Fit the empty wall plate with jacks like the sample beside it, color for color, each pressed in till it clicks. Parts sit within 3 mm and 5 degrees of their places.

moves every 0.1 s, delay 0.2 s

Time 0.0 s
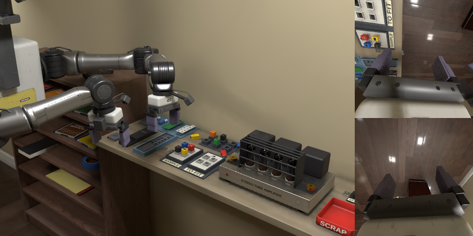C524 R449654549512599505592491462094e371625513 L490653574501599488432492427094e471620659

hold
R500498500 L500498500
R500491500e500491500 L500491500e500491500
R500482500e500483500 L500482500e500482500
R501476500e500477500 L501476500e500477500
R500475500e500477500 L501475500e500478500
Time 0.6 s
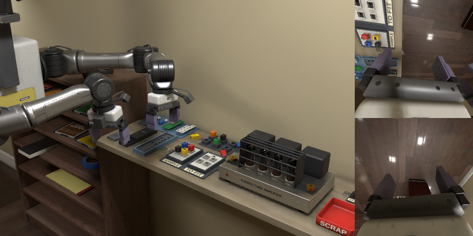C524 R449651549512599505592491462094e371623513 L490650574501599488432492427094e471618658

R500475500e500476500 L500475500e500477500
R500478500e500477500 L499478500e500477500
R500480500e500479500 L500479500e500479500
R500482500e500481500 L500482500e500481500
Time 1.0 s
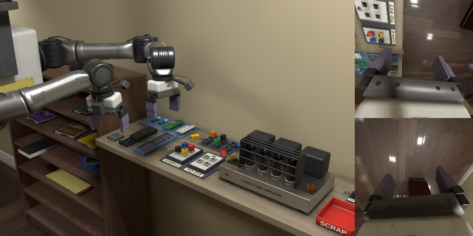C524 R449640549512599505592491462094e372613513 L490639574501599488432492427094e471608658

R500488500e500485500 L500488500e501484500
hold
R500500500
hold
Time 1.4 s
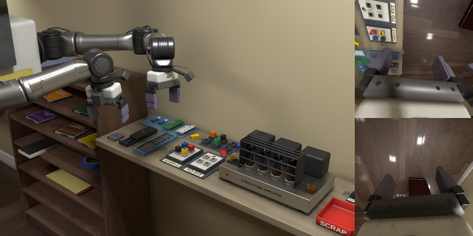C524 R450634549512599505592491462094e372605513 L490632574501599488432492427094e471600658

hold
R500499500
B501500498
B503500490
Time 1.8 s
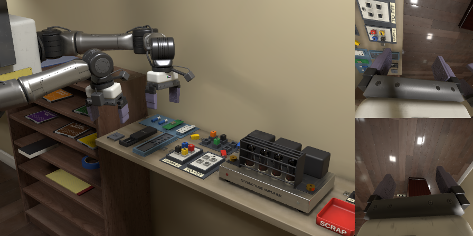C524 R450634549512599505592491462094e371605513 L490633574501599488432492427094e471600659

B507500478
B511500465
B515500453
B519501442
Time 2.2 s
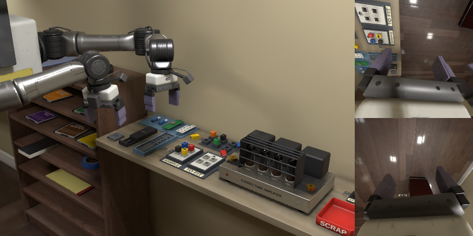C524 R447634543512599505590491458094e369605511 L489633566500599488429492430094e473600653

B522503434
B524504428
B524504425
B524506424
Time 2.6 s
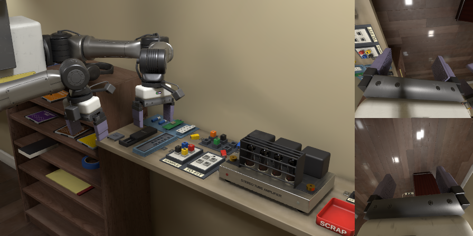C524 R437634519513599502581491443094e355605501 L482633534498599488417492444094e482600625

B523508426
B522508429
B520508435
B516508444
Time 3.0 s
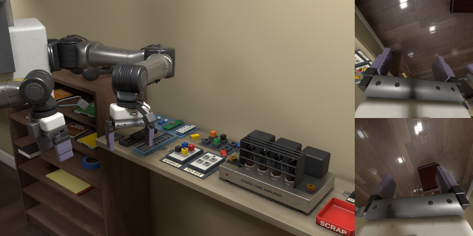C524 R420634493513599500566491426094e336605494 L467633498495599489407492464094e487600586

B513507454
B509506466
B505504478
B502501491
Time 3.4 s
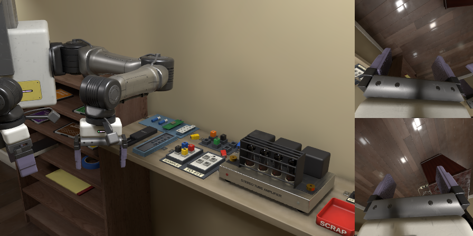C524 R405634477513599498554491416094e321605492 L453633475494599490402492479094e486600556

hold
hold
hold
hold
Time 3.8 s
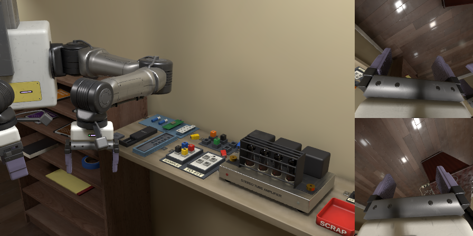C524 R403634476513599497552491415094e318605493 L450633472493599490402492482094e485600550

hold
L503487503
L508472507500500499500
L514460516500500498500
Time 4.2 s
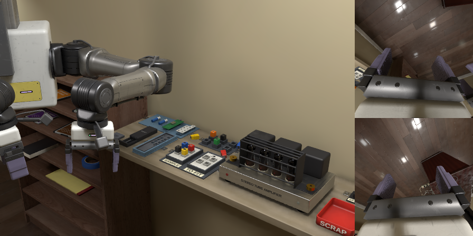C524 R403634476513599497552491415094e318605493 L450632472493599490402492482094e485600550

L518455527501501497500
L522458537501501496500
L526465544501501496500
L529474548501501496500e522486541
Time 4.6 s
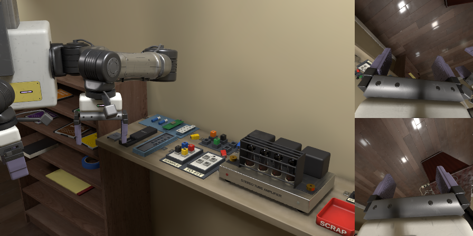C524 R403634476513599497552491415094e318605493 L457615481497599490402495483094e489593555

L531481551502501495500e522486547
L532489553502501495500e521494549
L532495554502501495500
L533502554502501494500
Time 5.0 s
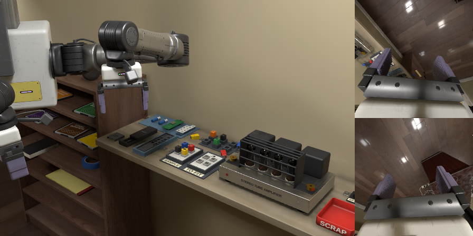C524 R403634476513599497552491415094e318605493 L469604502504600492401502484094e498587573

L533506553502501494500
L532512553502501495500
L531517552501501496500
L531522551501501496500
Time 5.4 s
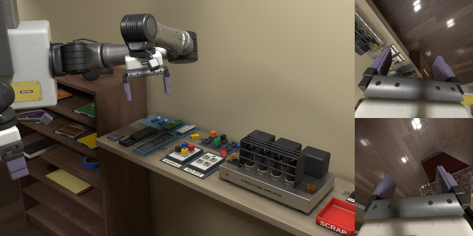C524 R403634476513599497552491415094e318605493 L483605525512599493402511486094e506590595

L530525549502501495500
L529527548502501496500
L528529547501500496500
L528532546501500496500
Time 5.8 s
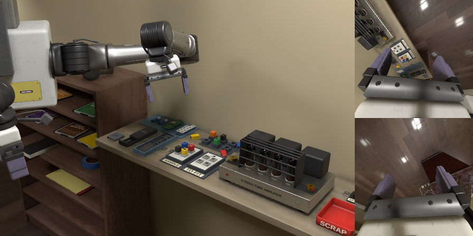C524 R403634476513599497552491415094e318605493 L496615546518598495402517488094e508598619

L527534545502501496500
L526535543501501497500e480514551
L526536543501500497500e478514549
L525538542501500496500e476511546
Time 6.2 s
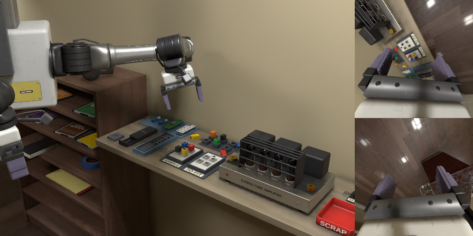C524 R403634476513599497552491415094e318605493 L509629566524597496403523489094e503605644

L525538542501501496500e475507541
L525537542501501497500e475505536
L525537542501500497500e475505533
L525537541501500496500e477505527
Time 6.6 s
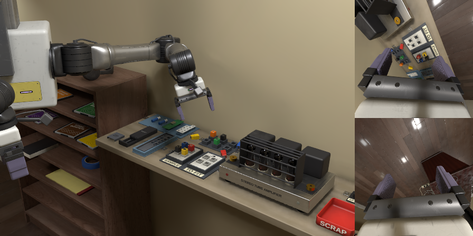C524 R403634476513599497552491415094e318605493 L520646584528596497404528490094e492610663

L523535539501501496500e479503523
L518528532e484504516
L513519522500500498500
L507509511
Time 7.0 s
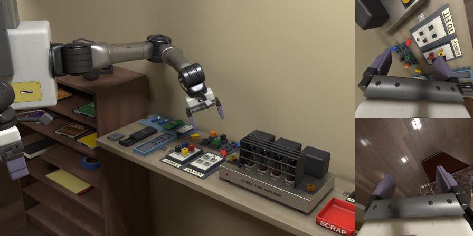C524 R403634476513599497552491415094e318605493 L530661602533594498406533491094e482612676

hold
L500500500
hold
L501502500499501501460
L507512502493502504460
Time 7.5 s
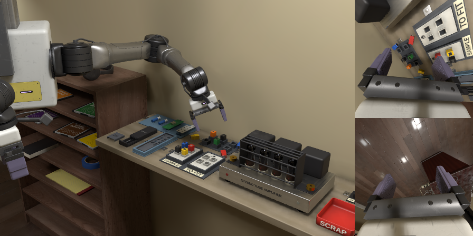C524 R403634476513599497552491415094e318605493 L532665606534594498406534491094e479612679

L515525504484504508460e490516507
L522537507476506512500e488530505
L526543509472507513500e490538500
L523537508475507511460e495537494
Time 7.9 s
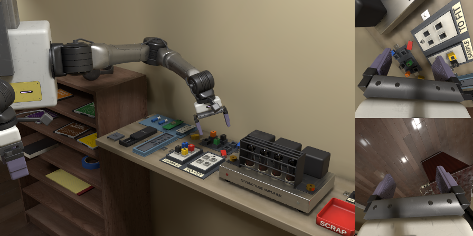C524 R403634476513599497552491415094e318605493 L537672607525595482403524491091e478616680

L516526506481505508460
L508513502490502504463
hold
L501500500500500500500
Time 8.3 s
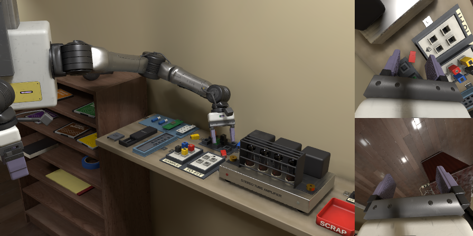C524 R403634476513599497552491415094e318605493 L545686610509587451400507494055e475630678

hold
hold
L500507500
L500514501501500499500
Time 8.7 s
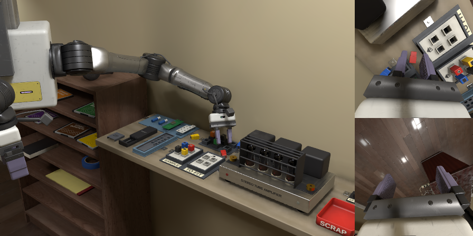C524 R403634476513599497552491415094e318605493 L546687610508586450400506494031e475631678

L500517501
L500517501501500499500
L500516500
L500514500e498509497
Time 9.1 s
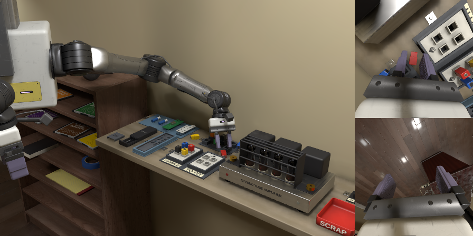C524 R403634476513599497552491415094e318605493 L546693610509587451400507494031e475633677

L500508500
hold
hold
hold
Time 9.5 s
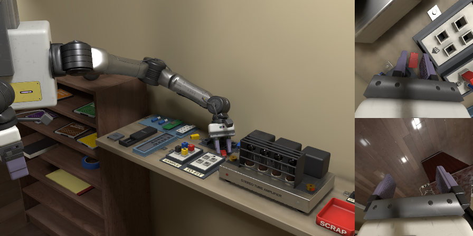C524 R403634476513599497552491415094e318605493 L546697610509587451400508494031e475636676

L500500500500500500469
hold
hold
hold
hold
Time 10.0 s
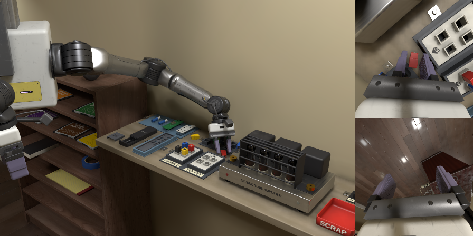C524 R403634476513599497552491415094e318605493 L546697610509587451400508494030e475636676

hold
L500499500
L499489500
L500480499500497500500
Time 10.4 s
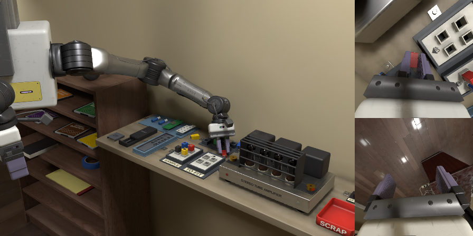C524 R403634476513599497552491415094e318605493 L546697610509587451400508494019e475636676

L508480496497487500500
L517486492494477501500e500500500
L521496490491471501500e501508496
L522506489490471501500e501512493
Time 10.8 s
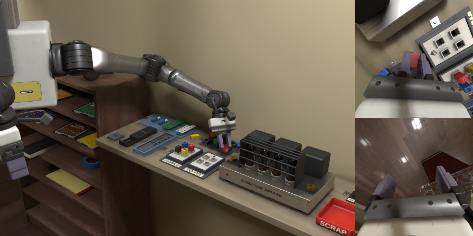C524 R403634476513599497552491415094e318605493 L548690609516585450402507481019e475633677

L517515492492478501500
L510519495495486500500
L504517499497493500500
L501511501499497500510
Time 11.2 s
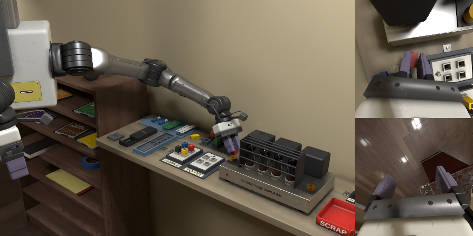C524 R403634476513599497552491415094e318605493 L556694605532580449415501447019e476637675

hold
L500501500
hold
hold
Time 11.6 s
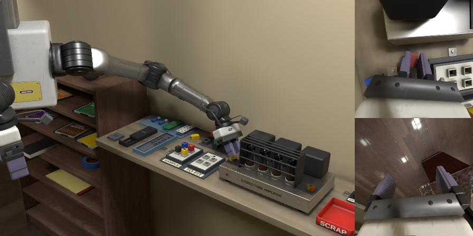C524 R403634476513599497552491415094e318605493 L557697605535579449418500443019e476639673

hold
hold
L500498500497501498500
L499496501494501496500
L498500503493500495500
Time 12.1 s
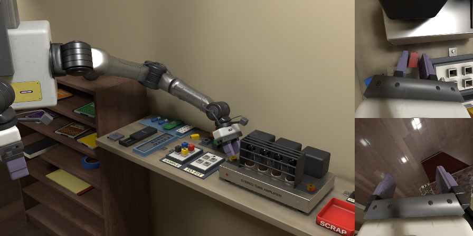C524 R403634476513599497552491415094e318605493 L557697605535578449418500443029e476639673

L498504502494499496500
L499504501
L500501500499500499500
hold
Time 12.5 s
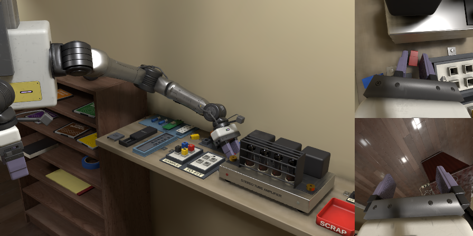C524 R403634476513599497552491415094e318605493 L556698606540571442418500443029e471643675

hold
hold
hold
L500500500500500500471
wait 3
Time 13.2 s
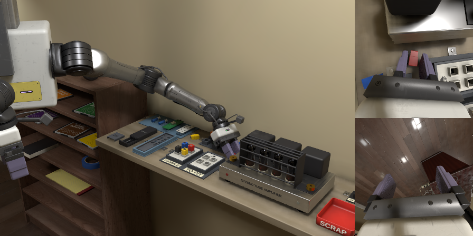C524 R403634476513599497552491415094e318605493 L556698606540571442418500443029e471644675

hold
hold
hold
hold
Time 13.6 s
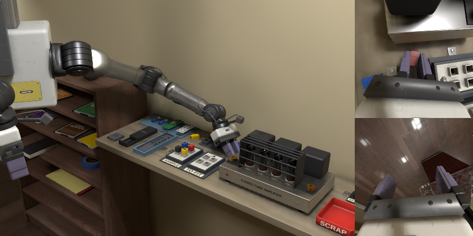C524 R403634476513599497552491415094e318605493 L556698606540571442418500443019e471644675

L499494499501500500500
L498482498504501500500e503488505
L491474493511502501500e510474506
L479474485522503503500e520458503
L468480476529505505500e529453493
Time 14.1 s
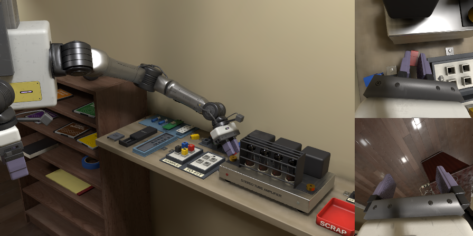C524 R403634476513599497552491415094e318605493 L555694605540572444417502444019e471642676

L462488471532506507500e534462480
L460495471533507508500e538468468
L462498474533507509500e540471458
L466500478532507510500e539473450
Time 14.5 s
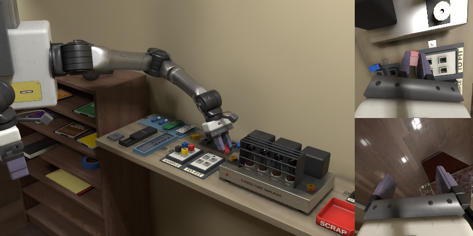C524 R403634476513599497552491415094e318605493 L543686597532591473413516453019e482625673

L471501483532507512500e535478446
L477503488532507514500
L482503491531506515500
L486504494530506516500
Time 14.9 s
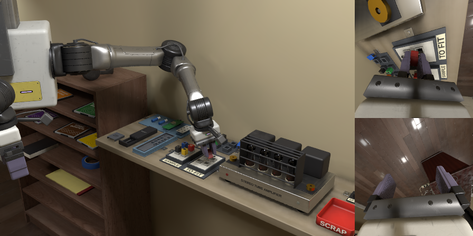C524 R403634476513599497552491415094e318605493 L528686587518597516406522472019e498613654

L489505497529506516500
L492509499525505514500
L494513499518503510500
L497513500510502506500
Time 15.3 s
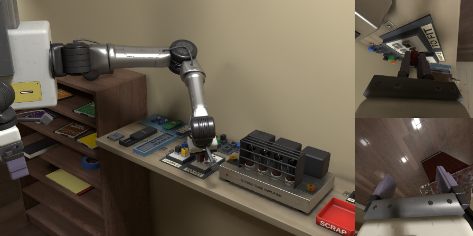C524 R403634476513599497552491415094e318605493 L522687585501582557401509488019e507608628

L499511500504501503500
L500507501500500501510
hold
L500502500
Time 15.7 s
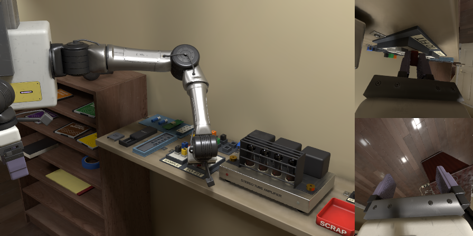C524 R403634476513599497552491415094e318605493 L521693585495570571400500493019e508609614

hold
hold
hold
L500499500495500499500
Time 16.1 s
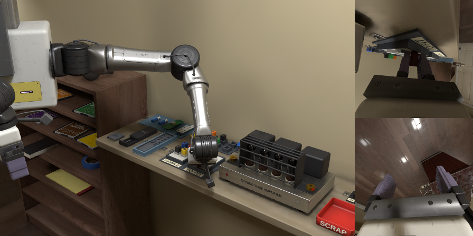C524 R403634476513599497552491415094e318605493 L521693585494571571400500492025e508609613

L500498501487500499500
L501497503477500498500
L501496503469500498500
L500496503464500497500e484498569
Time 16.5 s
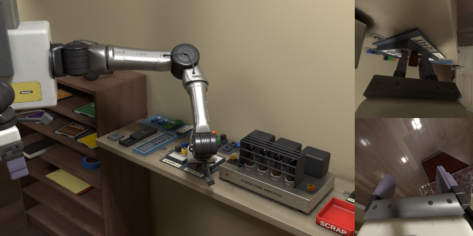C524 R403634475513599497552491415094e318605493 L520693585495577564400500493029e508608619

L499497502462500497500e477500569
L500499502462500497500
L500502502462500497500e469512558
L500502502467500497500
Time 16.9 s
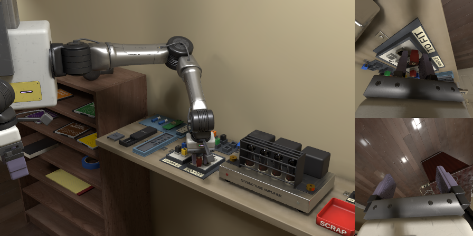C524 R403634476513599497552491415094e318605493 L521691586499598519400500493029e501608647

L499502502475500498500
L500501500485500499500
L501501500494500500500
hold
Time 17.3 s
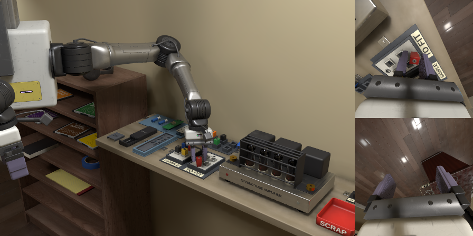C524 R403634476513599497552491415094e318605493 L520692587503596471400500493029e489613667

L500500500
L499500500500500500500
L500500500500500500471
hold
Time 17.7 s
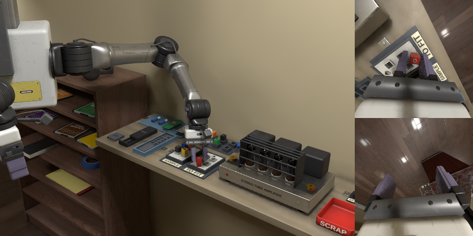C524 R403634476513599497552491415094e318605493 L521692586503594466400500493029e488613669

L500500500
hold
hold
hold
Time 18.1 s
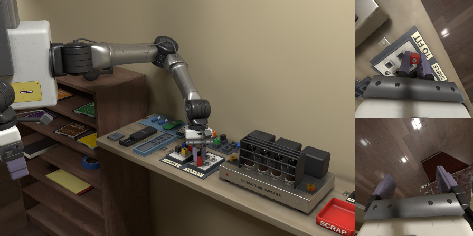C524 R403634476513599497552491415094e318605493 L521692587503594466400500492019e488613669

L501495501500498500500e497504503
L503487502500496500500
L510484507500489500500
L520488514501479501500
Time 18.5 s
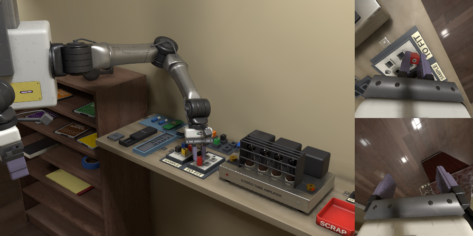C524 R403634476513599497552491415094e318605493 L521690587503594466400500491019e487614670

L525493518502471501500e495500506
L525495518501468500500e496502504
L519497513500469499500e496503504
L512499509499470498500e497503503
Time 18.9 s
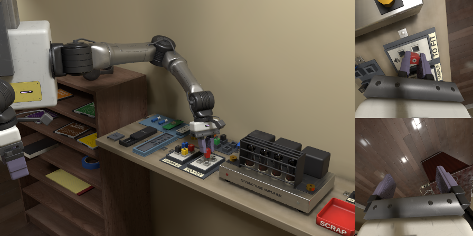C524 R403634476513599497552491415094e318605493 L529686593513595471409499458019e485613672

L506504504499476499500e500505499
L503511502499485500500e501506498
L502512501500493499500
hold
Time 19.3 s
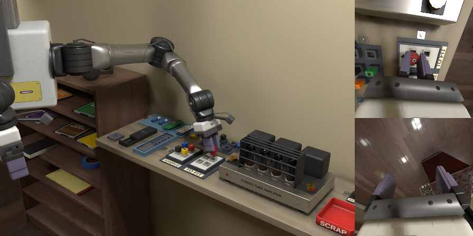C524 R403634476513599497552491415094e318605493 L534686596524594477432500427019e484615674

hold
hold
L499502499
L498505499
L499506499
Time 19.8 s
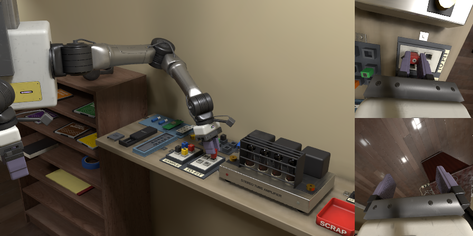C524 R403634476513599497552491415094e318605493 L534689596526594478435500424019e485616673

L500505500500499501500
L500503500
hold
hold
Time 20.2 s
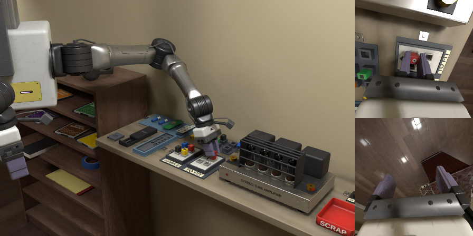C524 R403634476513599497552491415094e318605493 L534691596526594478435500424019e485616672

hold
L500505500
L500509501
L499511500
L498511501500500500500
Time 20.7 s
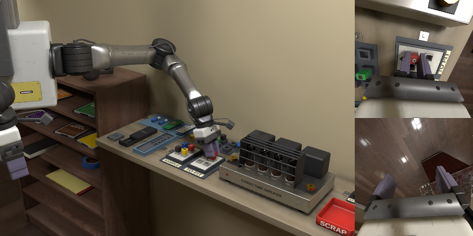C524 R403634476513599497552491415094e318605493 L534692596525594478435500424019e485616672

L498511501
hold
hold
L499506501
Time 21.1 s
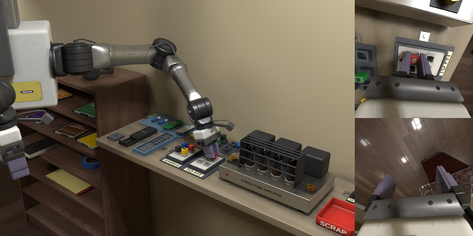C524 R403634476513599497552491415094e318605493 L534693596526594477435500424019e485616672

L499502501501500501510e500503499
L499501500
hold
hold
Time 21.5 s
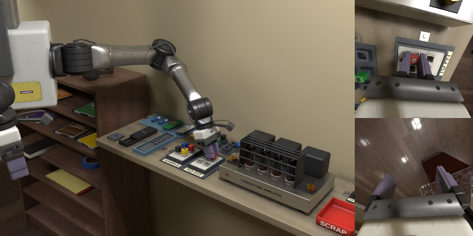C524 R403634476513599497552491415094e318605493 L534693596526594478435500424019e485617672

hold
L500500500
L500498500
L500488500
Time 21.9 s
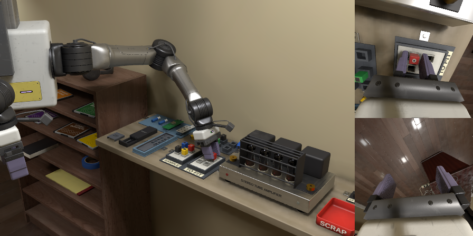C524 R403634476513599497552491415094e318605493 L534693596526594478435500424029e485617672

L501478501501501499508
L505476506505506498500
L510481510509512497500
L515491515515519498500e507486494
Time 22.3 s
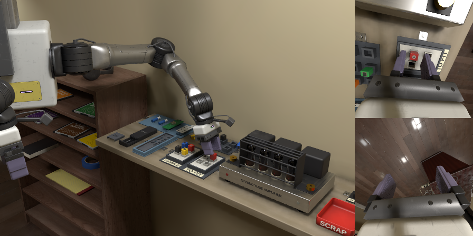C524 R403634476513599497552491415094e318605493 L534687597526594479434501425037e485615673

L518500520521524499500e512487487
L520503523523527500500e513488485
L520503524523527501500
L520503524523527501500
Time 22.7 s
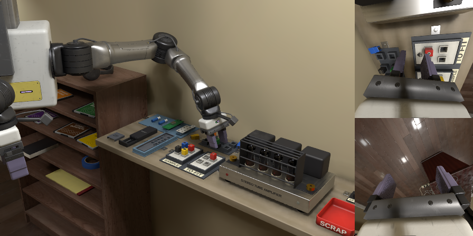C524 R403634476513599497552491415094e318605493 L541684604525597495415519451037e487610670

L521503523523527501500
L521503522523527501500
L522502522523527502500e509495486
L522501523523527502500
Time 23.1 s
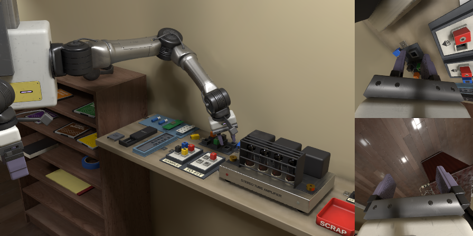C524 R403634476513599497552491415094e318605493 L550686614526595518404527497037e493604663

L522501523523526502500
L521502522523525503500
L520501520522524504500
L516501516518519504500
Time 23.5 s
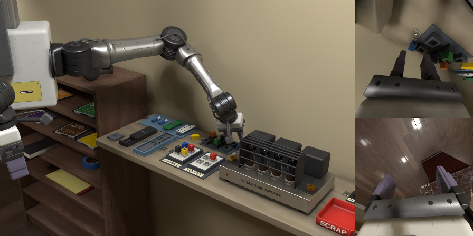C524 R403634476513599497552491415094e318605493 L559686624534586538411517542037e496602657

L511500511513512503500
L505500506507506502500
hold
hold
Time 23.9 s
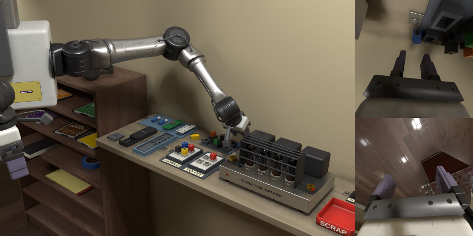C524 R403634476513599497552491415094e318605493 L566687630540578548424499565037e499601652

hold
L501506501
L503513503e503506495
L504516504
L504515505
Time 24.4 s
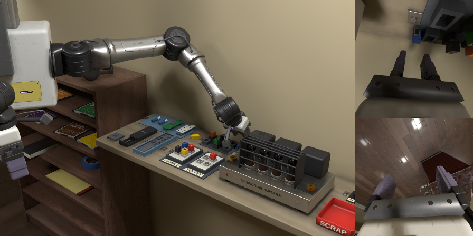C524 R403634476513599497552491415094e318605493 L566687630540577549424499565037e500601651

L503515504
L503513504
hold
L500502501
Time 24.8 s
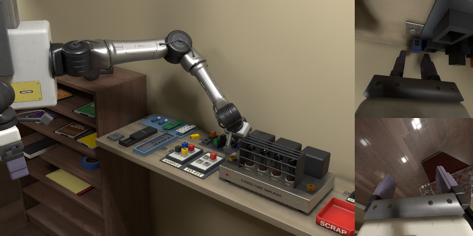C524 R403634476513599497552491415094e318605493 L567694632540577549424499565037e501603647

L500500500
hold
L500500500500500500463
L500500500
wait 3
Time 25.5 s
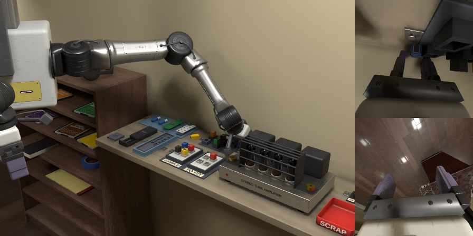C524 R403634476513599497552491415094e318605493 L568696633540577549424499565037e502604646

hold
hold
hold
L500498500
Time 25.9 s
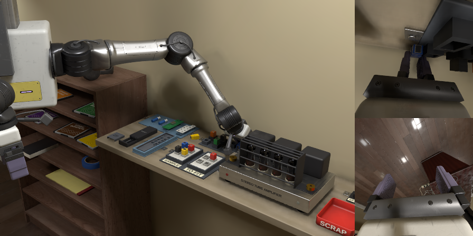C524 R403634476513599497552491415094e318605493 L568696633540577549424499565019e502604646

L500491500
L499484500
L497483497
L492485493
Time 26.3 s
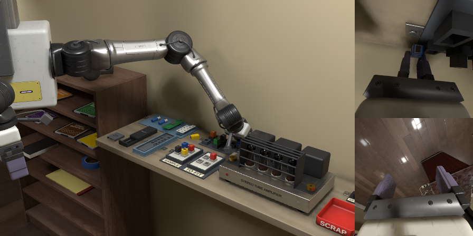C524 R403634476513599497552491415094e318605493 L568693633540577549424499565019e501603647

L482485492e492497517
L472484494
L457485495
L445488494500500500500
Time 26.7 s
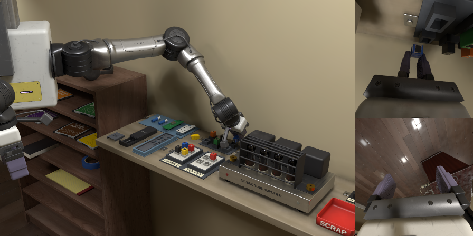C524 R403634475513599497552491415094e318605493 L562686630541577549424499565019e499601653

L439492492e486490522
L437496492e488494518
L437499492499499500500e491496512
L437501493e495498506
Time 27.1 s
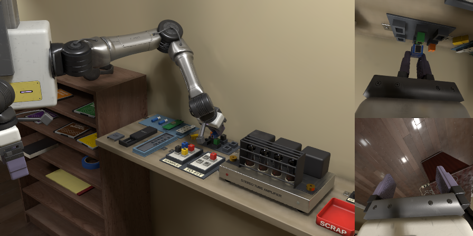C524 R403634476513599497552491415094e318604493 L539681627541577548425499566019e493596663

L437503493
L437507492e505503493
L439515492e511512484
L444522493500500500500
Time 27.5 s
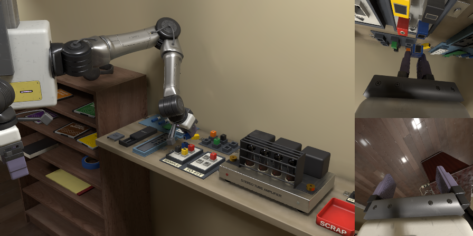C524 R403634476513599497552491415094e318604493 L512682624541578548424500565019e490595666

L460528494e524511460
L477532497e523511456
L491525499e515508468
L497515500500500501510e507506482
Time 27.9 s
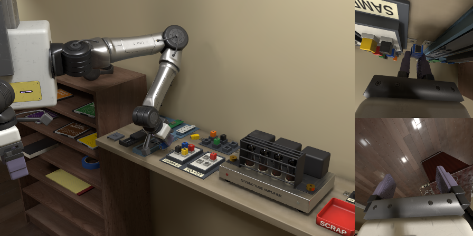C524 R403634476513599497552491415094e318604493 L491692621542577548424501565019e497599655

Le502502492
L500502500
hold
L500500500499500501500
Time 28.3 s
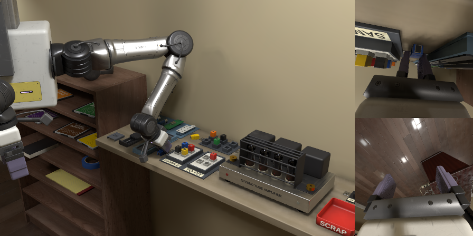C524 R403634476513599497552491415094e318605493 L490697621541577548424500565026e502602646

L500499499493500505500
L499499499487500511500
L498498500480500518500
L497498498474500523500e467470551
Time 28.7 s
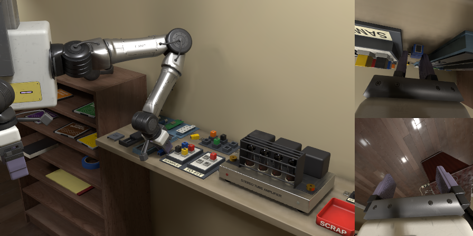C524 R403634475513599497552491415094e318605493 L490697621537583542424500565029e501600648

L496498497472500525500
L496498496472500524500
L498498496475500520500e484480514
L500499497480499516500e492487506
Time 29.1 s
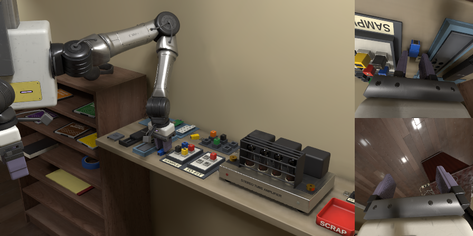C524 R403634476513599497552491415094e318605493 L488696620505600508424499565029e489589667

L500500498483499514500e490501512
L499500498483500514500e481518526
L498501498481500516500
L497501498479500518500e475538531
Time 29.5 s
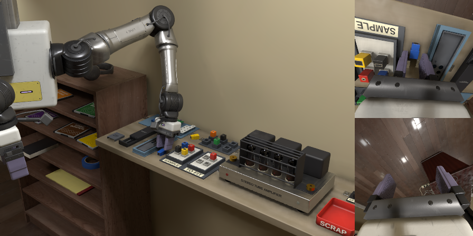C524 R403634475513599497552491415094e318605493 L488696619482596479424500565029e484584672

L496501497477501520500
L497502496474501521500
L497502496476500519500
L498501497482500514500
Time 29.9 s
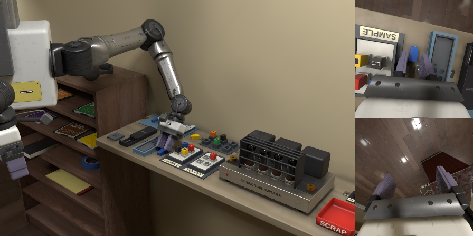C524 R403634476513599497552491415094e318605493 L487697618458576451424499565029e473600685

L499500498490500508500
L500500499496500503500
hold
hold
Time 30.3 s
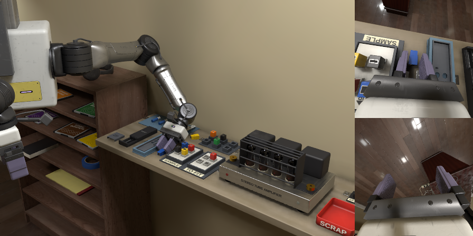C524 R403634476513599497552491415094e318605493 L486697617446555436424500565029e467616688

L500500500500500500471
hold
hold
hold
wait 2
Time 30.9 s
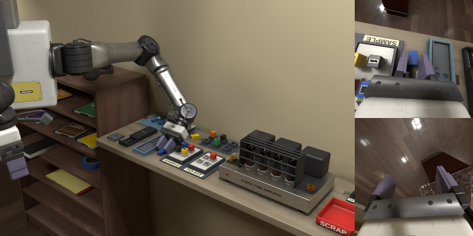C524 R403634476513599497552491415094e318605493 L486697617446554436424501565023e467617688

L500496500
L500485500
L503475499500501497500
L510468497498504488500
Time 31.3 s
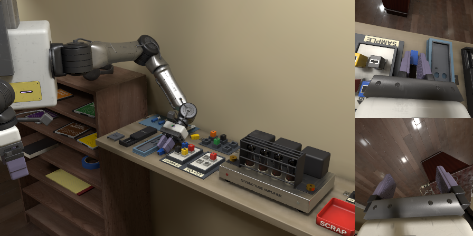C524 R403634476513599497552491415094e318605493 L486696617446554436424501565019e467617688

L519468493496508478500e499471503
L527477489496511471500e507475497
L534488485496513468500
L537494484497514468500
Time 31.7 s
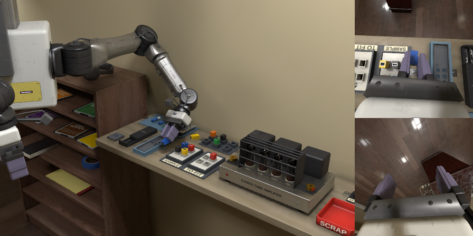C524 R403634476513599497552491415094e318605493 L492683615454564438432520571019e466607690

L537497485499515468500
L535498487500515467500
L532500488502516468500
L527502490504517469500
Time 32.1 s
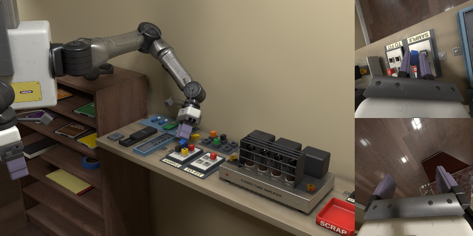C524 R403634476513599497552491415094e318605493 L508680609476579443466548581019e470603687

L523503491506518470500
L519504494507518471500e510487491
L517504496508518471500e510486490
L514505497510518472500e511486488
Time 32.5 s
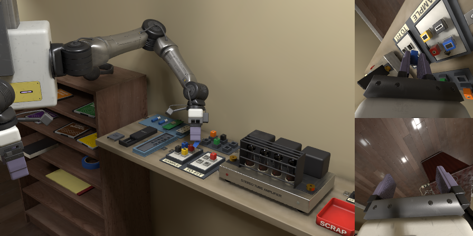C524 R403634476513599497552491415094e318605493 L519681604501588452511548587019e475599683

L512506498511518473500e508494492
L509507498511518473500e502508499
L507509499511516475500e498518504
L505513500508511482500
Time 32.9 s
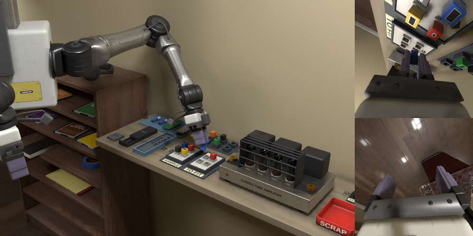C524 R403634476513599497552491415094e318605493 L525684603526588461550522584019e479595679

L504514500505506489500
L502509500
L501503500501501499500
hold
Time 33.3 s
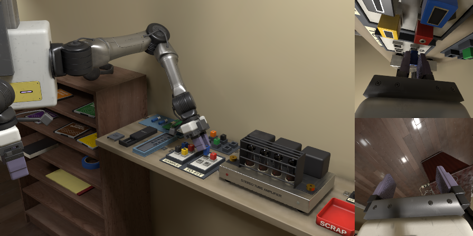C524 R403634476513599497552491415094e318605493 L527689603541584465564500576019e479603680

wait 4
L500500501
hold
hold
hold
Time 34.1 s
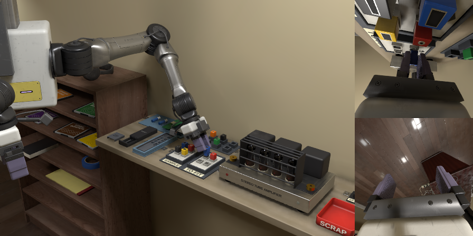C524 R403634476513599497552491415094e318605493 L527689603541584465565500576019e479603679

L499502500
L499504500
L499505499
L500504499
L500503500500500500500
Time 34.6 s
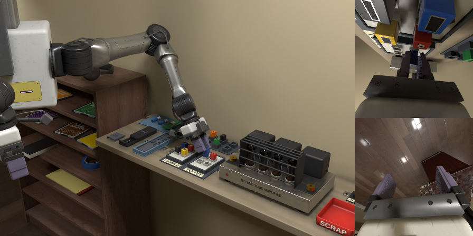C524 R403634476513599497552491415094e318605493 L526690603541584465565500576019e479604679

L500501500
hold
hold
L500504500
L500509500
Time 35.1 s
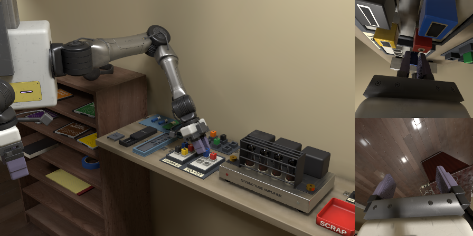C524 R403634476513599497552491415094e318605493 L526691603541584465565500576019e479605679

L499511500
L498511500
L498512501
hold
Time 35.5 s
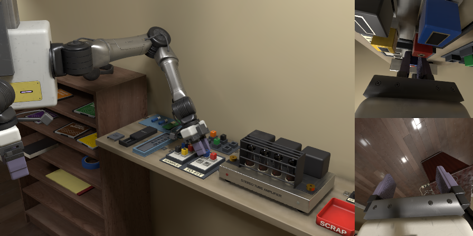C524 R403634476513599497552491415094e318605493 L527693603542584464565500576019e479607679

hold
L498506501
L499502501502500502510
hold
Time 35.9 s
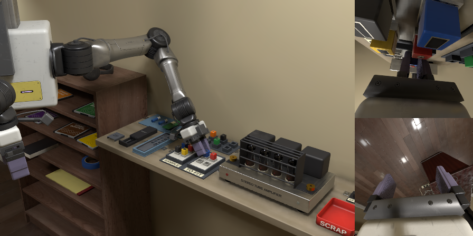C524 R403634476513599497552491415094e318605493 L527693603542583463565500576019e479608680

L499502500501500501500
hold
hold
hold
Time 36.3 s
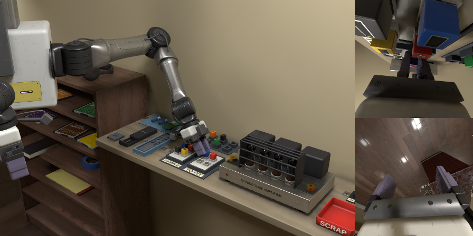C524 R403634476513599497552491415094e318605493 L526693603542583464565500576020e479607679

L501497500
L500489501e498494502
Re500502500 L499480504500498501503e495486505
Re500501499 L497480520501490507500e491478508
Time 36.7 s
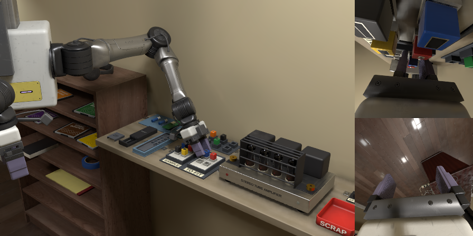C524 R403634476513599497552491415094e318605493 L526693603541584465565500576029e480606679

L495486537502481513500e488472509
L494493547503475516500e486474510
L493496550504473516500e485478510
L493500551505472515500e487483508
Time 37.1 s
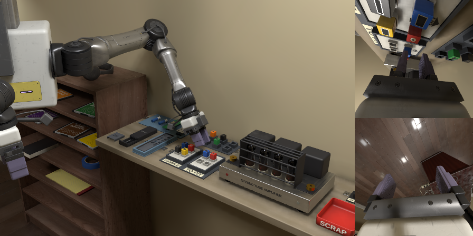C524 R403634476513599497552491415094e318605493 L525686611537588472553505585029e476597682

L492504552506471514500e489487506
L492507550506472513500e492490504
L493508547507474511500e494493503
L495507537506479508500e498498501
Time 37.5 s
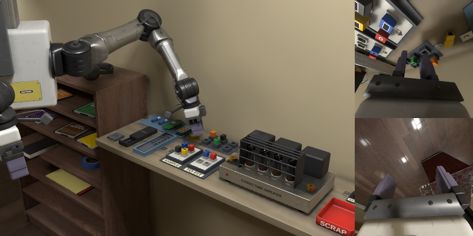C524 R403634476513599497552491415094e318605493 L522686633524597491512506599032e470589686

L496505524504486505500
L497503512502493503500
hold
hold
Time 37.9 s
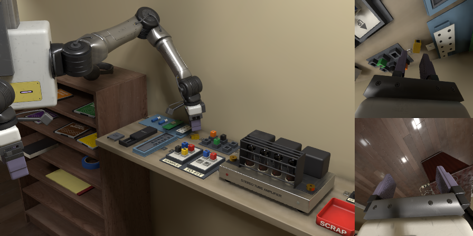C524 R403634476513599497552491415094e318605493 L520688649512599505481498598032e469588687

hold
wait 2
L501500499
hold
hold
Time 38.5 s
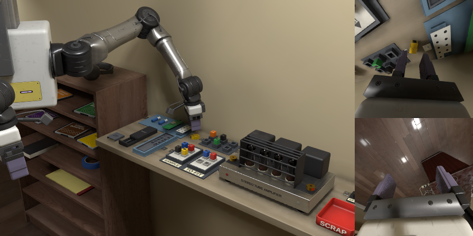C524 R403634476513599497552491415094e318605493 L519689650511599506479497598032e469588686

hold
L501507500
L502514501
L502517501
L502517501
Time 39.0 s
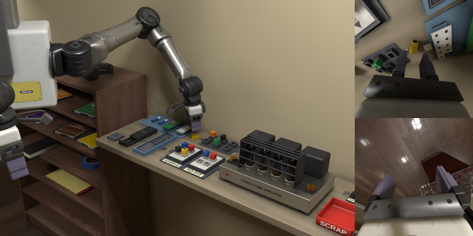C524 R403634476513599497552491415094e318605493 L520690650511599506479497598032e469588686

L502516501e505511498
L502513500e503509499
L500508500
hold
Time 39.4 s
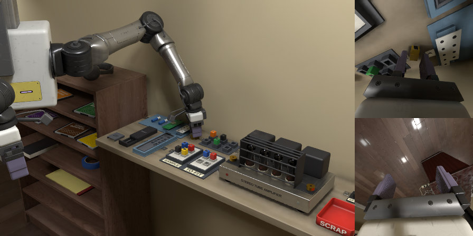C524 R403634476513599497552491415094e318605493 L521697650511599506479497598032e472593684

hold
hold
L500500500500500500468
hold
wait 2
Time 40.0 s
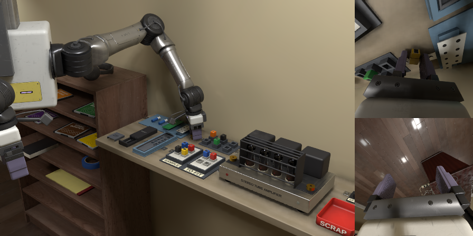C524 R403634476513599497552491415094e318605493 L521699650511599506479497598032e473594684

hold
hold
L500498500
L496491497500503500500
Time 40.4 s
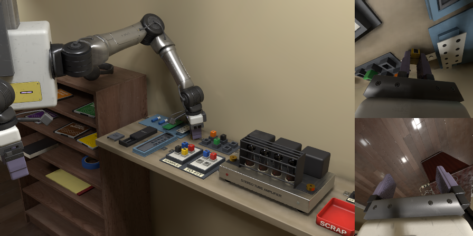C524 R403634476513599497552491415094e318605493 L521699650511599506479497598019e473594684

L490485492500508500500
L477488482499518500500e492489505
L466496474497527500500e493493504
L469506476497524500500e498500501
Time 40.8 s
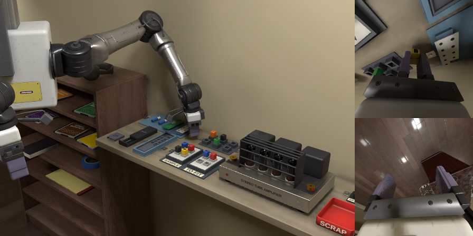C524 R403634476513599497552491415094e318605493 L518695648511599505488497599019e472591685

L480512485499515500500
L492511493499507500500
L498509498500502500510
hold
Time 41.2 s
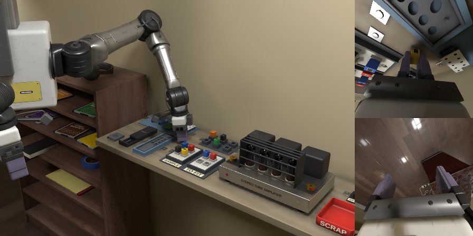C524 R403634476513599497552491415094e318605493 L507698639512599498517500598019e471590686

hold
hold
hold
hold
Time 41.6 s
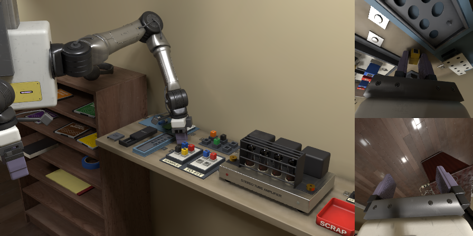C524 R403634476513599497552491415094e318605493 L507699639512599498518499598029e472592685

L500500500500500502500
L500499500501500507500
L500497500502500513500e515492486
L500496500504500521500e518496484
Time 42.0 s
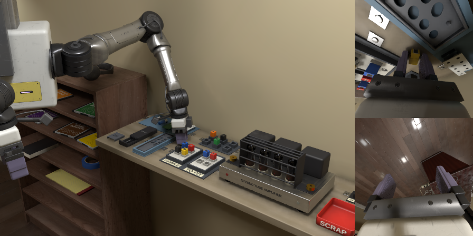C524 R403634476513599497552491415094e318605493 L506699639510600499518500598029e472591685

L499495500505500528500e522504480
L498496499505500531500e523511479
L497497499505500531500e524517477
L497499499505500530500
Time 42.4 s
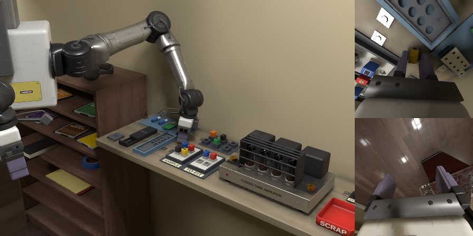C524 R403634476513599497552491415094e318605493 L506697639476597505518499598029e480590678

L498501500505500528500
L499501499504500522500
L500501500503500515500
L500501501502500508500
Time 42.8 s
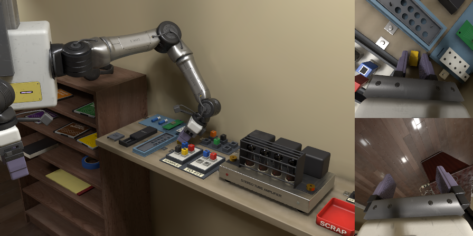C524 R403634476513599497552491415094e318605493 L505697639438578511518500598029e490598666

hold
L499500500
hold
L500500500500500499471
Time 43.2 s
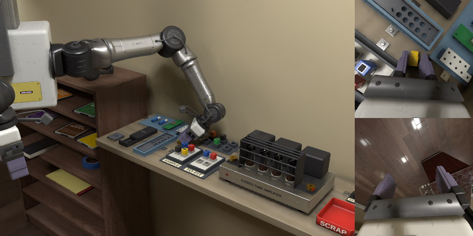C524 R403634476513599497552491415094e318605493 L505697639430571513518500598029e494601661

hold
hold
hold
hold
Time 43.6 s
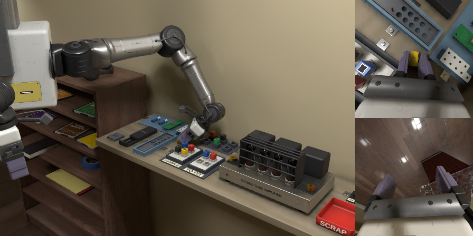C524 R403634476513599497552491415094e318605493 L505697639431571513518500598020e494601661

hold
L500498499
L501488495501499496500
L503476489501499490500e486486520
L506467478501499480500
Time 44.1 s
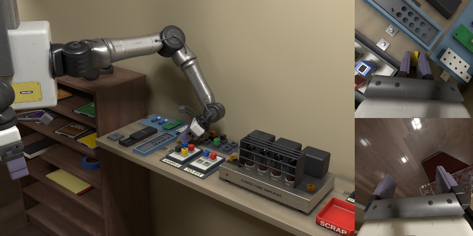C524 R403634476513599497552491415094e318605493 L505697639431571513518500598019e494601661

L508464466501498471500
L510467459502497465500
L512473457501496463500e490480507
L512483457499496463500e497489500
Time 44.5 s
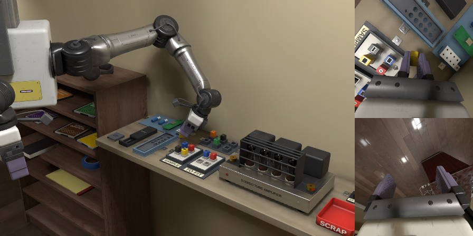C524 R403634476513599497552491415094e318605493 L508684630453587513515493599019e487591670

L512493457498496463500e506499492
L512505457498496463500e516509483
L512513456496496463500e524519472
L512520456495497463500e530526461
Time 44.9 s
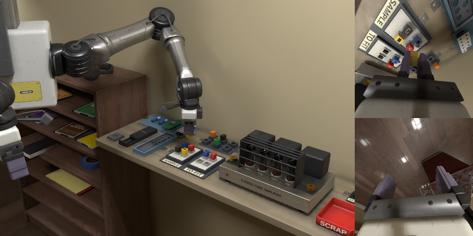C524 R403634476513599497552491415094e318605493 L513676611506599512504487599019e486586670

L511524458494497464500e532532451
L509526466495498470500
L506525476496498479500
L504520489498499489500
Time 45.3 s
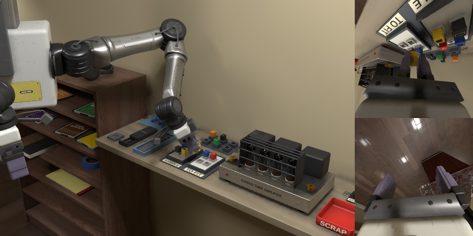C524 R403634476513599497552491415094e318605493 L517684593555583507494495600019e498596654

L502513497500500496510
L501506502
L500502501
hold
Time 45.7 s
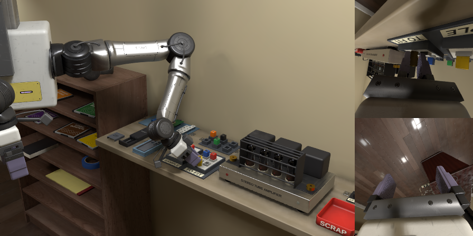C524 R403634476513599497552491415094e318605493 L519692586571570505492500600019e504604640

hold
hold
L500499500500500501500
L501497500499500507500
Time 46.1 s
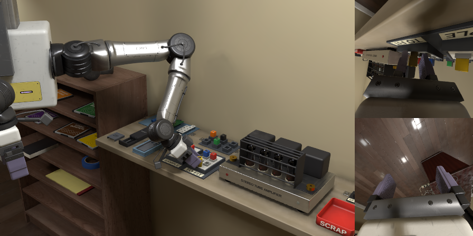C524 R403634476513599497552491415094e318605493 L519693586571571506492500600029e504604640

L502496501499499514500
L504496502499500521500
L504497500498500525500
L503499499497500522500
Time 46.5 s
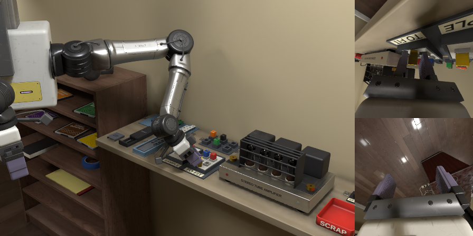C524 R403634476513599497552491415094e318605493 L519692587560580505492499600029e503602644

L502502499498500515500e497498507
L501502500499500508500
hold
hold
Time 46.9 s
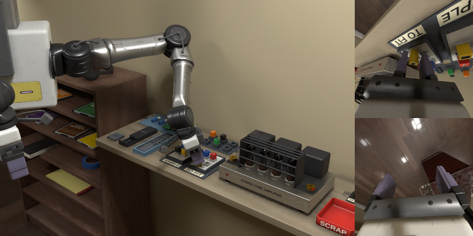C524 R403634476513599497552491415094e318605493 L521692586535594503492500600029e500598649

hold
L500500500501500500471
hold
L500500500500500500500
hold
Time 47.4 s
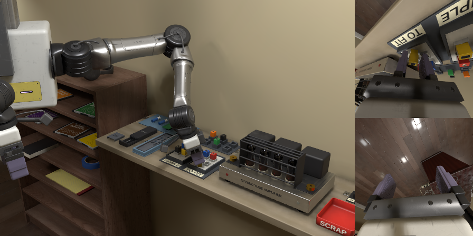C524 R403634476513599497552491415094e318605493 L521692586534594503492500600029e500599650

hold
hold
hold
hold
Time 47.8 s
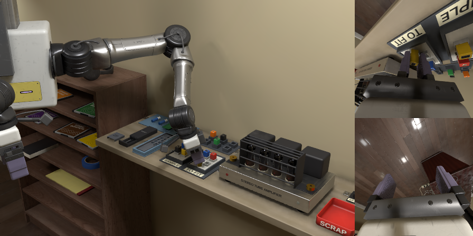C524 R403634476513599497552491415094e318605493 L521692586534594503492500600019e500599650

L501495501500501500500
L504485502500504500500
L506483503500512500500
L508490503499522499500e491493517
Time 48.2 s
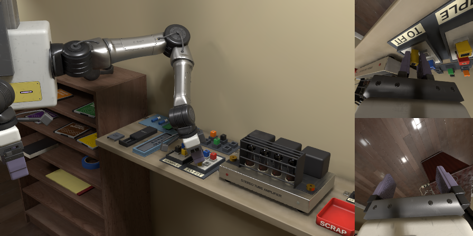C524 R403634476513599497552491415094e318605493 L521690587534594502494500600019e500598650

L507496502499529498500
L505498501499532498500
L506498501499532497500
L507497502499531497500
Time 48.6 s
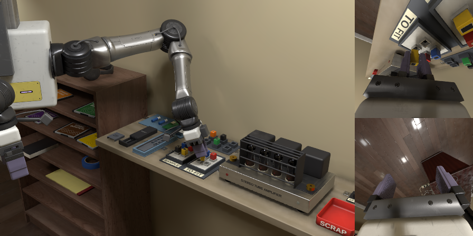C524 R403634476513599497552491415094e318605493 L524686588535593490528500596019e496595656

L507501503499524498500
L506510503499514498500
L504512502500506499500e502506498
hold
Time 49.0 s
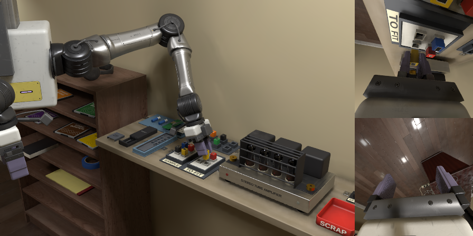C524 R403634476513599497552491415094e318605493 L527686589531592475563500578019e494590659

L500501501
hold
hold
L500502500499500498500
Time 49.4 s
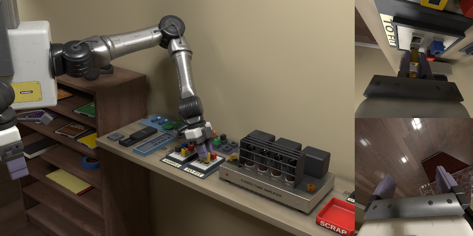C524 R403634476513599497552491415094e318605493 L527689589531592474565500576019e495591658

L500504499497500497500
L500505499
L500505500499500499500
hold
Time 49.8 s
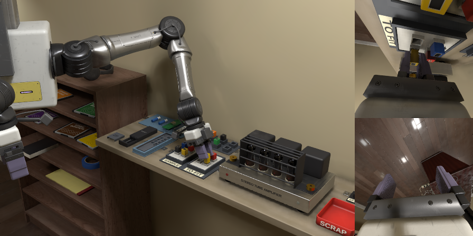C524 R403634476513599497552491415094e318605493 L527690589533590472565500576019e495592659

hold
hold
hold
L500505500
L500510500
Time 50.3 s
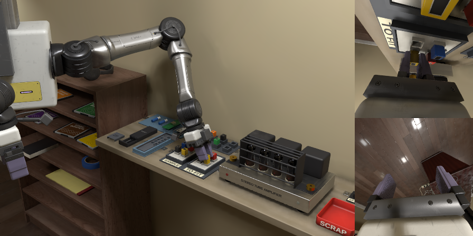C524 R403634476513599497552491415094e318605493 L527691589533590471565500576019e495593659

L499511500
L499511501
L498511501
hold
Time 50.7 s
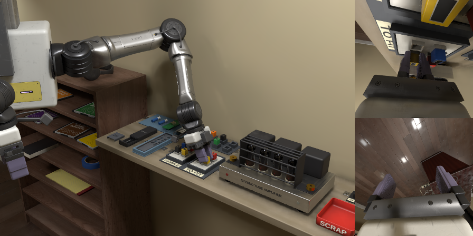C524 R403634476513599497552491415094e318605493 L527693589534590471565500576019e495594658

L497510502
hold
hold
L498506502
L498502502501500501510
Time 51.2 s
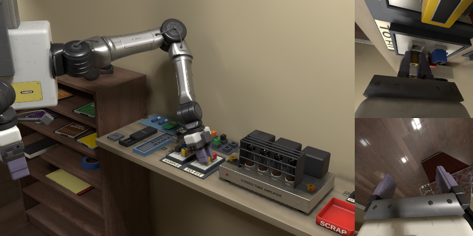C524 R403634475513599497552491415094e318605493 L528693588534589471565500576019e495595658

hold
L499501501
hold
hold
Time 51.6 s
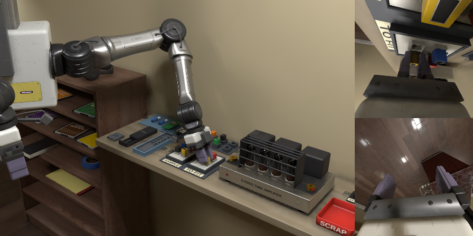C524 R403634475513599497552491415094e318605493 L528693589534590471565500576020e496594658

hold
L500498500
L500488500
L500478501500499500500
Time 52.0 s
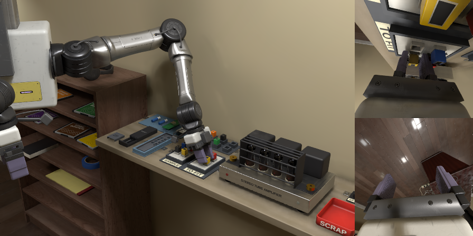C524 R403634476513599497552491415094e318605493 L527693589533590471565500576029e496594658

L504476508501492502500
L507481517501484504500
L511490527500474505500e490496515
L514498533500467504500
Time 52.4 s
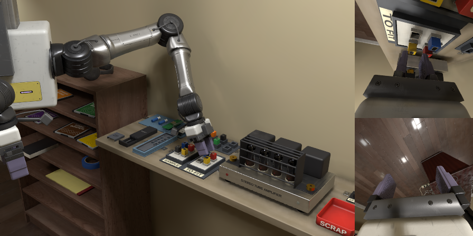C524 R403634476513599497552491415094e318605493 L528685591534591475559501581029e493590660

L515501536500464504500
L515501537500464503500
L514501537501464503500e496503506
L513501536501464503500e497505505
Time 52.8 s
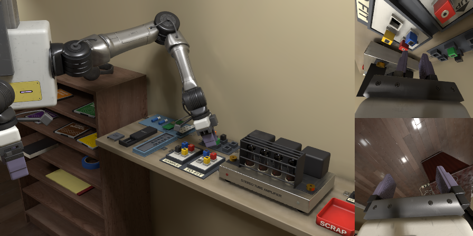C524 R403634476513599497552491415094e318605493 L534684605536593492514503599029e490589665

L513501536501464502500e497504505
L514501536501464501500e499503502
L513501536501465501500e501503499
L512501533501467501500e501502499
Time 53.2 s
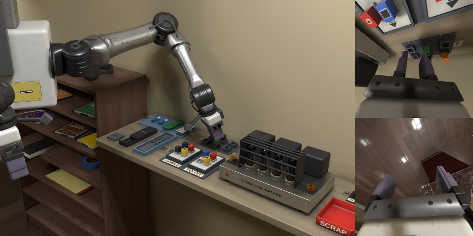C524 R403634476513599497552491415094e318605493 L540684621531594512460502592029e488590668

L509500527501474500500e500503501
L507500518502482499500
L503501509501491499500
hold
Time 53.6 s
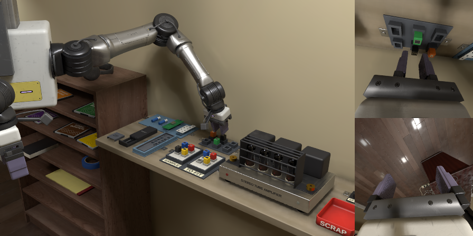C524 R403634476513599497552491415094e318605493 L545684634522594525425500566029e488591668

L500500500500500500500
hold
L501501500
L501506501500501500500
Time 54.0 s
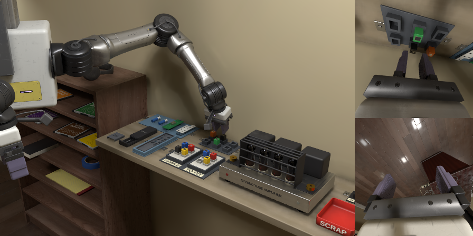C524 R403634476513599497552491415094e318605493 L545685636521594527422500562029e488591668

L502513503500502500500
L504516504500503500500
L504516504
L503515504
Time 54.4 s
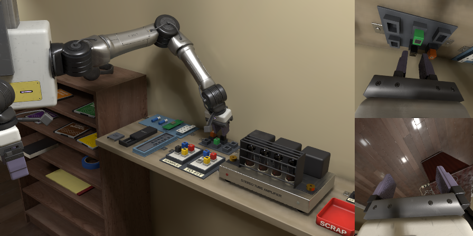C524 R403634476513599497552491415094e318605493 L546688637522594526423500564029e489592667

L503514504
L502508502
hold
hold
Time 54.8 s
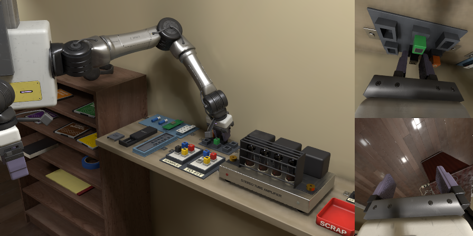C524 R403634476513599497552491415094e318605493 L548694638522594526424500565029e492594664

L500500500500500500471
hold
hold
hold
hold
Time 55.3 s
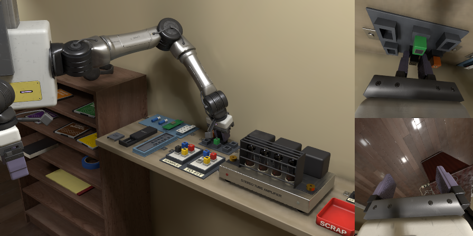C524 R403634476513599497552491415094e318605493 L548695638522594526424500565019e492595664

hold
L500498500
L500489500e495499507
L499479499
L496471494
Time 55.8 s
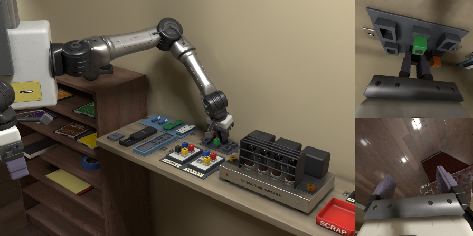C524 R403634476513599497552491415094e318605493 L548694638522594526424500565016e492594664

L491467485
L483475470e497492502
L476486458e504501495
L472494451e509504489
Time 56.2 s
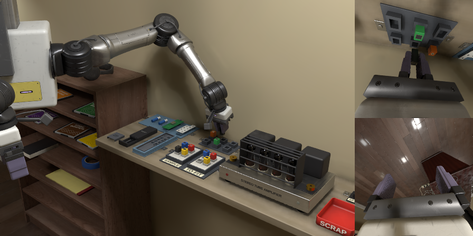C524 R403634476513599497552491415094e318605493 L546683635522594526424500565016e488590668

L471498450e513506483
L471501451e515509480
L472503452e517511475
L474511455500501500500e518513471
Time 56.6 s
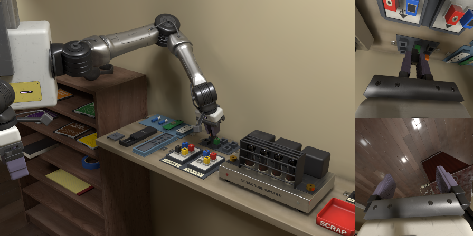C524 R403634476513599497552491415094e318605493 L535679615523594526424500565016e491591664

L478519461e517516471
L485522476e513514475
L494521490
L499513498
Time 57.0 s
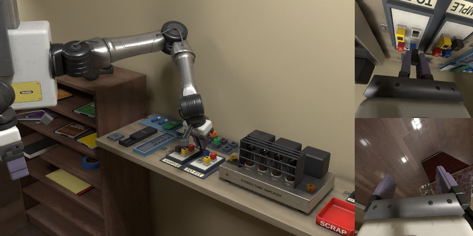C524 R403634476513599497552491415094e318605493 L523683596523594526424500565016e499597652

hold
hold
hold
L500500500
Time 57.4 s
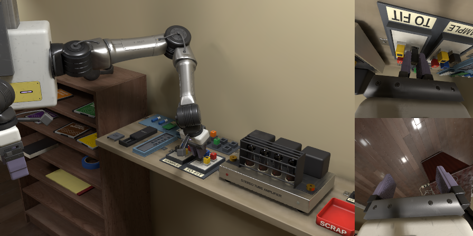C524 R403634476513599497552491415094e318605493 L522689594523594526424500565016e501599648

L500502500
L500503500
L500504500
L500505500
L500504500
hold
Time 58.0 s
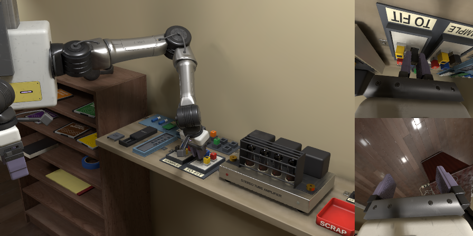C524 R403634476513599497552491415094e318605493 L522690594523594526424500565016e501599647

hold
hold
L500505501
L500509501
L499511500
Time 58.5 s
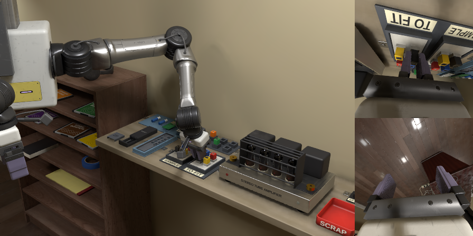C524 R403634476513599497552491415094e318605493 L522691594523594526424500565016e501599647

L499511500
L498511500
hold
hold
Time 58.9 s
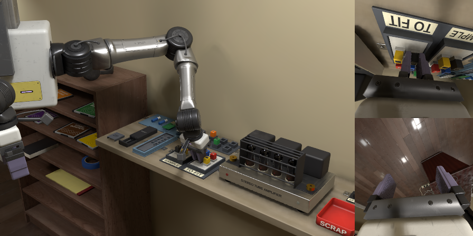C524 R403634476513599497552491415094e318605493 L522693594523594526424500565016e502600646

hold
L499506500
L499502500500500501510
L500501500500500501508
hold
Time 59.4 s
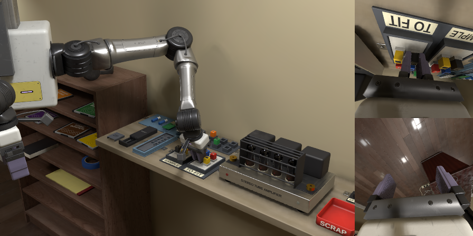C524 R403634476513599497552491415094e318605493 L522693594523594526424500565016e502600646

L500501500500500500500
L500498500
L500489500
L500478499500500500536
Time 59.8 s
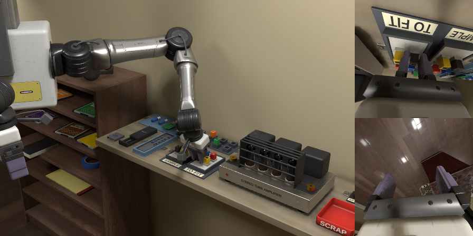C524 R403634476513599497552491415094e318605493 L522693594522594527424500565024e502600645

L499470497498501499500
L499468491494502499500
L497471476485504497500e491499519
L495474463477506495500e492500515
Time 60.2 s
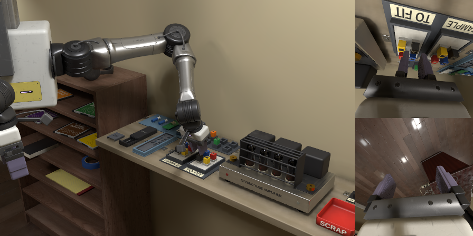C524 R403634476513599497552491415094e318605493 L521683593523594524425502566024e500597650

L495480465479506495500e494501512
L497486475485505496500
L498493486491503498500
hold
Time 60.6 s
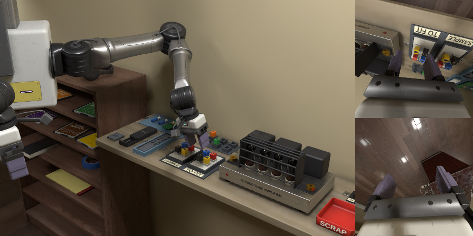C524 R403634476513599497552491415094e318605493 L520673580530595495431525568055e497597656

hold
hold
hold
hold
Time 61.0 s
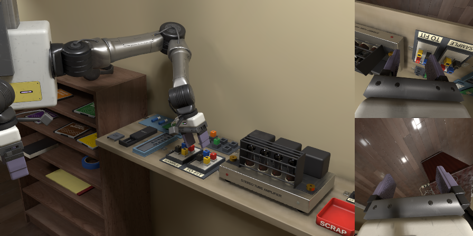C524 R403634476513599497552491415094e318605493 L519672577531595490432529568060e496597657

hold
hold
hold
hold
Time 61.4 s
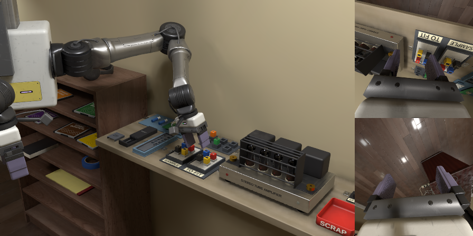C524 R403634476513599497552491415094e318605493 L519672577531595490432529568060e496597657

hold
hold
hold
hold
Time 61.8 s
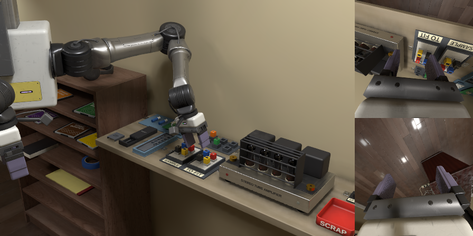C524 R403634476513599497552491415094e318605493 L519672577531595490432529568060e496597657

done
